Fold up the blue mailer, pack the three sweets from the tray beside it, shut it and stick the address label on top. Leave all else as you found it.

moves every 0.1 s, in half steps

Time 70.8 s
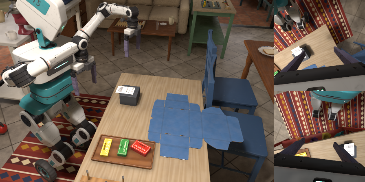C536 R434686508500600500552500585128e383631454 L495677600500600500552500586128e447623655

hold
R500494500 L500494500
R500480500e500482500 L500480500e500482500
R500464500e500464500 L500464500e500464500
R500458500e500456500 L500458500e500456500
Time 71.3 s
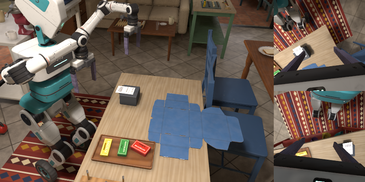C536 R434680508500600500552500585128e383627454 L495671600500600500552500586128e447619655

R500462500e500460500 L500462500e500460502
R500474500e500472498 L500474500e500472502
hold
hold
hold
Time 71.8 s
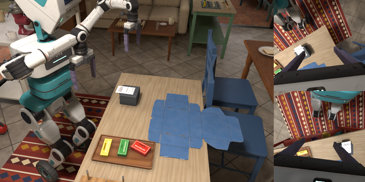C536 R434676508500600500552500585128e383622454 L495667600500600500552500585128e447613656

hold
hold
B503500493
B509500479
L501500498 B516499463
R501502496 L503502495 B522499449
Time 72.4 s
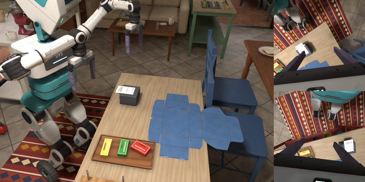C536 R433676502500600500557500582128e380622450 L500667590500600500557500582128e455613648

B526499439
L501500497 B528499433
B528498433
B526498439
B522499449
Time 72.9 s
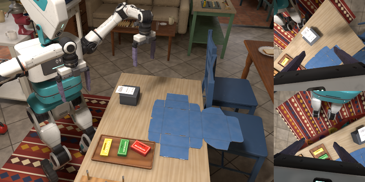C536 R427676477500600500575500566128e363622440 L514667546500600500575500566128e484613614

B516499462
B509500479
L498498504 B504500498
R501498504 L499498506 B504500518
B508500536
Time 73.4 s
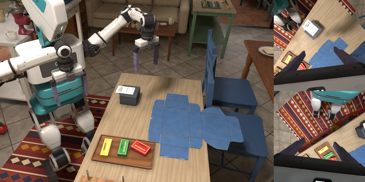C536 R426676470500600500578500562128e361622436 L516666535500600500578500562128e490613604

R503500501 L503502501 B512501549
L503502501 B513501552
B511500546
B507500530
B503500512
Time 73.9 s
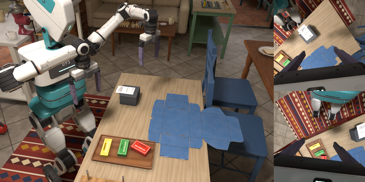C536 R443676476500600500567500574128e384622431 L521667554500600500567500574128e483613618

R499500498 L499500498
L499500498 B500500500
B501500503
B501500506
B502500508
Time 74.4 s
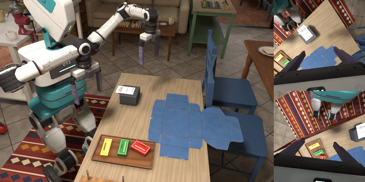C536 R444676476500600500566500575128e385622431 L521667555500600500566500575128e483613619

B502500509
B503500510
B503500511
B503500512
B503500513
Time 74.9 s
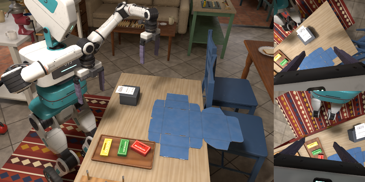C536 R448676477500600500563500578128e391622430 L521667560500600500563500578128e481613622

B503500514
B504500515
B504500516
B504500516
B504500517
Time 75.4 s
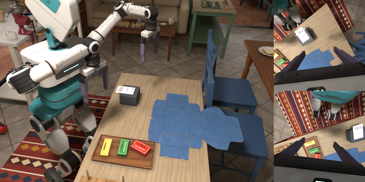C536 R453676480500600500559500581128e399622430 L522667567500600500558500581128e478613626

B504500517
B504500518
B504500518
B504500518
B504500517
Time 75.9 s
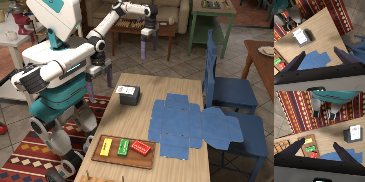C536 R458676483500600500553500584128e408622430 L522667574500600500553500585128e474613631

B504500517
B504500516
B504500516
B504501515
B504501515
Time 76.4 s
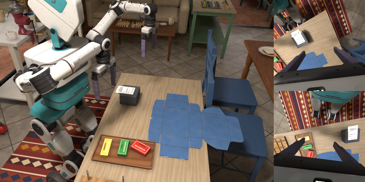C536 R464676487500600500548500588128e417622430 L521667581500600500548500588128e470613635

B504500514
B503499513
B502500511
B502500510
B502500509
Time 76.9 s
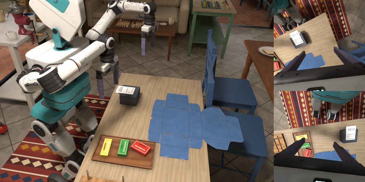C536 R468676490500600500544500590128e423622431 L521667587500600500544500590128e467613638

B502500508
B502500506
B501500504
B501500503
hold
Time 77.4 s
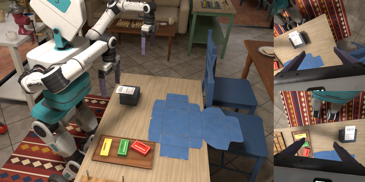C536 R470676491500600500542500591128e426622431 L520667590500600500541500591128e465613639

hold
hold
hold
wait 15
B500500506
B500500521
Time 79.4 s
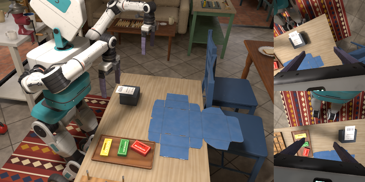C536 R470676492500600500541500591128e427622432 L520667591500600500541500591128e465613640

L500500502 B500500539
R500500504 B500500552
L498500504 B500500556
B500500551
B500500537
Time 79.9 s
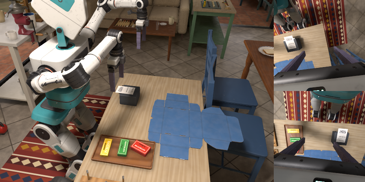C536 R477676507500600500524500597128e446622440 L509667614500600500524500597128e446613652

R500500498 L500500498 B500500518
L502500496
R500500496
hold
L500500500
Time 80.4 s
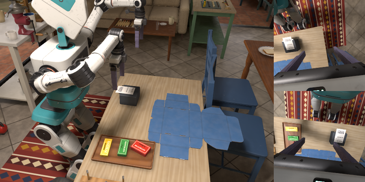C536 R478676509500600500521500598128e449622442 L506667617500600500521500598128e442613653

hold
hold
R491492509530518531460 L549502494474482480460
R486480519557538559460 L597502492445464461460
R501466514570546572460 L614496509436452455460
R516454505570548572460 L608484533435446457500
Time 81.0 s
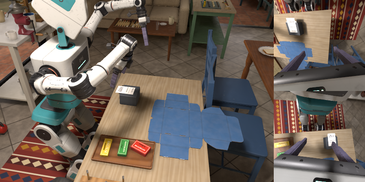C536 R477672512470588536546480587101e449634434 L523667617525593472502528596128e439626662

R533446487568550570460e486582451 L596476556437444459500
R553442470567552568460e478576454 L586478577443444461460
R572446452565554568460 L573482584449448464460
R586454437560552569460 L561486581457452466460e505668488
R597466424554552571460 L553490567467460467460e500624480
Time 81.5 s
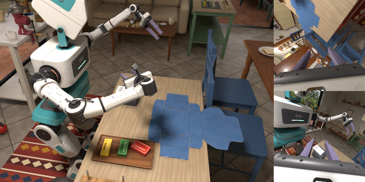C536 R493657502465523591591486538048e444655423 L544661636571555456480576562068e436669669

R603478420546550570460 L545492544477468468460e498590478
R609492421542548572460 L542488507489480469460
R613504425538544575470 L539486469500492470472
R616516431536538579500 L536484429510504471500
R617524443534534579500 L533484398518512471500
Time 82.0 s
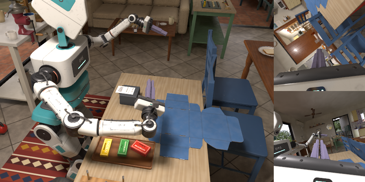C536 R522656481510476596589546502006e441669420 L556658633588528463496584554000e437685664

R622534458531532581500 L524490378526518472500
R623540468531530583500e507512509 L517496365534522473500
R624544480533528581500e511502513 L511510366538524477500
R626546486536528579500 L508526378540524481500
R625546490536530577500 L510542399539520485500
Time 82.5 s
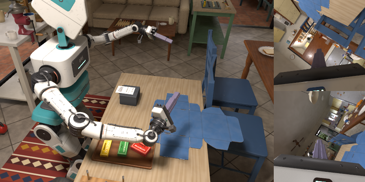C536 R555667472556473579534594509000e444672425 L561659599586521453525562574000e445680663

R621544490538534573500 L517554417539518487500
R614542485541538568500 L529568436537512493500
R606540481543540564500 L544576451534508497500
R595538472545544558500 L559582461530502502500
R583540463548548554500 L569586464528498506500
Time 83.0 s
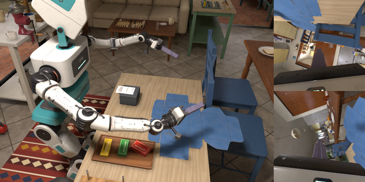C536 R585679465589493545484588545000e451671432 L571677582582532453536534587000e458687652

R566546453550552552500 L578588458525496508500
R548552448552554550500 L582592455525494512500
R525566446554556551500 L581594444525490516500
R503578444554556551500 L574594434522488520500
R478596448554554553500 L559594423522486522500
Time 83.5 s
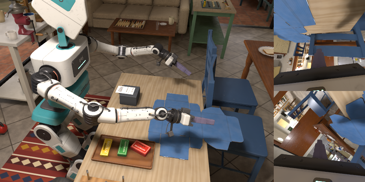C536 R595696450596528502486544589000e456671440 L592702568579552467528516595000e477691627

R457606456556554553500 L543592413524486522500
R434614472555552557500 L522588407526488524500
R421612485550546556500 L505578412524488522500
R444570497529526535500 L496546446515492513500
R480524500509508513500 L498518482
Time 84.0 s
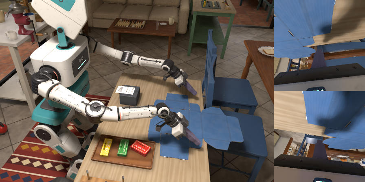C536 R580723444571570488516500599000e458673444 L597722545570570487518500598000e487685595

L500504504500498502500
hold
R500500500500500500500
hold
R500520500 L500522498
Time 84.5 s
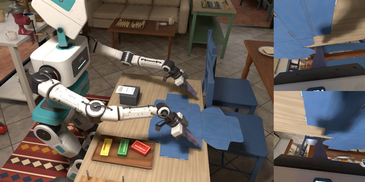C536 R580723444570571488517500599000e458672444 L597723546570571488517500599000e487684594

R500558500 L500558496
R502572502 L500572494
R502554502 L500556496
R500526500 L498528498
R500510500
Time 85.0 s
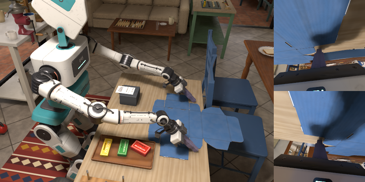C536 R580735444570570488516500599000e458678449 L597736545570571488517500599000e486688591

L500504498
hold
hold
R501506510 L499504490
R502506518 L498504482
R504506522 L498502478
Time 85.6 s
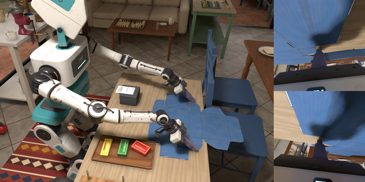C536 R580735445570570487517501599000e459678449 L597736543570571488517500599000e486688590

R504504520 L499502484
R503498514 L500496494
R501492514502500500500 L498490496
R495488516 L494486496498502500500
R485486517502500500500 L490486495498504500500
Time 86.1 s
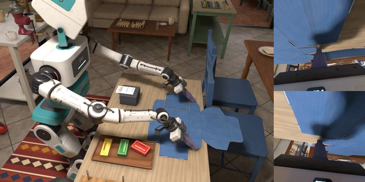C536 R580734446569571486518501598000e458678448 L596734543570571489517499599000e486688590

R481492516502502500500e486498471 L490492495
R485498515e490498477 L490496495498504500500
R493498513
L497498494
R501498510
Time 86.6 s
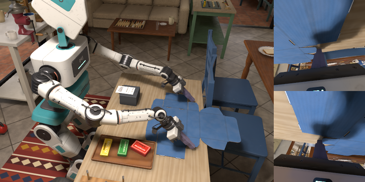C536 R576734447569571485520501598000e456677444 L595734543570571487518499598000e485690593

hold
hold
R501504508 L499490490
R501510508 L497482488
R501512506 L497474484
R501508506 L498470482e506484499
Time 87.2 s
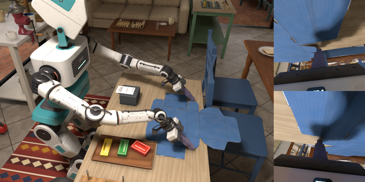C536 R576735447569571485520501598000e456678444 L595730542570571488518499598000e486689593

L496466474494502501500
L495468469490502501500
L493472461484502503500
L492478455478502504500
L489488445475502506500
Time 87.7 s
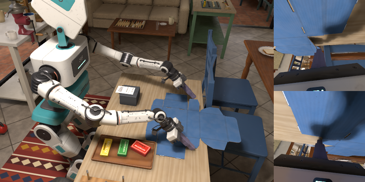C536 R576735447569571485520501598000e456678444 L593721535569569479518512598000e487686592

L487502439475502506500
L489514437479502506500
L491514443484500503500
L490522447490500501500
L492532453494500501500
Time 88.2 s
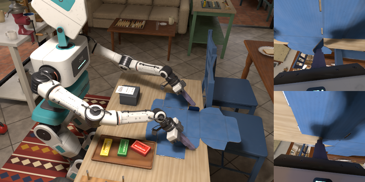C536 R576735447569571486520501598000e456678444 L590725519566568468518527595000e485688585

L493536463
L494538473
L497536482
L499530488
R501504512 L499518494
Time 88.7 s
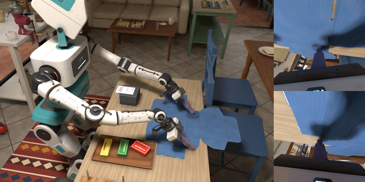C536 R576735447569571486520501598000e456678444 L589733513566568467519527594000e484689579

R502504518
R502498518
R503490516
R503480510
R503474510
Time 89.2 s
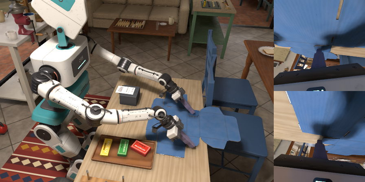C536 R576733449569571486520501598000e456678444 L589733513566567467519528594000e483689579

R505472512
R505470516
R506468523506500499500
R506468527510500497500
R507468535516498497500
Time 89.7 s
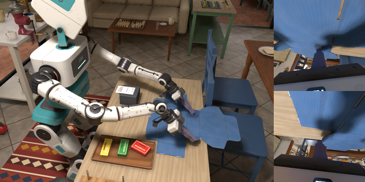C536 R577726452570570487520498598000e457675444 L589733513566567467519528594000e483689579

R509474541522498496500
R512486553524498496500
R511500561524498496500
R512514567520498498500
R513524563516500497500e510508525
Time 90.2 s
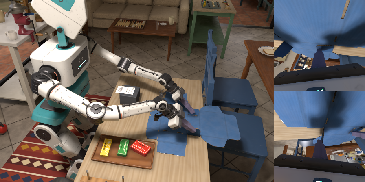C536 R580723467572569502519477595000e458676446 L589733513566567467519528594000e483689579

R511524555510500497500
R510530549506498499500
R509538539
R506538529502500500500
R503532516
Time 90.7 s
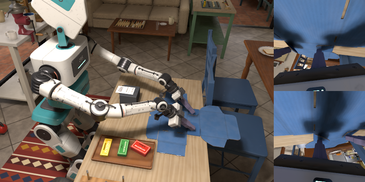C536 R582731477573568506518472594000e460679454 L589733513566567467519528594000e483689579

R503526508
R502514504
hold
hold
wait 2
R502504498
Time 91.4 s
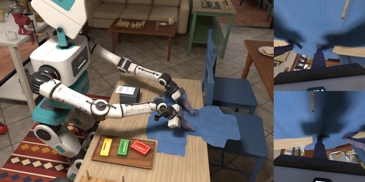C536 R582733478573568506518472594000e460680456 L589733513566567467519528594000e483689579

hold
hold
R501504490 L497514494
R499504482 L495514486
R498504480 L495516486
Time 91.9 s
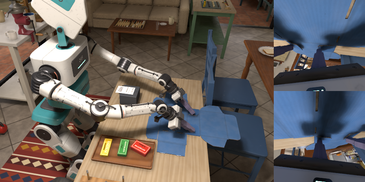C536 R582733476573568506518472594000e460680455 L589733511567567467519528594000e483689578

R499496486 L497512492
R499456494 L498492496
R494412500498498502500 L498466500
R479408506493484507500 L500440500
R461436507487468515500 L500434502
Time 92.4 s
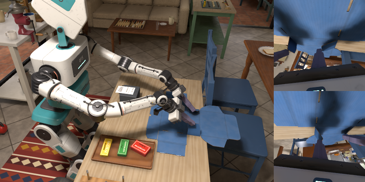C536 R578718475570571509512476596000e459675449 L588724510566568467519528594000e484686577

R437470505480452524500 L498442498498502504500
R413488503473442530500e489466463 L492454497493504509500e513474509
R395496505471438532500e485470463 L472470494488506519500
R385502509471436532500e485476467 L453486490484510527500
R388506521473434532500 L441494483482512529500
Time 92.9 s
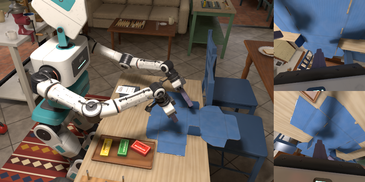C536 R553715477541589519462497592000e456667439 L581715508552573457519540590000e487682580

R395508531473434530500 L437498481482510527500
R402516546472432526500 L438500473484510525500
R407524555472430522500 L445506465486508523500
R410536563474430520500 L457520460491506513500
R414546567474432518500e515504531 L467536463
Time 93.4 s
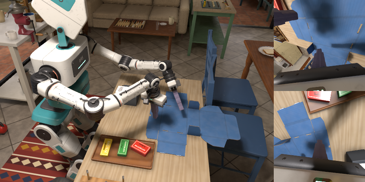C536 R529720489513598512417504556000e458665441 L567717500536575445516553583000e485686581

R420552572477436516500e521506542 L473546466
R430548568479444516500 L478542470
R456532545487466511500 L488526481
R487510515496488504500 L497510494
R500500500
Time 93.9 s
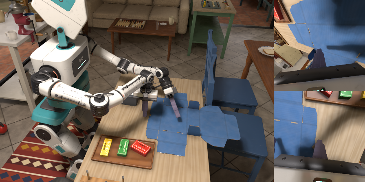C536 R515729502500600499402500519000e461667450 L563725494536575445517553583000e483691579

hold
hold
hold
R501508506527500494500 L517516513507516491500
R503512514553500490500 L532532525513532483500
R505514514563500489500 L528536520514536479500
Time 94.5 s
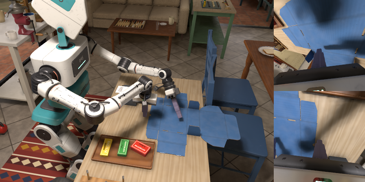C536 R516731504504597524402500519000e457672442 L567729497533576444533546582000e484689579

R507512517561500489500 L517532511512534479500
R505514512551500490500 L509532509509522487500
R503518506537500493500 L504528502
R504522504518500496500 L500526500
R504522500 L498528500
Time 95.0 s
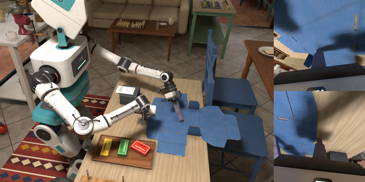C536 R517735506511583555402500519000e445685431 L569735498533575443548539579000e484688577

R512516499 L496528502
R520508496e511492509 L496528502
R524506496 L494528501
R522504496 L490528501
R516498497
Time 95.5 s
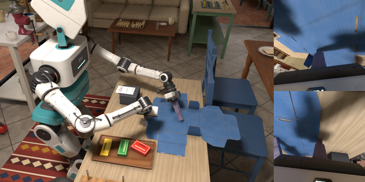C536 R519736506509583555402499518000e447684433 L569735498534574442548539579000e483689578

R516490497
R516482497
R516476495
R518474496
R520470496
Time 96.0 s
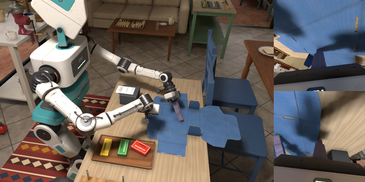C536 R520731506509583555402498518000e448683434 L569735498534574442548539579000e483689578

R525466494
R531464495
R537468493499504492500
R543472492499508490500
R549478490497510486500
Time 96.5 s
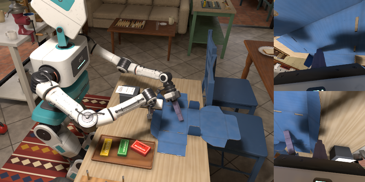C536 R526722505513583554402502520000e451678435 L569735498535574442548539579000e483689578

R551486490497512484500
R553496490497512482500
R553506490495512484500
R553516490495512486500
R549526490495512486500
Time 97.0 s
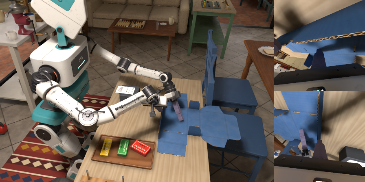C536 R539718502531581551406517529000e452677436 L569735498535574442548539579000e483689578

R545538492495512488500
R539546493497510490500e498512504
R531554495497510492500
R522558496496508496500
R514562497496504502500
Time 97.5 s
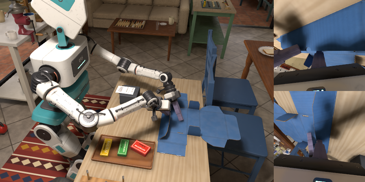C536 R548726501544577546412529537000e451679436 L569735498534574442548539579000e483689578

R512558499
R512546497
R512550497
R510546497 L490528501
hold
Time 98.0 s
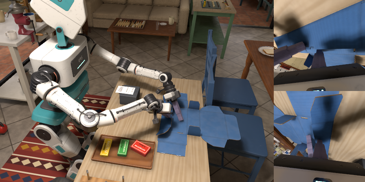C536 R550728500545577546412530537000e452681439 L569735498535574443548538579000e483689578

hold
hold
R504538498
hold
hold
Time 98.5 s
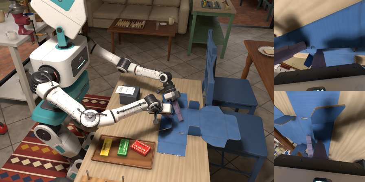C536 R550729500545577546412530537000e452682439 L569735498535574442548539579000e483690578

hold
hold
hold
hold
hold
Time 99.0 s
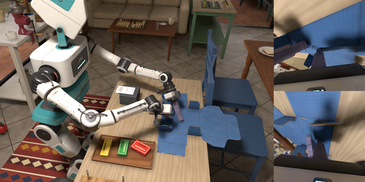C536 R551730500545577546412530537000e452682439 L569735498534574442548539579000e483690578

hold
hold
hold
hold
R486496503
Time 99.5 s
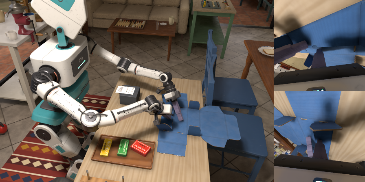C536 R551730500545577545412530537000e452682440 L569735498534574442548539579000e483690578

R471468506499498508500 L492526501
R457444506501492514500 L496520502
R453434504502492522540 L500510500
R463446487502520526500 L502488500
R474466470500552530500 L502462500502498504540
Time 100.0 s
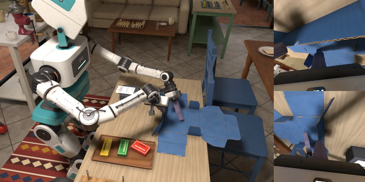C536 R541717499535583543412514545010e452675436 L569733498532576443547539579000e484687577

R479476458495566532500e501460488 L498444504501490510500
R479480460496568530500e508458497 L493444513503482518500
R481486462496570530500 L488452529506474529500
R481492462496570530500 L478454544507468537500
R481496466500570526500 L471458558507464539500
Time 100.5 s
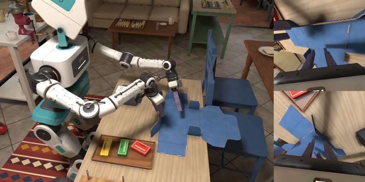C536 R535713489530594518455497589040e454666435 L565719506525585453518544588040e487679577

R482500470506572519500 L466462567507464539500
R486500473511574511500 L462470571507464539500
R486502475511574509500 L460476569507464537500
R486502477513574509500e495500492 L463488563507462531500e505498535
R488504477513574507500e495500492 L465496555508458523500e501514536
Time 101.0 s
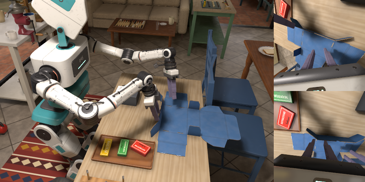C536 R532713482529595508517487598040e453666434 L557712522512592464477538590040e489676585

R486504477511576507500e495502494 L468504551509452515500
R486506479511576507500 L470506550509450509500
R488504481513574507500 L470506550511448507500
R488506481513574507500 L468506548511448507500
R488506481513574507500 L466508545512448505500e494518530
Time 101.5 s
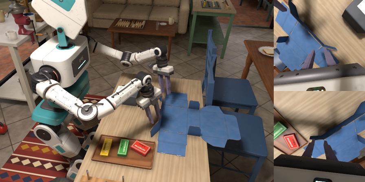C536 R528714476525597499581480556040e452667433 L547713537518597481432526569040e487685593

R487508485513574507500 L466510547512448505500e497506540
R487510487511574507500 L464512547512450505500e499498540
R489512489511570507500 L466512541510452505500e499496534
R495508494508544503500 L478510524506470504500e500496520
hold
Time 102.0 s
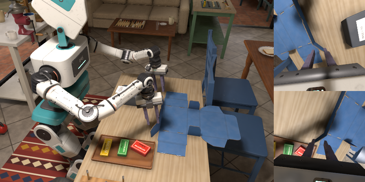C536 R525716473519598497598481504040e453670434 L539716547519598496411519541040e487686602

hold
L500500500500500500500
hold
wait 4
R498498500
hold
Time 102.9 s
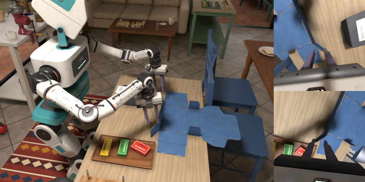C536 R525716473519598496598481504040e453670434 L539716547519598496411519540040e487685602

hold
hold
R504526500502506504500 L504526498500496504500e501494506
R508552501503512506500 L508552497499490508500e503490510
R510564501503514508500 L510562497499488508500e501496506
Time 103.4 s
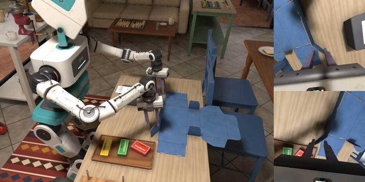C536 R526723473516599497599484498040e453672436 L541723547515599497408515536040e487684603

R510558499501510506500 L508556495500492506500e498506496
R508536501498484504500 L506534497502516504500e500500496
R506512499494456501500 L506512499506544500500
R510496495492432501500 L512498501508568497500
R515496489490418501500 L518496501510582497500
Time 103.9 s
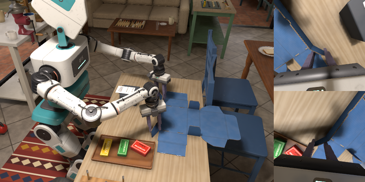C536 R529729472513599497594488533040e454673439 L543729546513599497426512567040e487683603

R521496490490418501500 L524496502510582499500
R523498492490422503500e511476511 L524496500510578499500
R525496494490422503500 L522496496510576497500
R526496498490422501500 L523496492510576497500
R526496502490424501500 L523498488510576497500
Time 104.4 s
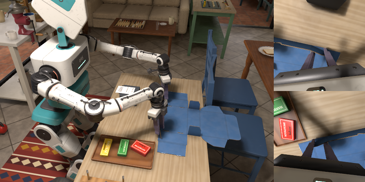C536 R535728471513599498547496588040e457668442 L550728545513599497490504599040e490677601

R526496506490424501500 L521498486510576497500
R523498510488424501500 L518498481510576497500
R523498512490426499500 L516496479508572497500
R521496518498438498500 L512496475502562498500e503480484
R522496524506456497500 L512496471494544500500e503484486
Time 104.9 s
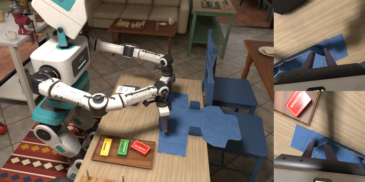C536 R541727474514599501485501599040e461666449 L554727540512599494551498586040e491672594

R523494532514488497500 L509494461484512503500e500500480
R525494540522516498500 L506494452477482506500
R520494546530532498500 L502496452473468510500
R514496547532534499500 L498494452471466512500
R508496543530528498500 L492496457471472512500
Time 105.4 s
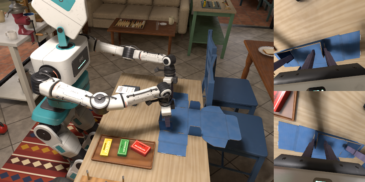C536 R547726486518596521503478598040e462667453 L555726527508596474534522591040e491673590

R501498538526520500500 L485496463475480510500
R495498532520512500500 L484498473481488506500
R494500524512504499500 L486500481488496503500
R497500512506500499500 L493500491
hold
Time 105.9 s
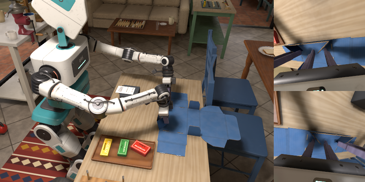C536 R546725492520593532509466593040e460671450 L551725522506593463526534590040e490678593

hold
R502504454474484502500 L519502536521514492500
R503498412450472504500e519446532 L534500571544526484500
R489462417452480504500 L521474580545522486500
R475432436466496501460 L499450566533508491460
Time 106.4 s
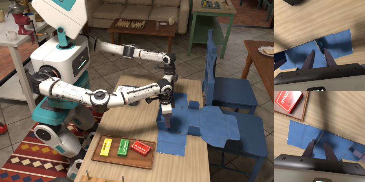C536 R544721477515599506497494600040e463663453 L556722535511598487541508591040e491671591

R488442431481514488500 L491444533509490489500
R513468415490526473500 L496454496485478485500
R529488396495528465500 L505472460468470479500
R531498388497524466500 L509490437460468475500
R517518391498516478500 L518516431468476479500
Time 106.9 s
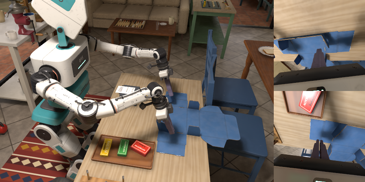C536 R549714451539592493517500598000e453663434 L556714528533590473521521595000e490676602

R500540398499506490500e460520451 L525544438481486488500e494530481
R489566411500502496500e461526459 L530570448
R482576428 L529580462
R487552461 L518554479498500500500
L506520495
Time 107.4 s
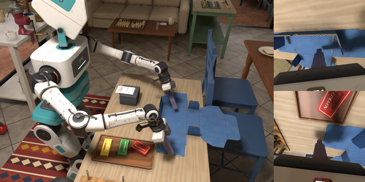C536 R546729433541591492519499598000e444670424 L562729518537588469518526595000e488683594

R500500500
hold
R500504500 L498504500
R496522504501500508500 L496524502501504506500
R491542507501500514500 L494544503503506512500
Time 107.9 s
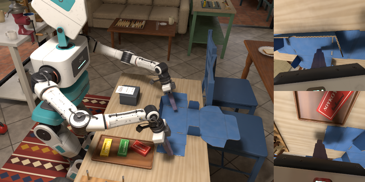C536 R545732434538592493519500598000e445671425 L562732518534589469519526595000e488683594

R493542507501500510500 L496542502503504510500
R498528506 L498528498
R501512510 L498516500
R505506516 L498516500500500502500
R504504520
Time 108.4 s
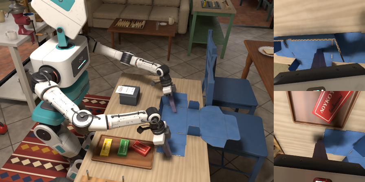C536 R545736436535593493519500598000e447673428 L562736518531590469519526595000e488684592

R504502518
R505492512
R505480512502500500500
R504464518
R506456525
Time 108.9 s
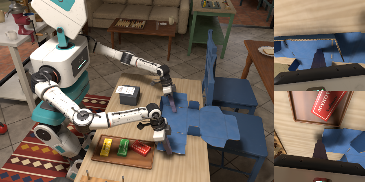C536 R545731437535593491520501598000e448671428 L562736519531590469519526595000e488684592

R509452535506498499500
R512452545512498497500
R514460553516498497500e507482507
R512472551520498496500
R503498506527498494500
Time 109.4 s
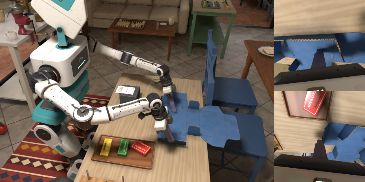C536 R547720447538593503519489598000e449667429 L562736519531590469519526595000e487684591

R494522455533500495500
R489542437537500493500
R492550447537500491500
R496556472535500493500
R502550498533500495500
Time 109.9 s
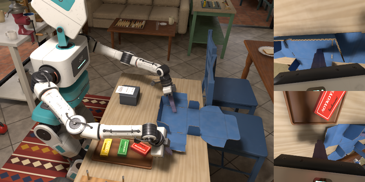C536 R545731435542586529518460590000e442676423 L562736519531590469519526595000e487684592

R508528527531500495500
R510502543529500492500
R510472549520500496500
R510446549512500499500
R513428557498500500500e505472492
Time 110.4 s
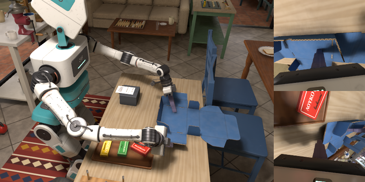C536 R547728445546575547516441579000e442680425 L562736519531590469519526595000e488684591

R515422561486500503500
R516426572478500504500
R517436580471500506500
R519454586467500507500
R519472590465500509500
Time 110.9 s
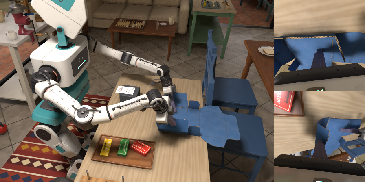C536 R551710465543585529518460590000e450668430 L562736519531590469519526595000e488684591

R519490586465500507500
R516500574469500505500
R510504543482500504500
hold
hold
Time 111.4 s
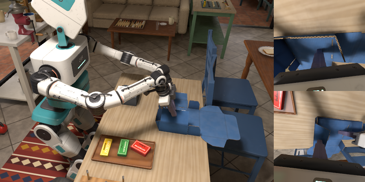C536 R554708480539592510519481596000e460661445 L562736519531590469519526595000e488684591

hold
hold
R496492472498500502500e493488485
R490474447494500501500e490478475
R492454447494500501500e492472479
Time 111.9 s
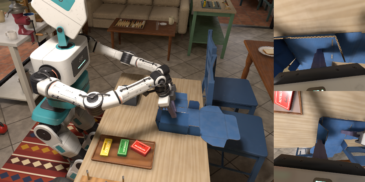C536 R552704473538592508519484597000e458659442 L562736519531590469519526595000e488684591

R497448470496500502500e495470494 L502510502
R505472512504500498500 L518486526
R514508551512500497500 L538462555
R516534568514500497500 L543460586
R513544563512500497500 L536474601
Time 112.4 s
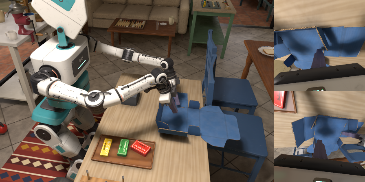C536 R554703481539591514519477595000e459658444 L569730532530590469519526595000e489680596

R510556551508500499500 L529490611508500499500
R509564541 L523498614516500495500
R507570531 L516502618520500496500e495490558
R504572524 L510502621524500496500e493488558
R503574516 L502500621527500494500e489492561
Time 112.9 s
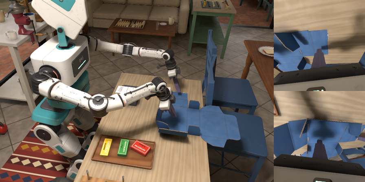C536 R556719490540590517519474595000e461667449 L573729561533593482520512597000e488678612

R501570508 L495502610524498496500
R500544504 L494504568514498499500
L498500524
hold
hold
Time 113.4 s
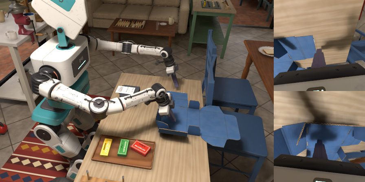C536 R556729491540590517519474595000e460672450 L573729576535593493519500598000e486677620

R502524502e500504504 L504524498
R504546504e501512510 L506544499500502500500
R504546504 L504542498
R502528502 L500526496
R500518500 L497512488
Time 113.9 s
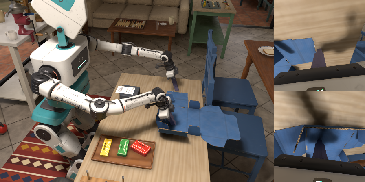C536 R557736492541590517519474595000e460674452 L573737576535593493520500598000e485680618

L497506482
L498504482500500500500
L499502484
L499492486
L499480486
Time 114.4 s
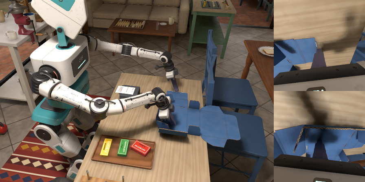C536 R557736492540590516519474595000e460674452 L573736574535593494519499598000e485680617

L498464482
L496456476
L495452463494502501500
L494454455490502503500
L493462445484502503500
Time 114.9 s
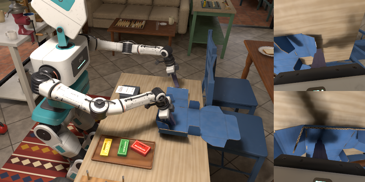C536 R557736492540590516519474595000e460674452 L571723568534593490520503598000e487676616

L492474449480500504500
L500498494473500506500
L510520545467500507500
L515540565463500507500
L514552553463500507500
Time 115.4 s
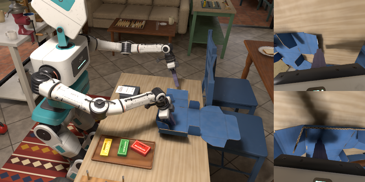C536 R557736492540590516519474595000e460674452 L572725572530590468519527594000e484679622

L508556527465500505500
L502550502467500505500
L498530476469500507500
L494504453471500506500
L492472447480500504500
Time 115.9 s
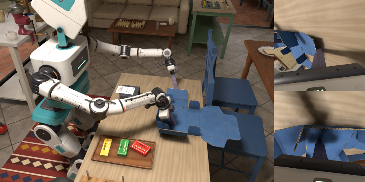C536 R557736492540590516519474595000e460674452 L572734569525577441516557581000e482686622

L492446451488500503500e504490502
L491428445502500500500
L489422439514500497500
L486426427522500496500
L485438418529500494500
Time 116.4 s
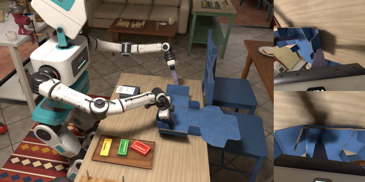C536 R557736492540590516519474595000e460674452 L568714552527581448517549586000e485680620

L483456412533500495500
L483472410535500495500
L485488414535502495500
L486500427531502495500
L494504457518500496500
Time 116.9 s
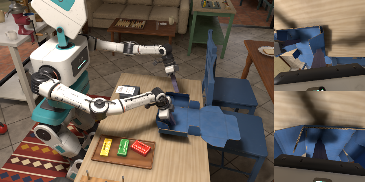C536 R557736492540590516519474595000e460674452 L564708531531591474520520596000e491670599

L499504486
hold
hold
L514482529505500492520
L530460553508498481540
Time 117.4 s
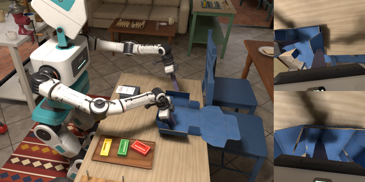C536 R557736492540590517519474595000e460674452 L565707532534591477520517596000e491669599

L560460531507494460540e499490536
L583478489504494448540e499504508
L595508468506496454536
L595540466507498468500
L591562467506500478500
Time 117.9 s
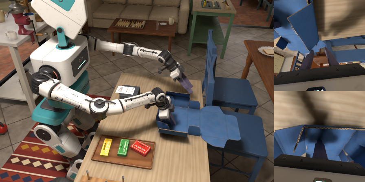C536 R557736492541590516519474595000e460674452 L588706531566573484520503598050e491670596

L579572472505500484500
L547550484503498490500
L516522495
L504506500500500498500
hold
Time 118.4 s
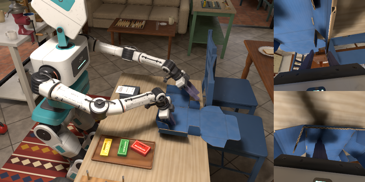C536 R557736492541590516519474595000e460674452 L596713528571569485520500598050e490672585

L502500498500500500490
L502474494
L503450490
L503462490
L502490496
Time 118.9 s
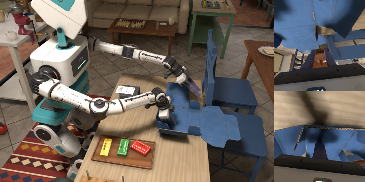C536 R557736492541590517519474595000e460674452 L596706527571569485520500598040e491668584

hold
hold
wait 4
L504504500
hold
L502504498
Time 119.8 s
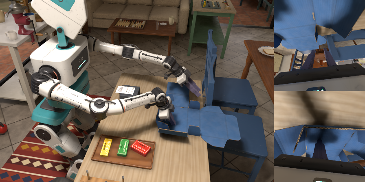C536 R557736492541590517519474595000e460674452 L596706527571569485520500598040e491668584

hold
hold
R498510502 L502546496500500502491
R498504502500502502500 L500588494500502502500
R498498502 L500592496
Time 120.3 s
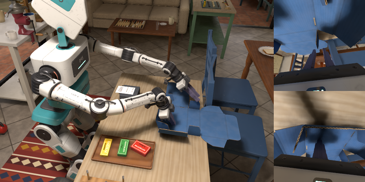C536 R557735492540590516520475595000e461674452 L596718526570570485521500598031e490672582

R498492502 L500566498500500498469
L500536500
L500512500500500500500
hold
R500500498
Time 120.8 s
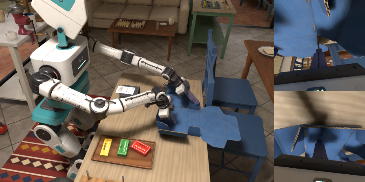C536 R557734492540590516520474595000e461674452 L596724526571569485521500598002e489676581

R499504490 L499506494
R498510482 L497506488
R497518484 L495504488
R499524494 L492502495
R500524498 L488498499498500498500e504506526
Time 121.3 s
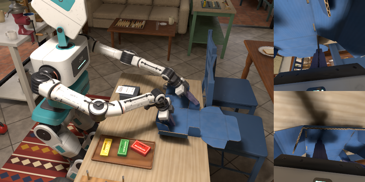C536 R556736490541590517519474595000e460675450 L596724525572568486520500598002e488676580

L482494501498502496500e506508543
R500522496 L472490500498502496500
R500522496 L460488499496504496500
L452488498496506496500
L448494498496506496500
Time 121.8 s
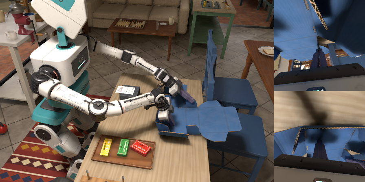C536 R556736490540590517519474595000e460675450 L589722527577562487517499598003e489681593

L448502494498504496500
L447512492502502500500
R504522496504502498500 L447524492504498504500
R506520497508502497500 L447534490503494506500
R506518497508500499500 L451544490501494508500
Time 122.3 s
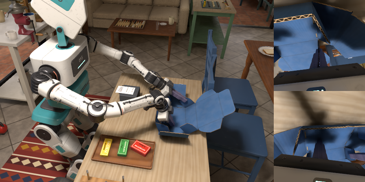C536 R555736490541589520519470593000e459676448 L577722529583556494510496599003e486686599

R506518499508500499500 L457554488497496512500
R506518499506502499500 L465558489493498513500
R504510496504502496500 L475558490491498511500e494514505
R501474488497506484500 L483552493493500511500e496510506
R496434478488510471520 L490546495
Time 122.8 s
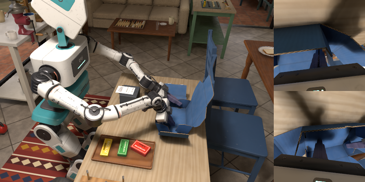C536 R555731488549585520519467592000e456677443 L571728528582557496506499600003e485690599

R490404473477512462500 L496532498495502510500
R488402471469514457540
R489424467464512455540e475484460
R491446459462510453539e477496468
R505472444460508451500e474516474
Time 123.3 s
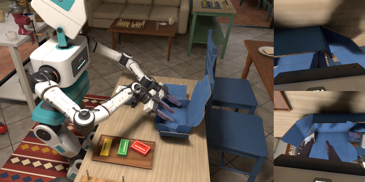C536 R552710478581558490520489597053e448673429 L571729528582558495506500600002e485691599

R515492437462506455500e475528482
R513500459474502472500
hold
hold
R502504498
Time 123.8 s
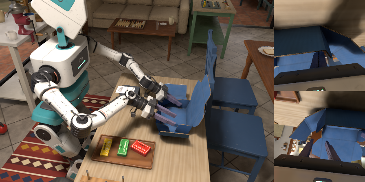C536 R553709471589541482520500598053e444677427 L571729528581558495506500600002e485691599

R504506496 L498526498
R513512493500494500500 L492530499
R519520490500488500500 L486534499
R517528489500490500500 L482538501
R512532497 L482536501
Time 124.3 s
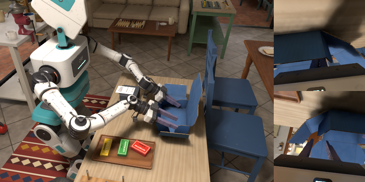C536 R556714469590541487514500599053e443678425 L569731528582557494506501600003e484692600

R506522500 L486528499
hold
hold
R508520499 L492518499499502508506
R514538499500500500496
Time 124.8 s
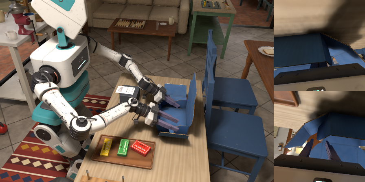C536 R557717469590541487514500599053e443680426 L568732528581558494507501600002e483693601

R511538507
R505524510
R501512510
L498510500
R500502500500500500496
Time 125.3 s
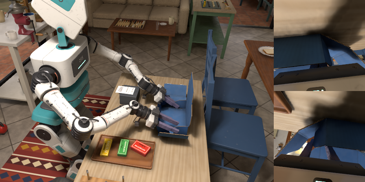C536 R559723471590541487514500599049e444683429 L568733528580559494507501600002e483693601

hold
R502502498500500500496
hold
R500502500500500500496
hold
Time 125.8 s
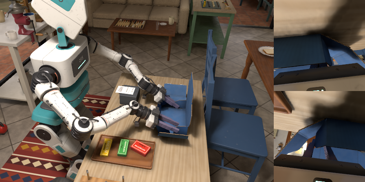C536 R559723471591540487514500599037e444683429 L568733528580559494507501600002e483693601

R500500500500500500496
hold
R502500500500500500496
R502502500e502492498
R502502500500500500496
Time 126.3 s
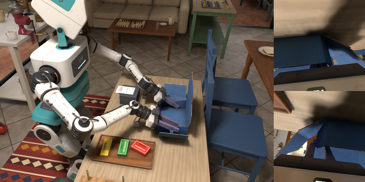C536 R559723471591540487514500599025e444683429 L568733528580559494507501600002e483693601

hold
R500502500500500500496
hold
R500500500500500500496
hold
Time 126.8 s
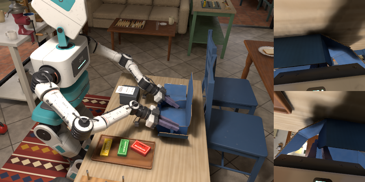C536 R559723471591540487514500599017e444683429 L568733528580559494507501600002e483693601

R502500500500500500496
hold
R500502500500500500497
hold
R500502498500500500497
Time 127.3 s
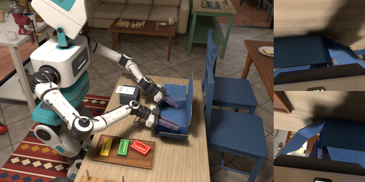C536 R559722471591540488514500599006e444683429 L568733528580559493507501600003e483693601

hold
R502502496500500500497
hold
hold
R500504496500500502500
R508512501501500506500 L502508504500498502500
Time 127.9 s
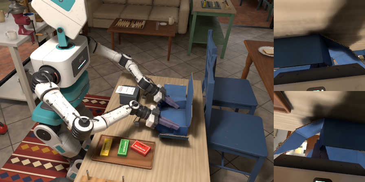C536 R559722471591540488514500599003e444683429 L568733527580560493508501600002e483693601

R516522505501500512506
R518530503503502516500
R514536501503502518500
R508526501 L498502500
L498498500500500502510
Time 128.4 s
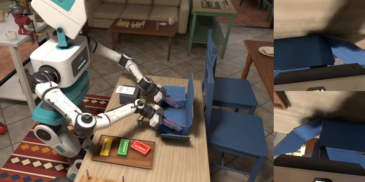C536 R562725472587549489513500599003e447680431 L568734528580560494507501600002e483693601

hold
hold
hold
R500512500
L502500502
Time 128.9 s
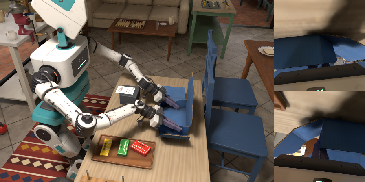C536 R563726472587549489513500599003e447680432 L567733528580560494507501600012e484693601

L502492502
L502450502
L502406500498500502500e517460507
L498386504495502508500e523444512
L493394517493506517500
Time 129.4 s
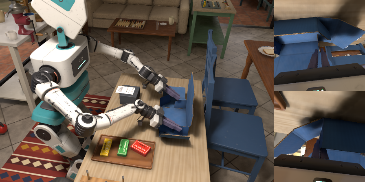C536 R563726472587549489513500599003e448680432 L567713529577563491508504600012e487685603

L486418549488510527500
L483444581483510535497
L486468601479512538500
L495484604476514542500
L509506603468514544500
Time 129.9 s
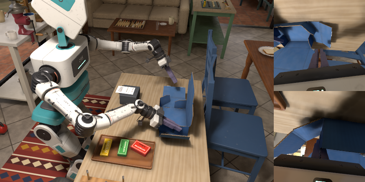C536 R563726472587549489513500599003e447681432 L564702550554580473514523596009e485677622

L518526592460512541497
L515560561455510532500
L508578529458506521497
L501556510475502510500
L500520502
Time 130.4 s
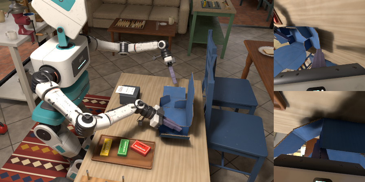C536 R563726472587549489513500599003e447680432 L566715564530576442511558581000e479684630

L502502498500500500500
hold
hold
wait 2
L500500498
L498500498
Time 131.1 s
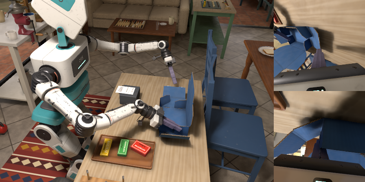C536 R563726472587549489513500599003e448680432 L566715564530576442511558581000e479684630

hold
hold
hold
L477496468
L455496438e491510507
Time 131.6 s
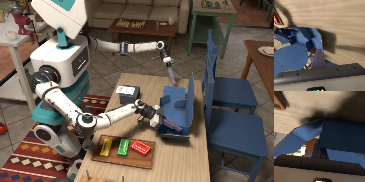C536 R563726472587549489513500599003e447680432 L563714559530576442511558581000e478684630

L449508434500498500500e489514507
L458524446
L469544461
L480554472
L489544469
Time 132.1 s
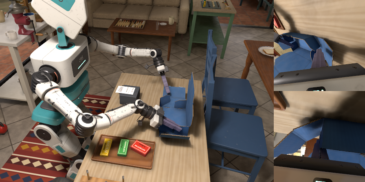C536 R563726472587549489513500599003e448680432 L554723548531576443510557581000e475690631

L493524459
L496510453
L496504455
L495500459
L497490470
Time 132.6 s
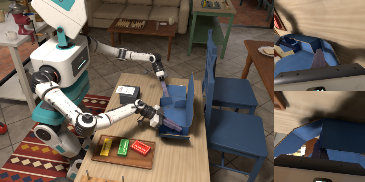C536 R563726472587549489513500599003e448680432 L552725536531576442511558581000e477692624

L505458492
L513426515502500500500
L523414536506500500500
L532424551510500499500
L541450568512500499500
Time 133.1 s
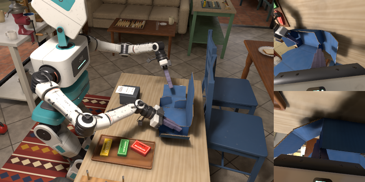C536 R563726472587549489513500599003e448680432 L558706544531578446511553584000e482683623

L543476582512500499500
L541496592510500499500e498472526
L535512589
L521544558490500501500
L508568523478500502500
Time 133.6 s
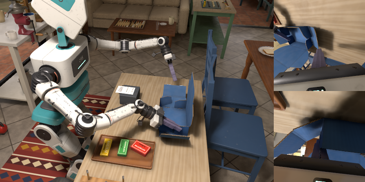C536 R563726472587549489513500599003e448680432 L566708563531580448511551585000e481679629

L503552506484500503500
L502518502
hold
hold
R500510500500502502504 L499534486
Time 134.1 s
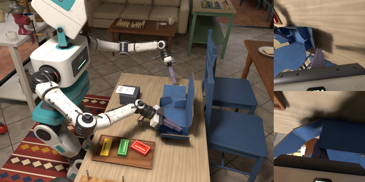C536 R563726472587549489513500599003e448680432 L566715564530576442511557581000e479683630

L498566472
L497574468
L497560470
L496548472
L498536474
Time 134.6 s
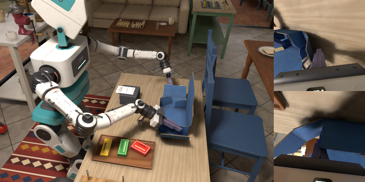C536 R563726472586549488514500599003e448680432 L565732556530576442511557581000e477691626

L498514476
L498494476500500500528
L499476482
L499462484
L496446472498500500500
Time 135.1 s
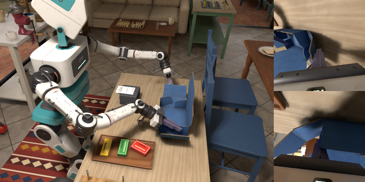C536 R563726472586549488514500599003e448680432 L564726550530576442511557581000e479690624

R500512500 L494438457496500500500
R506522499500500506500 L495454461
R514534497501500512500 L498478474
R514544497502502518500 L500492480
R512546499502502518500 L500494480
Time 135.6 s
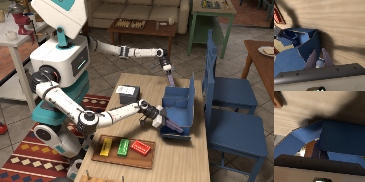C536 R565729472583554489513500599003e450680434 L563718543531575441511558580028e481687621

L499496486
R502524500 Le502494502
R500520500500500504500
hold
hold
hold
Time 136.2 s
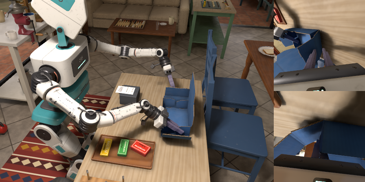C536 R566731471581558489513500599003e451679436 L563717541530575441511559580028e482686620

hold
L502504500
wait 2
R502520500500502502490 L513500485498502502500
R502522498 L521498470496502502500
R504524498 L516498457
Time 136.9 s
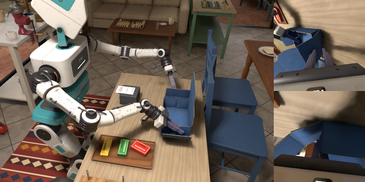C536 R566731471581558488515500599003e451679437 L565716538529574439511560579028e483686617

R502522500 L502502452500500500497
L497506458502500500500
L497510468504500498500
L498518478510500499500
L497526484516500499506
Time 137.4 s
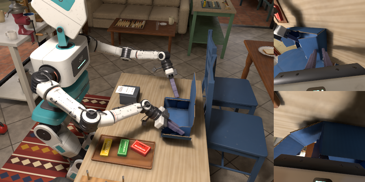C536 R567732471580558488515500599003e452679437 L565717530530576443512557581024e485685611

L499536488528502498500
L499546494538502497512
R500518504 L500552500543500496500
L500556504543498495516
L502548502545498496500
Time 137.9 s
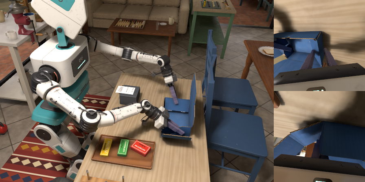C536 R567732471580558488515500599003e452679437 L564726528534589468514529595043e489680600

L502542502545500496503
L502532504543500493500
L501524506541500493460
L502512502526500496460
L502504500510500499460
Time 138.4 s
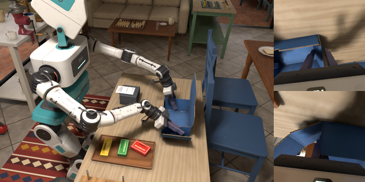C536 R567732471581558488515500599003e452679437 L564733528538593500515494599035e489676584

L503502506502498500465
L503506508504498500500
R498518498 L505508514512500499500
R498518496 L504508518520500498500
L505506516
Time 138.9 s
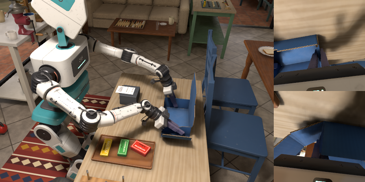C536 R567732471581558488515499599003e451679437 L565732530538592502515492598012e489675585

R498518496 L504510518
L504520518
L505530516
L505538516
L505546516
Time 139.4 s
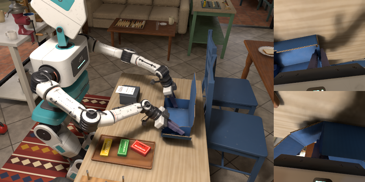C536 R567732471580558488515500599003e452679437 L565733530539592502516492598013e489676584

L504550518512496499500
L502548518
hold
hold
hold
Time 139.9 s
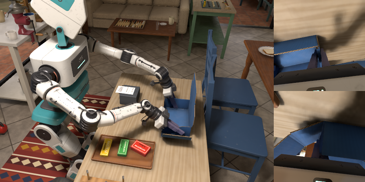C536 R567732471580558488515500599003e452679437 L565735530540592502515491598013e489677585

L499524508498498504500e501502512
L498510502483498507510
L498506502490496505509
hold
hold
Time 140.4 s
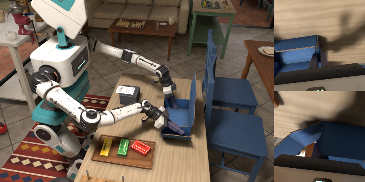C536 R567732471581558488515500599003e452679437 L565735529538592494514500599009e489678589

hold
L500502496500500502500
L500496496
L490476501496500502500
L480458504496506500515
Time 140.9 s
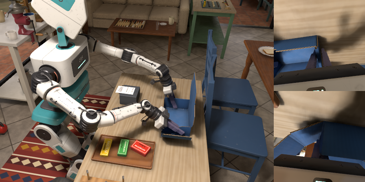C536 R567732471581558488514500599003e451679437 L564734530537593494514500599020e490677590

L492456505511534491500
L512464505530564480530
L522470504548578474500
L522476498560582473519
L521480490564580477500e508464481
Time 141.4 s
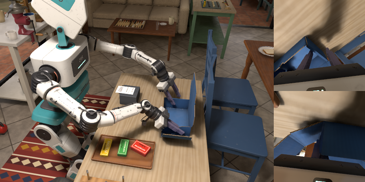C536 R567732471581558489514500599003e451679437 L565723531550586498561466572060e491672595

L519484488562574483500
L515492489551568490500
L512498495541556495500
L509504511524532498500
L508506523
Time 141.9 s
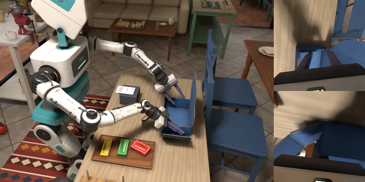C536 R567732471580558488515500599003e452680437 L568721527559581501580442511061e492667592

L508516527504500500500
L506526523
L502534522
L500544522
L500546524
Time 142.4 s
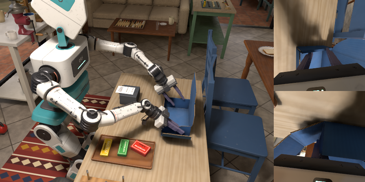C536 R567732472580558488515500599003e452680438 L567723528560580500580440510060e492669594

L498552524
L496558524
L496562524
hold
hold
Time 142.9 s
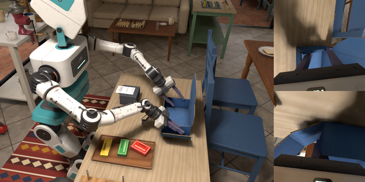C536 R567732472580558487515500599003e452680438 L567724528564577500576436509064e491670595

L496560524505494516506
hold
L494558524
hold
hold
hold
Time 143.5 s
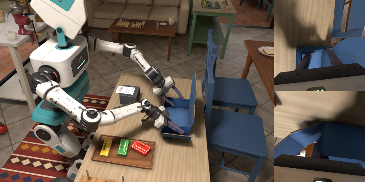C536 R567732472580558487515500599003e452680438 L567724528565576500576435508065e491671595

L503536516502494520510
L509514509502492520504
L512490499
L511474493498494506485e504474478
L502476498484474505500
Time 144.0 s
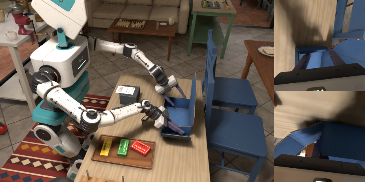C536 R567732472581558489515499599003e452680437 L569722527559581502580441511068e492667591

L491494509467452505482
L487510515453436508500
L485518517445428513485
L479524508438422521500
L479530506437418529485
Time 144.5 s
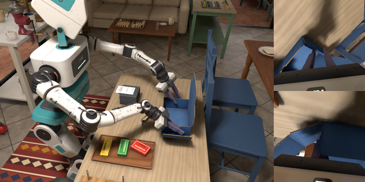C536 R567732471581558489514500599003e451679437 L565723530550587497558469575035e491672594

L480534498445418530500
L484540497460426525508e497518488
L502540494483454515500e496508474
L520536502500484504478
L516524501504498500500
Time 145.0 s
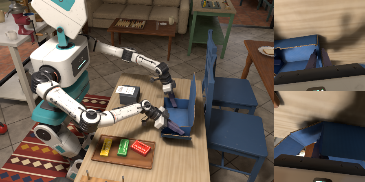C536 R567732471581558489514500599003e451679437 L564732530537593494514501599030e490677590

L508510501
hold
hold
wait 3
R498508496500500500500 L506504502
R500500500500500500513 L506506500
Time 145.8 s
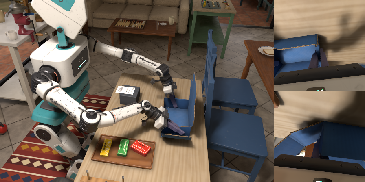C536 R567732471581558488514500599003e451680437 L564733529537593494515500599009e490677589

L506506500
hold
hold
R500492500
R500450502e505468490
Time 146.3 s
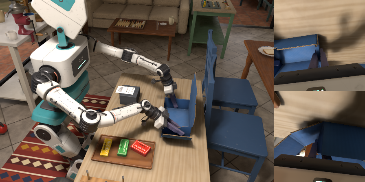C536 R566731471581558488514500599016e451679436 L565733529537593494515500599009e490677588

R500406500e505444482
R497390492507500509500
R486400481514498519500
R468422455520496526500
R449446432525496532484
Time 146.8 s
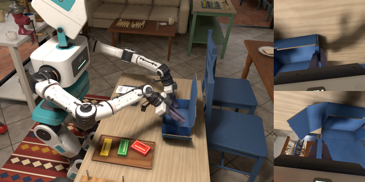C536 R563706466574567495513493599016e450664429 L565733529537593494514501599009e490677588

R441470415531496535500
R443486413535494535500
R464502421536492529500
R490512433534492523500
R501522440533492519500
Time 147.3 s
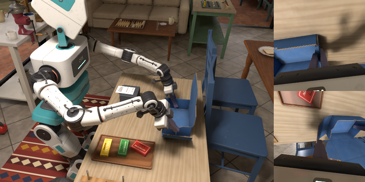C536 R552702444552582523513466593000e443661422 L565733529537593494514500599009e490677588

R501540460533492513500
R502562480536494507500
R503564490532498503500
R500538494516500501500
hold
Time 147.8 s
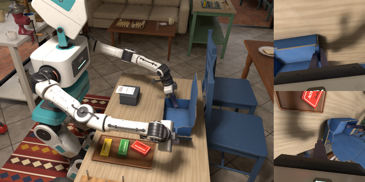C536 R552714439545576548512442581000e450666430 L565733529537593494514500599009e490677588

hold
hold
R502502498500500500500
R502504500
R506534521
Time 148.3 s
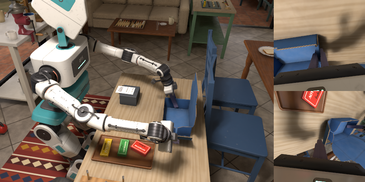C536 R552714439545576547512442581000e450666430 L565733529537593494514500599009e490677588

R510572543
R512580549
R509560539500502500528
R505524533e496510498
R504490526
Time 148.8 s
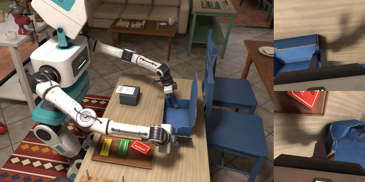C536 R554729450545576547512442581000e450674432 L565733529537593494514500599009e490677588

R505456533
R506438545504500500500
R509444557
R511464563504500498500
R511480565504498498500
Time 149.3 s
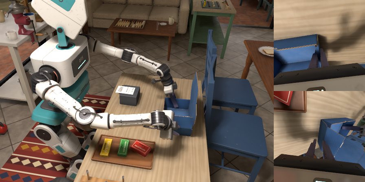C536 R556717462545575548512441580028e450671431 L565733529537593494514501599009e490677588

R507494557502500500497
R508502545500500500500
R505508537498498500500
R502514528492498501500
R501522518486500503504
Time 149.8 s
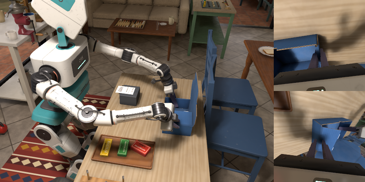C536 R558717472546575547512442581024e452671434 L565733530537593495514500599009e490677588

R501534510475498506500
R500544506465498507512
R498550500459500509500e520480528
R498552498457500508505e523482536
R500548496457500508500e526486546
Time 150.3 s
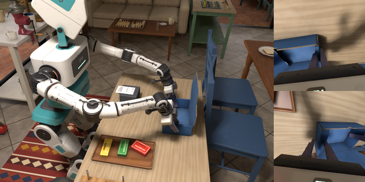C536 R558725474542588521514470595043e457666441 L565733530537593495514500599009e490677588

R500544496457500508503e526488552
R499536494455500508500
R499526494457500506460
R500514494472500504460
R500506496488500503460
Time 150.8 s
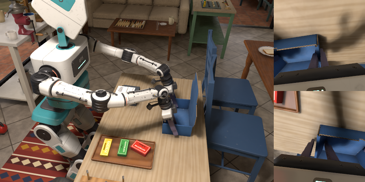C536 R558732474537593491514504599046e463664454 L565733529537593494514500599009e490677588

hold
hold
R501500492498502500490
R500506496496502500490
R499508492488500501490 L500506504
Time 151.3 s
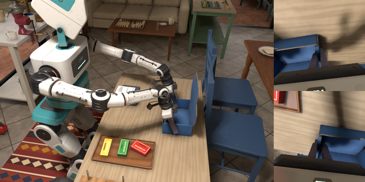C536 R558732473536593491515504599013e463664453 L565733529537593494514501599009e490677588

R497508486480500502493 L500506504
R499502484482502503480 L500506506
R499498488
R499512486
R499526484
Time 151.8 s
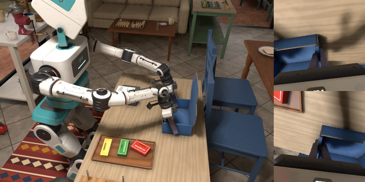C536 R557732472536592485514511598013e463664455 L565733529537593493514502599009e490677589

R499534484
R499538486
R497544484
R497546484
hold
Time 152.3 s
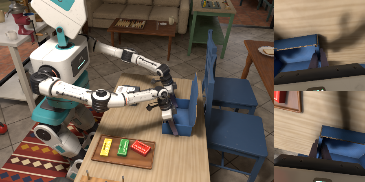C536 R558734472537592486514509599015e463665455 L565733529537593494514500599009e490677588

hold
hold
R499518494504502502500 L504504502
R498504502518502499500 L506502499
R492498503512502501500 L500502500
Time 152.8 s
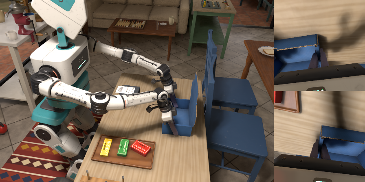C536 R558735472538592494514500599009e462666451 L565733529537593494515500599009e490677588

R482498504 L488502503
R465498507500502502500e487490467 L471502508500500500500
R449500508e482490454 L457502506500502500500
R437500509500502502500e476492450 L445502507500502500500
R429500510500502502500 L439502509500504500500
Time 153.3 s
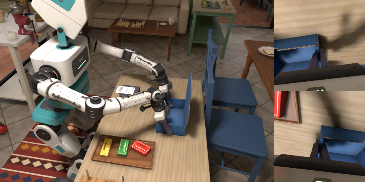C536 R547734474538592493517500599009e457665441 L557733530537593493517500599009e489680596

R427500512502504502500 L437502509500504500500
R427500510 L437502509500504500500
R435500511502502502500 L443502509
R445500509502502502500 L451502508500502500500
R459500507 L465502505502502500500e497502518
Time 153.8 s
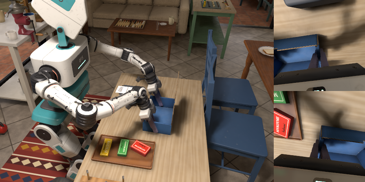C536 R529734476537592492521500598009e450665430 L541733533537593492520501598009e486685606

R474500504502500502517 L478502504502502500517
R488500503e498490496 L490502503500500500500
Re500490498
L500502500
hold
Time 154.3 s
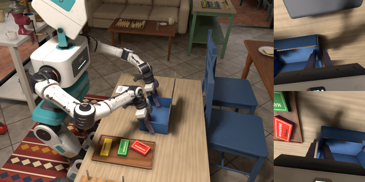C536 R526734477537593492521500598026e449663428 L538734533537593492521500598026e486685608

hold
R500494500 L500492500
R500466500 L500450498
R500432500 L500404500500502500534
R500414500 L500386500502514498500
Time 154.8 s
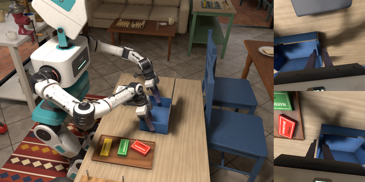C536 R526727477537593493521499598026e449660428 L538723533537593491521500598026e488680607

R498418496500502502540 L500394502504530498500e513442507
R490442481501510506540 L503404508506550497500e508444523
R479466462503520510540 L506412519508568495500e503450534
R469488441503522510540 L509420531508576495500
R462498427505520510540 L513426541508576495500
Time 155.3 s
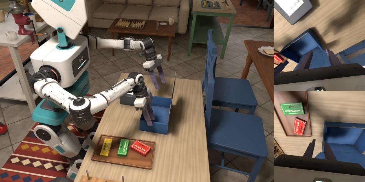C536 R522713469530595490532499595047e446654425 L539697537533592479566494575060e490667613

R458504422505518510522 L515432555508576495500
R458504422503518510500 L518438568509576493500
R458506424503520512500e459496466 L523446580509576493500e494484524
R460510426505522512500e462496471 L526456593509576493500e491468531
R472530448503520510500 L528470601508576495500
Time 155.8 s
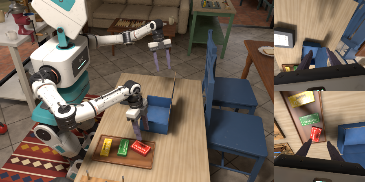C536 R511715448519598490549499587069e435654414 L545681556518593467598486513060e487659623

R484546473501516508500 L528478603509570493500
R495536492 L517492564506544495500
R500514498 L506498523
R500502500500500500500
hold
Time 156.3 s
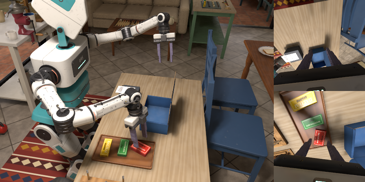C536 R508721445515598490555500583069e434657414 L548678570510593466596482480060e486654626

R500504500 L502502498500500500500
R504534498500502500500
R508566497
R506568499
R502548498
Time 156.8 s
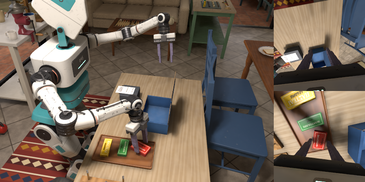C536 R510732444514599490556500583069e435662414 L549678570510593466596483480060e486654625

R500524500
hold
hold
R500498500500500500496
hold
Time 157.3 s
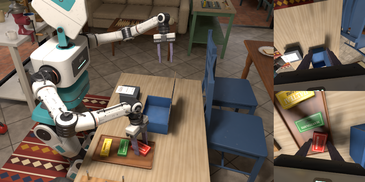C536 R510735444514598490556500583067e434663415 L549678570510593466596482480060e486654625

hold
R500500500500500500496
hold
R500500500500500500496
hold
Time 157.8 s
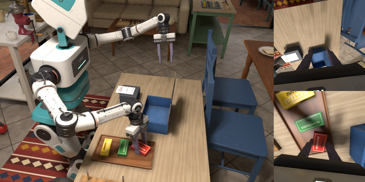C536 R510735444514598490556500583056e434663415 L549678570510593466596482480060e486654625

R500500500500500500496
hold
R500500500500500500496
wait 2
R500452500500500500505e500474498
R502408504
R515404535500490500500
R530430569500478500500
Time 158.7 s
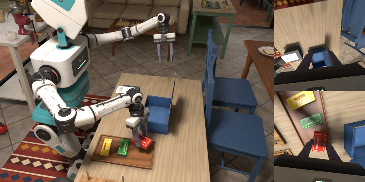C536 R511721447515598491554500584055e436657415 L548678570510593466596482480060e486654625

R543454590500476500500
R546470598500480500500
R546478602500484500500e562482569
R546482602500486500500e556480573
R546484604500486498500
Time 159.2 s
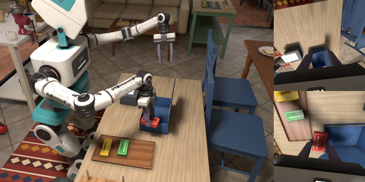C536 R521712471515599493539501592055e453652433 L549678570510594466596482480060e486654625

R546488604500486498500
R544490604500486498500
R541492606500486498500
R539494606500486498500
R538502603502486498500
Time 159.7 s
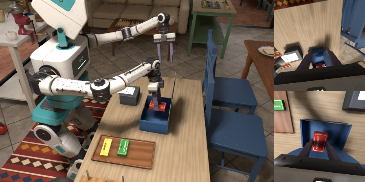C536 R534710502516599495525501597055e465651459 L549678570510594466596482480060e486654625

R528526593e518504596
R520554576
R510572543500500498500
R503580512
R500572498
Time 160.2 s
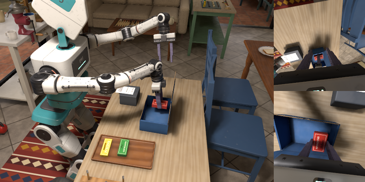C536 R539722518517599496522500598055e467658476 L549678570510593466596482480060e486654625

R500558498
R500544500
R500534500500500500510
R500520500500500500506
R500506500
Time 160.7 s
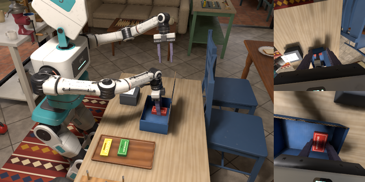C536 R539735518517598497521500598055e467664476 L549678570510593466596482480060e486655625

hold
hold
hold
hold
hold
R500452500
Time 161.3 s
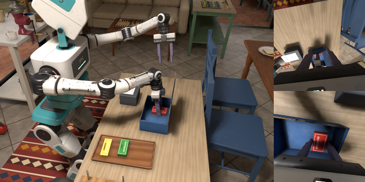C536 R539736518517598496522500598061e467664476 L549678570510593466596482480060e486655625

R500404498500500500497e502446494 Le500500500
R497388494500508500500e502436496
R487406485500516500500
R468440453500526500500 L500502500
R446468421500534500500
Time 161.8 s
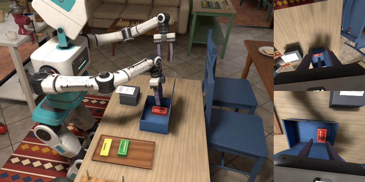C536 R536712513517598494533500595058e466651469 L549678570510593466596483480060e487655625

R434488404500534502500
R432494402500530502500e467492389
R432496404500528502500
R430496404500526502500
R430498402500524502500
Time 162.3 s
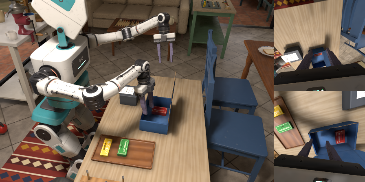C536 R519709490516598490556499583058e457650439 L548678570510593466596482480060e486655625

R432500402500524502500
R432500402500526504500
R432500404500528504500e434498428
R432500406500534502500
R437500412500544502500
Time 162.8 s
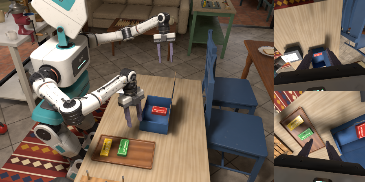C536 R501709464512598487574500567058e438651418 L548678570510593466596482480060e486654625

R448506429500558502500
R458510446500568502500
R467518459500572502500
R475528468500572502500e489506493
R484548479500560500500
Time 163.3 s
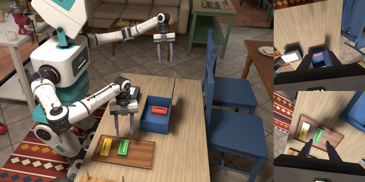C536 R488713447501599483600500508058e430653411 L548678570510593466596482480060e486655625

R493560491500542500500
R496544498500522500500
R498516500
hold
R500500500
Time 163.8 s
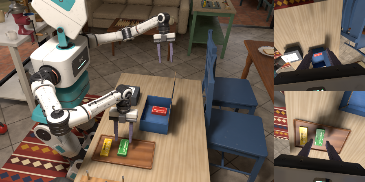C536 R487721446498599483599500487058e429657411 L548678570510593466596482480060e486655625

R500506500
R500536496
R499566492
R499566492 L500500500
R498548498
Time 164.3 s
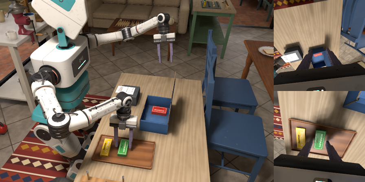C536 R487731445498599483599500488058e429661411 L548678570510593466596482480060e486655625

R500524500
hold
hold
R500500500500500500496
hold
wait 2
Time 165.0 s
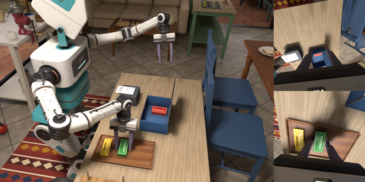C536 R487735445498599483599500488054e429662411 L548678570510593466596482480060e486655625

R500498500500500500496
hold
R500500500500500500496
hold
R500500500500500500496
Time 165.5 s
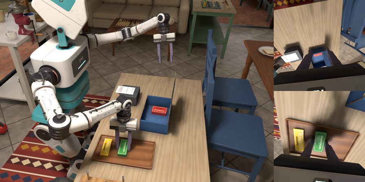C536 R487735445498599483599500488045e429662411 L548678570510593466596482480060e486655625

hold
R500500500500500500496
hold
R500500500500500500496
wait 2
R500450500500498500505e502474500
R502404500500490500500e498456496
R505402506500464500500
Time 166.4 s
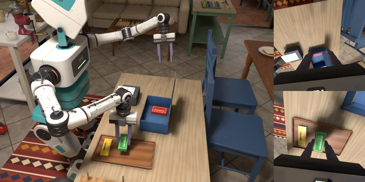C536 R487725445499599483600500491044e428657410 L548678570510593466596482479060e486655625

R509430511498436500500
R516448519500422500500
R522458526500420502500
R527466534500422500500
R533476541500424500500e517484511
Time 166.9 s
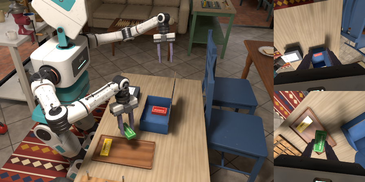C536 R493710452511598487579500562044e429653411 L548678570510593466596483480060e486655625

R546486554500430500500
R561494567500440500500
R578500577500454500500
R590500582500464498500
R593500584500472498500
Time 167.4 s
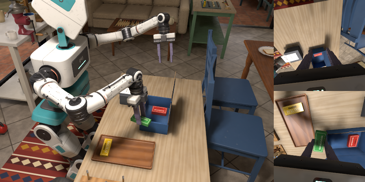C536 R512709471515599493542500591044e445651423 L548678570510594466596482480060e486655625

R593502584500474498500
R589502588500474498500e562494593
R583504593500474496500e558496601
R564518600500482496500e546504598
R542540596500490498500
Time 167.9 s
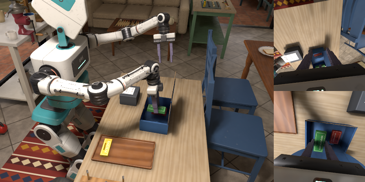C536 R531711494516599496523500597044e462651450 L548678570510594466596482480060e486655625

R523564562
R508582525
R500584502
R498572498
R500556500
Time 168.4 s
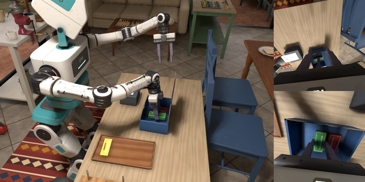C536 R534732502517599496522500598044e464661458 L548678570510593466596482480060e486655625

R500540500500500500510
R500520500500498500506e500502500
R500506500 Le500494502
hold
hold
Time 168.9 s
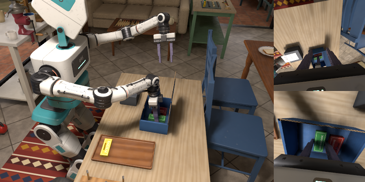C536 R534736502517599496521500598050e464663458 L548678570510593466596482480060e486654626

hold
hold
hold
R500448500
R498400498500502500504
R493388493500512500500
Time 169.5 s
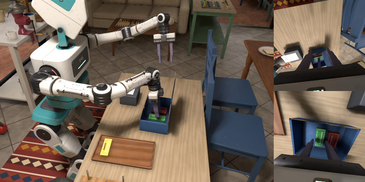C536 R534722502517598496523500597050e464658457 L548678570510593466596482480060e486654626

R481408484500522500500
R451440460500532500500
R421470435500538500500e465484411
R406488424500538502500e454488402
R402494424500534502500
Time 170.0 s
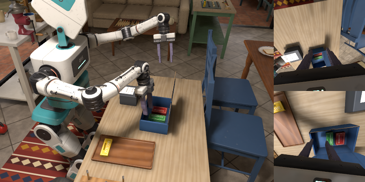C536 R516710488516598491551499586054e457651440 L548678570510593466596482479060e486654626

R402496422500530502500
R404496422500530502500
R402498422500530504500
R402500422500530504500
R404500422500532502500e417498433
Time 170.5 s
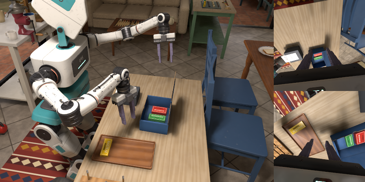C536 R491709467513598487573499568054e439651418 L548678570510593466596483480060e486654626

R406502422500540502500e415498441
R412506426500556504500e418502449
R419510431502570504500
R427518438500576502500
R438528447500574502500
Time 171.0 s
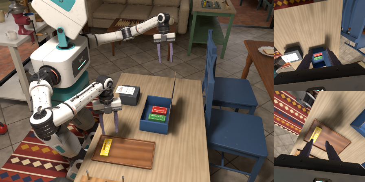C536 R471710450505598483597499523054e417652405 L548678570510593466596483480060e486654626

R459550464500562502500
R479564482500546502500
R490546495500524502500
hold
R500500500
hold
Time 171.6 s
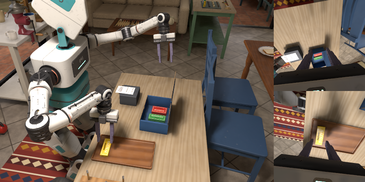C536 R464721445498599483599500488054e412657403 L548678570510593466596482480060e486654626

R502506500500500500500
R501536506
R501566512
R501566510e512516505
R500548504
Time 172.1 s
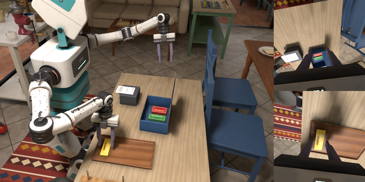C536 R465731446497598483599501488054e414660404 L548678570510593466596482480060e486654626

R500524500
hold
hold
R500500500500500500496
hold
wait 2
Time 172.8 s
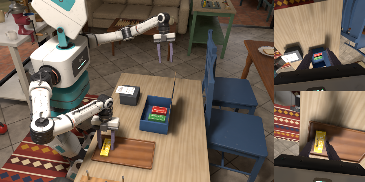C536 R465735446498599483599500488054e414661404 L548678570510593466596482480060e486654626

hold
R500500500500500500496
hold
R500500500500500500496
hold
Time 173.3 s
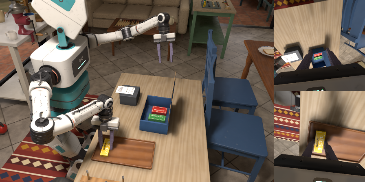C536 R465735446498599483599500488042e414661404 L548678570510593466596482480060e486654626

R500498500500500500496
hold
R500500500500500500496
hold
R500500500
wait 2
R500450500
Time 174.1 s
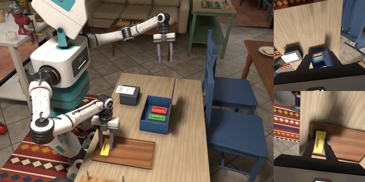C536 R465735446498599483599500488040e414661404 L548678570510593466596482480060e486654626

R502406500500496500500
R507408507500470500500
R513434511500440500500
R524450520500428500500
R534456529498426500500e525478510
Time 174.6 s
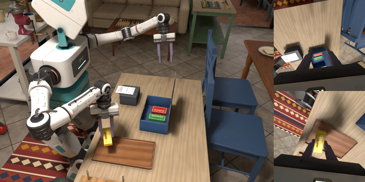C536 R468715449505599484597500525040e415655404 L548678570510593466596482480060e486654626

R541464538498426500500
R549472540500428500500
R557484543502430500500
R566492546500436500500
R587498539500450500500
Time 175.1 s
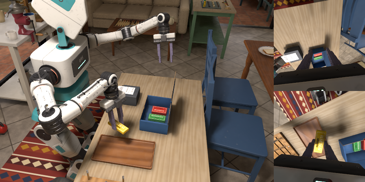C536 R482709460513599489561500579040e426652409 L548678570510593466596482480060e486654626

R605500535500464498500e569494544
R612500529500472498500e566492548
R614500528500476498500
R612500531500478498500
R611502537500476496500
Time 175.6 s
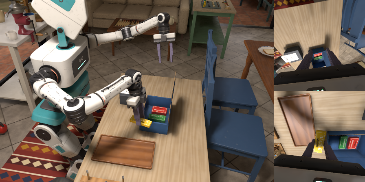C536 R511709469515599494537500593040e445651424 L548678570510593466596482480060e486654626

R604502551500474496500
R589506564500476498500
R560528575498484498500e544506574
R530552577
R512570549
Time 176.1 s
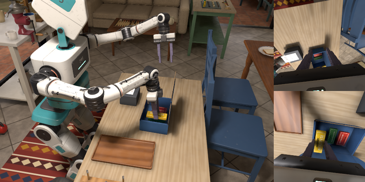C536 R531715486516599496521501598040e459654444 L548678570510593466596483480060e486654626

R503578516
R500576500
R498564498
R500548500
R500536500500500500510
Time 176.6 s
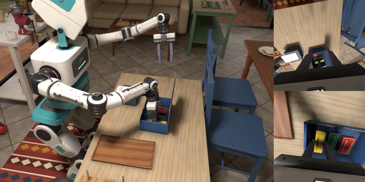C536 R531732488517598496521500598040e460663446 L548678570510593466596482480060e486654625

R500518500500500500505
R500506500
hold
R498500500
Re498494498
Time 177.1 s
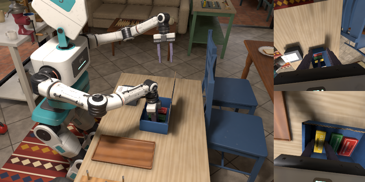C536 R531736488517598496521500598045e460664446 L548678570510593466596482480060e486654625

hold
hold
hold
hold
hold
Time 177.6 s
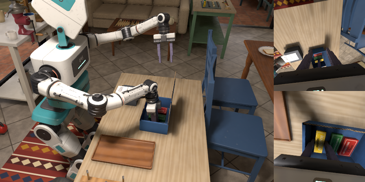C536 R531736488517598496521500598045e460664446 L548678570510593466596482480060e486654626

R500448500 L505500486
R500400500500498500515 L508502471
R502382498500490498500 L509504465502502500500
R500394496498476496500e495444490 L511504467
R497414484499454494500e481452468 L511504467
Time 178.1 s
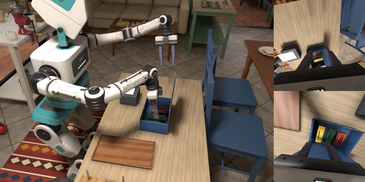C536 R531711488520598498508500600060e459653444 L551679563509594467596483478060e488653620

R495432467497434492500 L511504465
R494444453497426490500 L511502465
R493448445497424488500 L511502465500502498500
R494450445495424488500 L511504467
R502448448495424488500 L511504467
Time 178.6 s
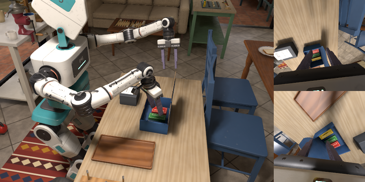C536 R530695474527596511442507581060e450649429 L554680553509594467596483478060e491652612

R512446451495422490500 L511504467
R520444450495422490500e494480498 L511504467500502500500
R531444446495424488500 L511504467
R534448449497430488500 L509502469
R523468470497454492500 L506502480
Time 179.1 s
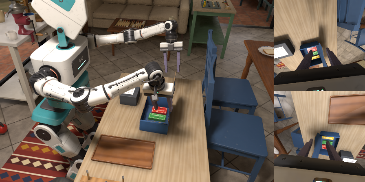C536 R536681461524593527405516528060e450644431 L556681545509594467596483477060e492650603

hold
L500498500
hold
hold
hold
hold
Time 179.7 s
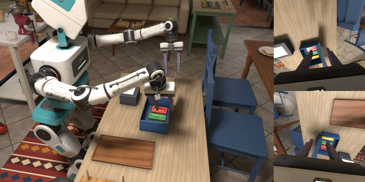C536 R537681461524593526405518525060e451643432 L556681544509594466596483477060e492650602

L498500500
hold
hold
hold
R510518503500498500480 L506518495500500500480
R518536505 L511536485
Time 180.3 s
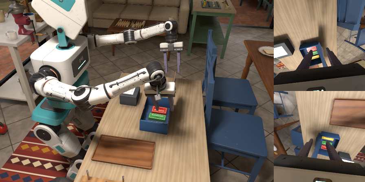C536 R537681461524593526405518524060e451644432 L556681544509594466596482477060e492650602

R523546510500498502500 L514544481
R523544510500496500500 L514544481500498500500
R521542510 L511542483
R517540507498498500461 L509540483500498500460
R503524506 L499526492
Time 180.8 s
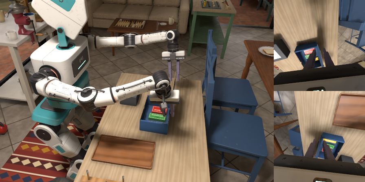C536 R543692463523594527404517522030e455649437 L559693539509594466596483478030e492655597

R490508505 L488508501
R484502503 L482500504
R482502502 L482500504
R488500503 L488500503
R494500501502504500500 L494500501498496500500e499498518
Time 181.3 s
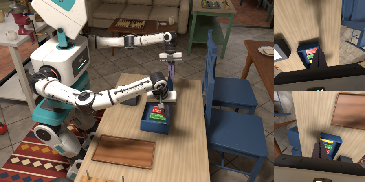C536 R540695464523594526404517521002e453651433 L556695539509594467596483478002e492659602

R490502503506526499500 L490502501494476501500e495512534
R481504506508548497500e462506451 L480502502490452501500
R477504510510558497500 L474504500488440501500
R477504512512560499500 L474504496488438503500
R479504516512562499500 L476504494488438505500
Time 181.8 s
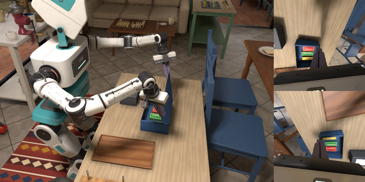C536 R535696466535591521421517559002e444652423 L551696539523591466596483520002e490665614

R480504518512562499500 L477504492488438505500
R484504521512560499500 L477502490488438503500
R486504521512560499500e496492498 L477504486488438503500
R488504523512562497500 L479504482488440503500
R490504525512562495500 L480504480488440501500
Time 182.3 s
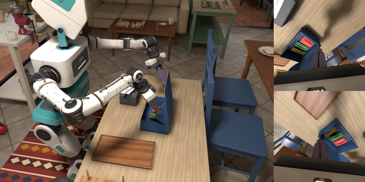C536 R531697471546589508462511592002e442652421 L545697537538589473573489567002e489669615

R492506525513560493500 L480504480486438499500
R492506525513560493500 L482506478484438499500
R494506526513560491500 L484506477484440497500
R494510526511556487500 L486508479483444493500e503510464
R486518519506538474500 L481518488482462478500
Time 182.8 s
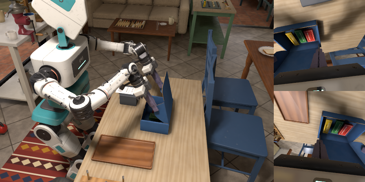C536 R529698479553584487523500597002e449652427 L540698531554584489519500598002e490672605

R477528512497518460500 L474528500485482463500
R471540506492504451500 L471538506488496451500
R472544504488498447500 L471542508490502447500
R476542502488498453500e487552489 L477540508492504451500
R484536501489498461514e494546500 L484534505493502459500
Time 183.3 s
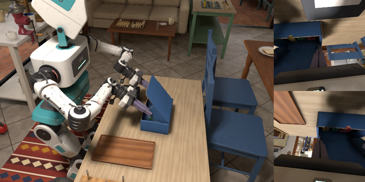C536 R522708481583551480527495596002e445664423 L533708531584552484515505599002e483687616

R490520497492496479500e492524495 L492518503496500478500
R495506492494494496500 L498504500499500494500
R499500492 L502498500500500500500
hold
R502498498500500500500
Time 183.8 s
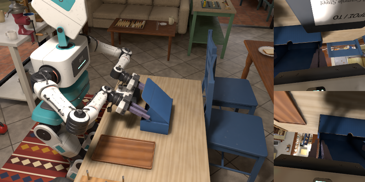C536 R521711480588543480523497597016e443667422 L532711532589543483517505598002e481690618

hold
R500500500
hold
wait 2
R463482509504502522500
R429466510512500545500 L500500500
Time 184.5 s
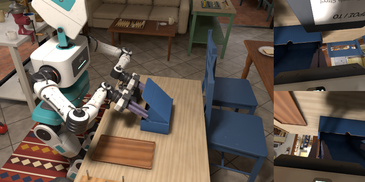C536 R516708481583552481524497597016e443665422 L532711532589543483516505599002e482690617

R439468483530492549500
R474482450549488542484e383460412
R525476446553488535500
R567464463550486528500
R584472479548484528500
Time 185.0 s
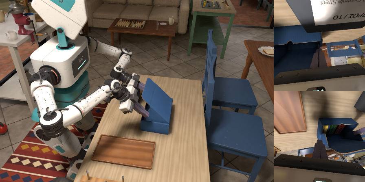C536 R519701471559578518519465592000e424656408 L532711532589543483516505599002e482690617

R583484487548484526500
R578496504546482522500
R573506518543482518500
R568512528539484517500
R560518549533486515500
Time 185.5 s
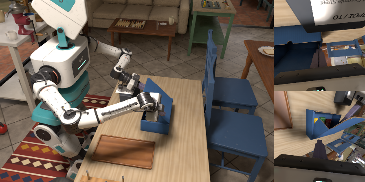C536 R538701474539574554515437576000e439662418 L532711532589543483516505599002e482690617

R550526574527488510500
R537538589516494505500e551522560
R527546591
R513534561
R504516522 L500500500500500500514
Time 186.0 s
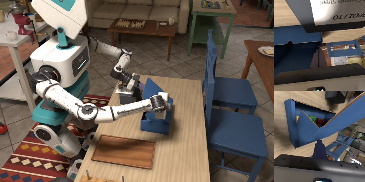C536 R547710495532568566515428568000e452668433 L532711532589543483516505599002e482690617

L502500504502502498500
R500502500500500500500 L501500508504506498500
L501500508
L500498504
L471484508502500518500e510478495
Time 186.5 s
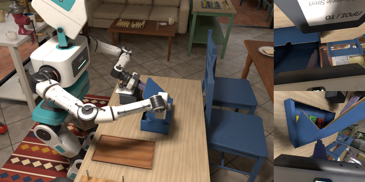C536 R547710495532568566515428568000e452668433 L531711533588544482519503598016e481689620

L434468517507500541534
L437466529487504557500
L465474539458508569500
L483476539442508573500
L488474527438508573500
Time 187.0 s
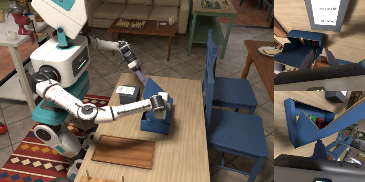C536 R547710495532568566515428568000e452668433 L520703541555575463515535593050e477683635

L491470511436506571500
L494468503436506571500
L496466498436508571500
L498464496436508571500
L501464492436506571500
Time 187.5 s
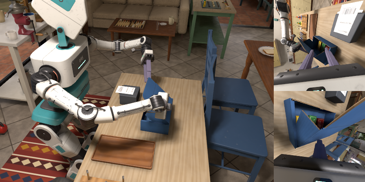C536 R547710495532568566515428568000e452668433 L519693542499553415474582551050e467687644

L507462491436506571500
L513464485436508571500
L519466484438508569500
L515478489458506549500
L506490497
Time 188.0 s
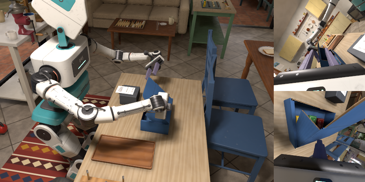C536 R547710495532568566515428568000e452668433 L523685539479499402431571515050e468700631

hold
hold
R502502500 L498498478502498500484
R504502498500498500500 L498496456500498502500
R506500499 L496496446500500502500
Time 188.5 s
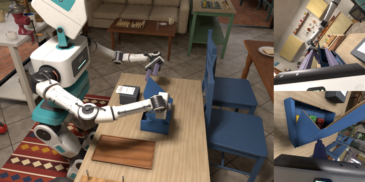C536 R547709495532568566514428568000e452668434 L523685533479499402431571514050e469701629

R506502499 L498498450
L498498470
L501500490500498500466
hold
R500502500 L498504502500500494500
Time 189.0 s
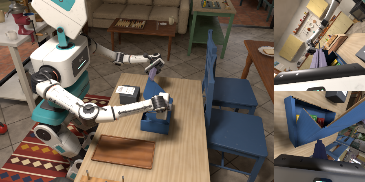C536 R548710495531568566514428568000e453668434 L522684528479500402431571514002e470702625

L488518503493500461500
R498500500 L480534504484500424500
L480544504480500406500e470534496
L486546503478500402500
L494546501478498402500
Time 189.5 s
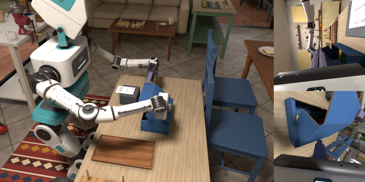C536 R547710495532568566514428568000e453668434 L518694529479500402496600500002e465709624

L500544500480498402500
L508538499482500406500
L516534497482500408500
L522530496480500408500
L525524494481498412500
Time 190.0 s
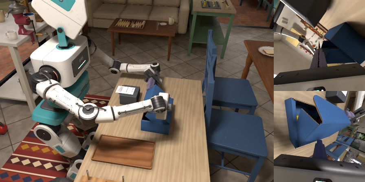C536 R547710495532568566514428568000e453668434 L521703528479500402573567484002e464714616

L516514495489498443500
L504502498495498484500
L488488501507500535500e492498519
L476476504516500576514e489498535
L473470506518500596500e491494537
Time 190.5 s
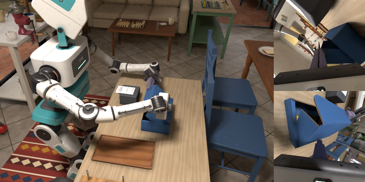C536 R547710495532568566514428568000e453668434 L520701528480500402557581489002e463713617

L480466504518502596500
L488474503514502573500
L495482508510502547495
L503492536508498523500
L509494561512492505500
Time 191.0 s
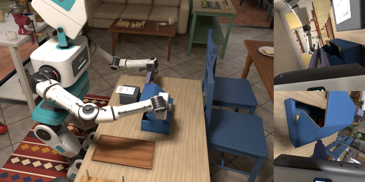C536 R547710495532568566514428568000e453668434 L518696534482502402512599500004e462710625

L500480548530482496500
L487464517548470496500
L479454492555466495500
L477460482555466491500
R502500500 L483476468552468480500
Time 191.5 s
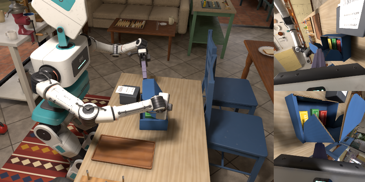C536 R547710495532568566514428568000e453668434 L515687535511547412512587548000e463694643

L484492454549472470500
L487502441545476468500
L494502457526486480500
hold
hold
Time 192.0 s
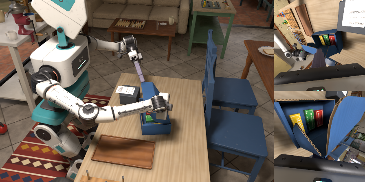C536 R548710495532568566514428568000e453668434 L512687526532564430517569570000e476685635

L500500500500500500500
hold
L502502502492502503532
L507508511469508513500
L510510519448512520500
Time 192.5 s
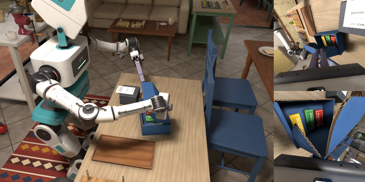C536 R548710495532568566514428568000e453668434 L513688527525554420515580558020e471688639

R500500500 L511506517438512523500
L507502511436512523500
L504496504436512523500
L502492498444510521500
L501494484461506515500
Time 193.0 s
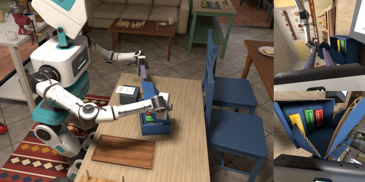C536 R548710495532568566514428568000e453668434 L514687529509506401499600506032e453707641

L501496468479504508500
L501496458492502503497
L501498458498500500468
L500500476
hold
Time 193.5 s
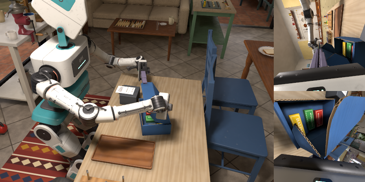C536 R548710495532568566514428568000e453668434 L514687521508500400497600500002e454712633

hold
hold
L500504504500504498500
L501508508500508494500
L505516512501514492500
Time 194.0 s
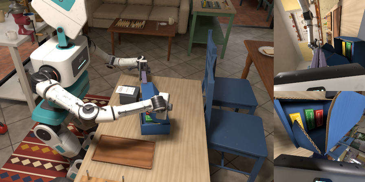C536 R548710495532568566514428568000e453668434 L514688522504500400500600500002e455712632

L507524517501518488500
L506528519501520486500
L510530523499520486500
L510530523499520488500
L510526521499518490500
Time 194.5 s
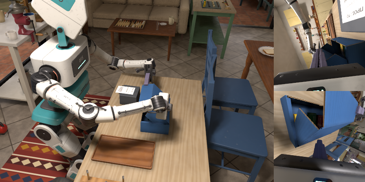C536 R548710495532568566514428568000e453668434 L516694527484499401513599497002e460712626

L507520515501512492500
L505512508500506496500
hold
hold
R498502502500498500500 L502504500500500500500
R494502503 L502504500500500500518
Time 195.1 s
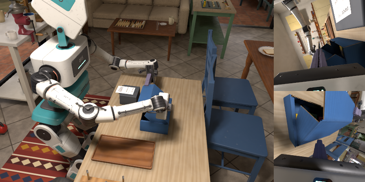C536 R547710495532568566514428568000e453668434 L517696529480500402517599496002e463710624

hold
R498502500
hold
hold
hold
L501498508
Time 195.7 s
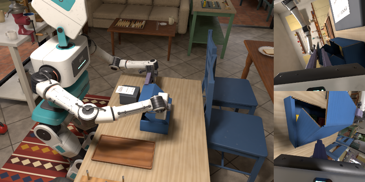C536 R547710495531568566513428568000e452668434 L517697529480500402516599496020e463711624

L508498545502500500500
L514496577506496500500
L503482560524484500500
L484464521542472501500
L472454496552466500500
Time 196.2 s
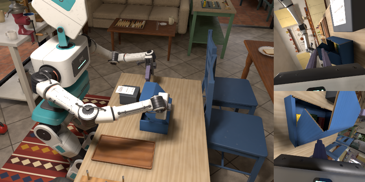C536 R547710495531568566513428568000e452668434 L518694541488512402516598510020e459704638

L469454483556462499480
L474470470555462489500
L480494454552468476500
L485508435551472468500
L489508417549472464500
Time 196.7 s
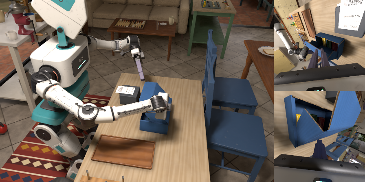C536 R547710495531568566513428568000e452668434 L511688530527561425516574566002e471685641

L492502407545474466500
L496500403541476467500
L498500432528484478500
L498498472511494491500
L502500500500498498500
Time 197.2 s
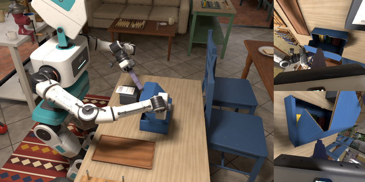C536 R547710495531568566513428568000e452668434 L509688511553570452517546587000e489675608

hold
hold
R498500500 L512502499500504502500
R498500500500502500500 L522508498
R498500500 L514530499500500498500
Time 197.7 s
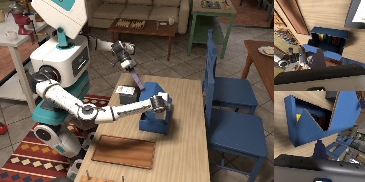C536 R546710495531568566514428568000e452668433 L511688511552570451518547586000e489676609

R496502500 L500550500499496492500
R496504502 L498556500499496490500
R496506502 L502552500497496492500
L506548499497496492500
R496506502 L510546497499496494500
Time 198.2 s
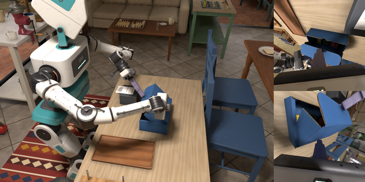C536 R546711495532568566514428568000e451669432 L512702511559565452519547586000e485685613

L515534493501502506500
L517522489504510518500
R498504500 L521514490506514527500
R498506502 L523514492507516531500
R496508502 L516518495507518535500e510476499
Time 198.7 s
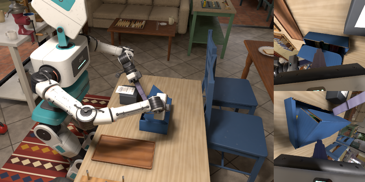C536 R545711495532568566514428568000e451669432 L517708509543576451518546587000e485684613

R496510502 L506520500505518533500
R496512502 L504510502502512520500
R496510502 L502502500
R496510502 L502498498
hold
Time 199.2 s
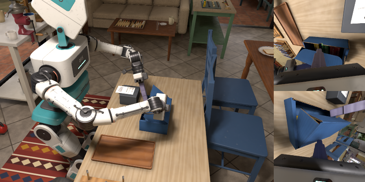C536 R545711495533567566514427567000e450670431 L517711509526582450518547586000e486682612

L502498498500500502500
R494514501498498504500 L500504500501504508500
R492518503 L500510500503508514500
R492522503 L498514500504510518500
R492522503 L496514502504510520500
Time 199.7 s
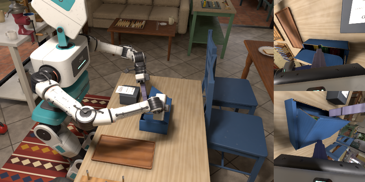C536 R545712495532568566514428568000e450670431 L516713510517585450518547586000e487682611

R494522501 L498514504504512522500
R494524501 L498510502504512520500
R496524502 L494504501503508512500
R496522502 L492500501500502504500
R496520502498498502500 L494498500
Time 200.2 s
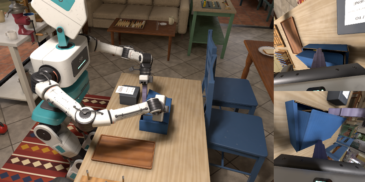C536 R544714495532568566514427567000e450671431 L514716510499588453518547587000e487682608

R498518502 L500498500
hold
hold
R498518500 L496498502500500500500
R496520500498500502500 L488496503
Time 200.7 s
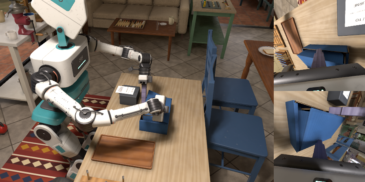C536 R543714496532568567513427567000e450671431 L513716511499588453518547586000e487682608

R498522500 L473490506499498494500
R500522500 L463480507497494490500
R500520500 L459462507497492488500
R500514500496500502500 L467450509497488486530
R490494503481498506500 L486460525489464489500
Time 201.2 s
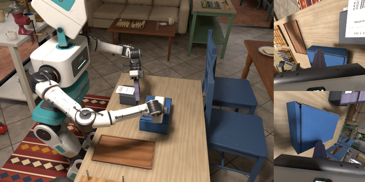C536 R543717496531568566514428568000e450672431 L504708512511587451517547587000e486681613

R473474510463496513500 L506480545482438495500
R446470524450496518500 L513492557478426498500
R421480530446496520500e522418522 L513492557476424498500
R407500526463498513500e500444498 L513492557478424498500
R412512521486498505500 L515492559478424498500
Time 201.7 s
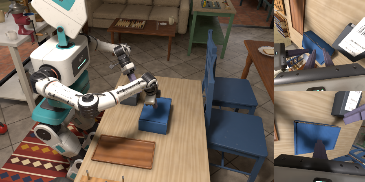C536 R527712502519592535519461590000e453655433 L507705527546576454466563570030e480686625

R443524509 L515494561478424498500e492520497
R480526504500500502500 L513494563478424498500e497516486
R498528502 L511494565478424498500
R500526500 L509494561480430498500
R502520500 L505498539488456499500
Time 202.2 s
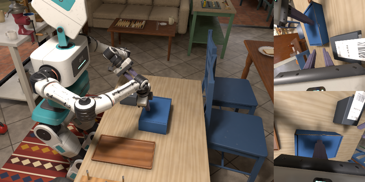C536 R519719503518592534519463591000e451657430 L510702544571567481435574519030e479692621

R502512500
R502512500 L502502500500496500500
R502506500500500500524
R502474494
R505440484496500502500
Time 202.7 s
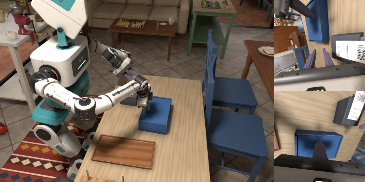C536 R519717502518592534519463591000e451657430 L510703545573567485434574513030e479693619

R513424467484498505500
R522432452469498509500
R533446439467500511500
R535460437471500512500
R524478458481500506500
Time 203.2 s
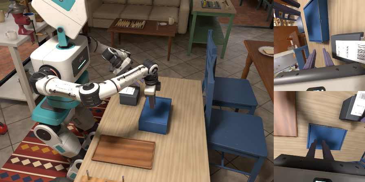C536 R525702491511598514520484597024e457644441 L510703546573567485434574513030e479693619

hold
hold
hold
B497500500
B487500500
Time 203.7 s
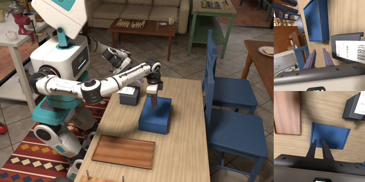C536 R527700487509599509521490597024e457643443 L510703545573567485434574513030e479693619

B472500500
B458500500
B448500500
B442500500
B440500500
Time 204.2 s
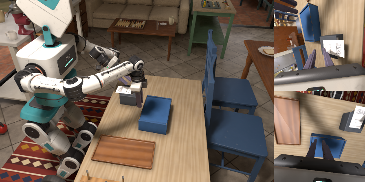C536 R504700492509599509521489597024e435643447 L487703550573567485434574513030e456693624

B443500500
B449500500
B458500500
B471500500
B486500500
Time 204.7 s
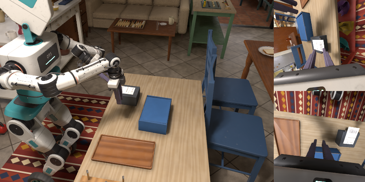C536 R479699498509599509520489597024e410643453 L462702556573567485435575513030e431693629

hold
hold
hold
hold
hold
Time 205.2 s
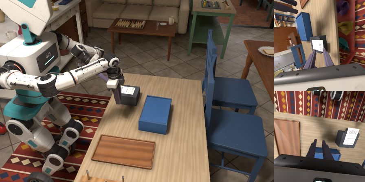C536 R479700498509599509521489597024e409643453 L462703556573567485434574513030e431693629

L500504500
L502528500
L504556500
L504570500
L502564498
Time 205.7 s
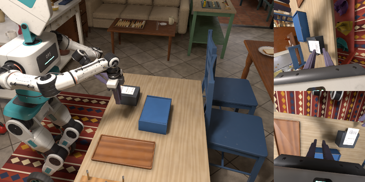C536 R479700498509599509521489597024e409643453 L462712556573567485434574513030e427697633

L500540500
L500514500
hold
L500500500502500500500
hold
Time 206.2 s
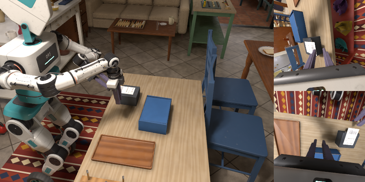C536 R479700498509599509521489597024e409643453 L462718556573567486434574513030e424699635

hold
hold
hold
L535506493500500500496
L565512485
L561510487
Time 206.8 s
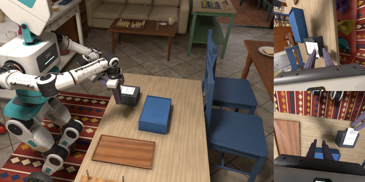C536 R479700498509599509521489597024e409643453 L471719554573567486434574513026e425699634

L539502491
L518496496498502500474
L506494499
L508488499
L506502500
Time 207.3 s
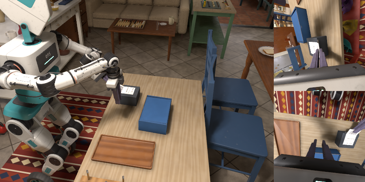C536 R478700498509599509521489597024e409643453 L474716553574566485435575513003e426698634

L504502500502500502500
L502504500
L498506502
L496506502
hold
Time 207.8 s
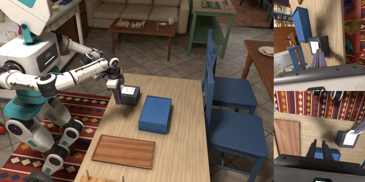C536 R479700498509599509521489597024e409643453 L475715553574566485436575513000e426697633

hold
L478458504e519480488
L461412507502502504500e534462481
L455400504500514500500
L470422500498528500500
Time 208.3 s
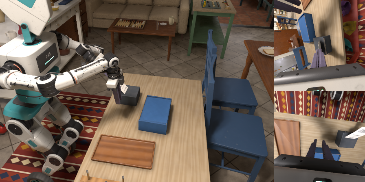C536 R479700498509599509521489597024e409643453 L468699554572566479436575518000e431692631

L489456491496550500500
L500482480494570498500
L508494475492578495500
L514494471491580493500
L523492466491578493500e472476550
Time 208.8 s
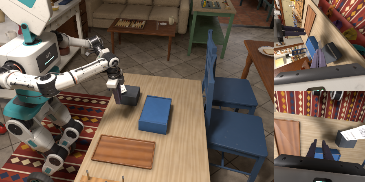C536 R479700498509599509521489597024e409643453 L470694547545562436461578548000e420687653

L533494467490572495500e501482510
L543494465490568495500
L547496462492568495500
L547498462492562495500
L545498466494550496500
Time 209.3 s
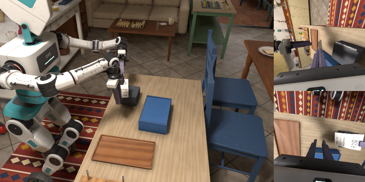C536 R479700498509599509521490597024e409643453 L482693538500555416496583555000e428686642

L545500472496540496500
L544500474496534496500
L536502477498528496500
L521502488500516498500
hold
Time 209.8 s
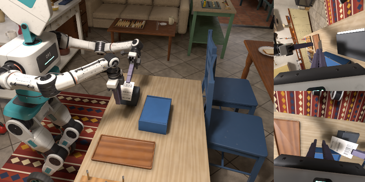C536 R479700498509599509521489597024e409643453 L490693532480553418512585552000e439679621

hold
hold
hold
hold
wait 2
B503500500
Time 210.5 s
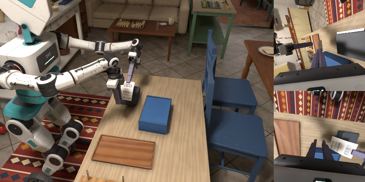C536 R479700498509599509521489597024e409643453 L490693532480553418512585552000e439679621

B512500500
B527500500
L504504500 B541500501
B551500501
B556500501
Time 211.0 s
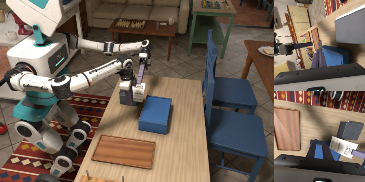C536 R498700494509599509520489597024e425643449 L509693529481553418512585552000e455679618

B557500500
B552500500
B542500501
B528500501
B512500500
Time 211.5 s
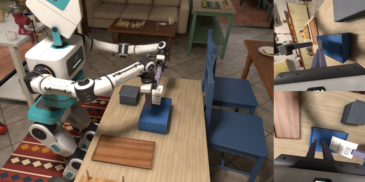C536 R521700489509599509520489597024e450643444 L532693524481553418512585552000e480679613

hold
hold
hold
hold
hold
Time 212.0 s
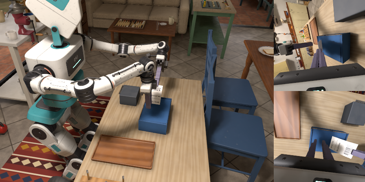C536 R520700489509599509520489597024e450643444 L531693524481553418512585552000e480679613

hold
L515518469
L525536438
L511542425
R504502502 L493536437
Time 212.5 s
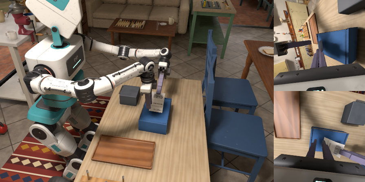C536 R520700489509599509520489597024e450643444 L533700512480553418512585552000e481678603

R521512516500502500500 L492540471500500498500
R540526530 L500544504
R541540532500502500500 L506546521
R532550527500504500500 L506540523
R519560518 L504538518
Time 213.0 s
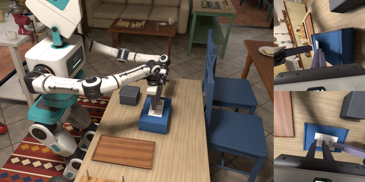C536 R528709496509599509523489597024e455648455 L533711513481553418513585552000e480683602

R507564511 L503536514
R501554506 L501524508
R500538502
R500522500
R498522500 L500498500500500502500
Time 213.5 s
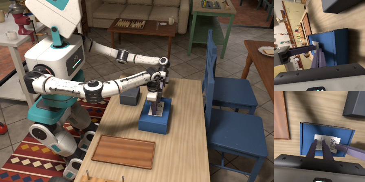C536 R529718497509599509523489597024e456653456 L534715515481554418513584552000e479686602

hold
R498522500
hold
hold
L502502500500500500500
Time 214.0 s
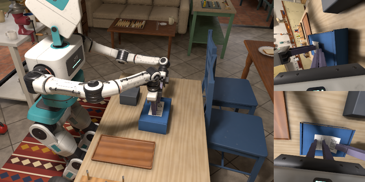C536 R529719497509599508523490597024e456653456 L534715515481554418514584552000e479686602

hold
hold
hold
L502502500500500502512
hold
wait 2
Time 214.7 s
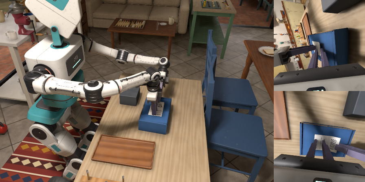C536 R529719497510599508523490597024e456653456 L534715515481554418514584552012e479686602

L502498502500500502500
L501492506
L505488516500500504500
L508488529
R498516500 L511488541
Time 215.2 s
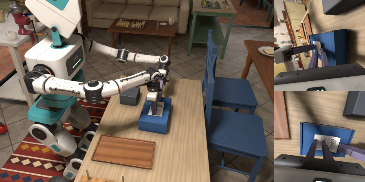C536 R529719497510599508523490597024e456653456 L534713518480553418512585552012e479684604

R498502500 L514484551500500500500
R501486512 L515480558
R508472543 L513474559
R514476565 L513468557500500500538
R514506565 L513466555
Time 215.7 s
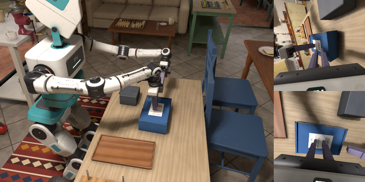C536 R530715505509599509523489597024e458652464 L538706533481553417512585551012e480681610

R512530547 L514464551
R506534523 L512456549
R502526504 L509460539
R500522502 L504480518
hold
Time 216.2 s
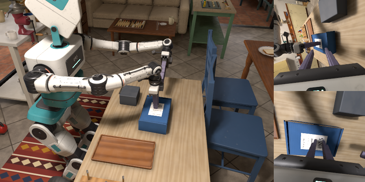C536 R532719511509599508523490597024e459654471 L540697544481553417513585552050e481674613

L502504500
hold
hold
R502522502488500503500
R502520502473500506500
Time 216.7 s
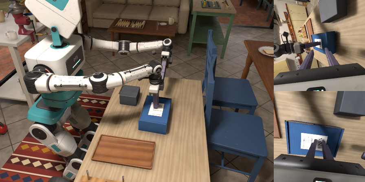C536 R532719511508600501523497597024e460654474 L540697544481553418512585552050e481674614

R500518502479500506500
hold
R500518500
hold
hold
hold
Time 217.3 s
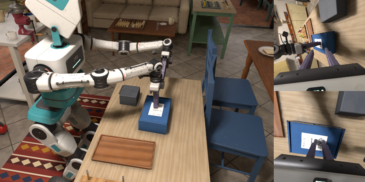C536 R532719511506600495523503597024e460653483 L540697544481553418512585552050e481674614

hold
R498474496504498498527
R493430489510500497500e497458440
R482404472511500491500
R468412457507500489500
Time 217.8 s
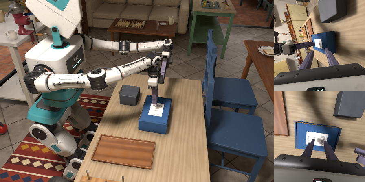C536 R530707509509600501523497597042e459646471 L541697544480553417512585552050e481674613

R457430442507500489500
R448446431507500491500
R442460425505502492500e448482385
R444472427505502494500
R462486453502500498500
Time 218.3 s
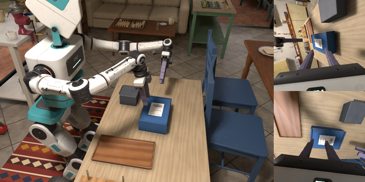C536 R515693489520598506523489597051e447640439 L540697544480553418512585552050e481674613

hold
hold
hold
R500500498500500500500
hold
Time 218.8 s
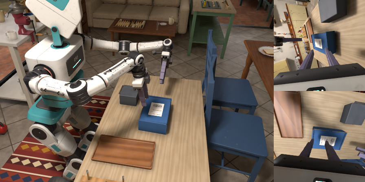C536 R515692489519598506523490597051e445640437 L541697544480553418512585552050e481674613

hold
hold
hold
hold
hold
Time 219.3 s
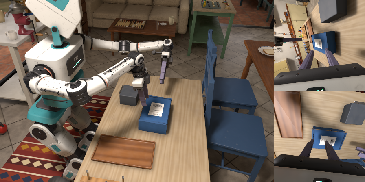C536 R515692488519598506523490597051e445640437 L541697544480553418512585552050e481674614

hold
hold
hold
hold
hold
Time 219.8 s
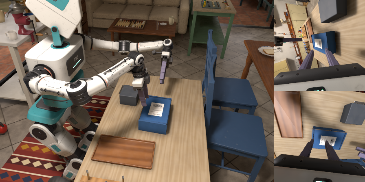C536 R515692488519598506523490597051e445641437 L541697544480553418512585552050e481674614

done
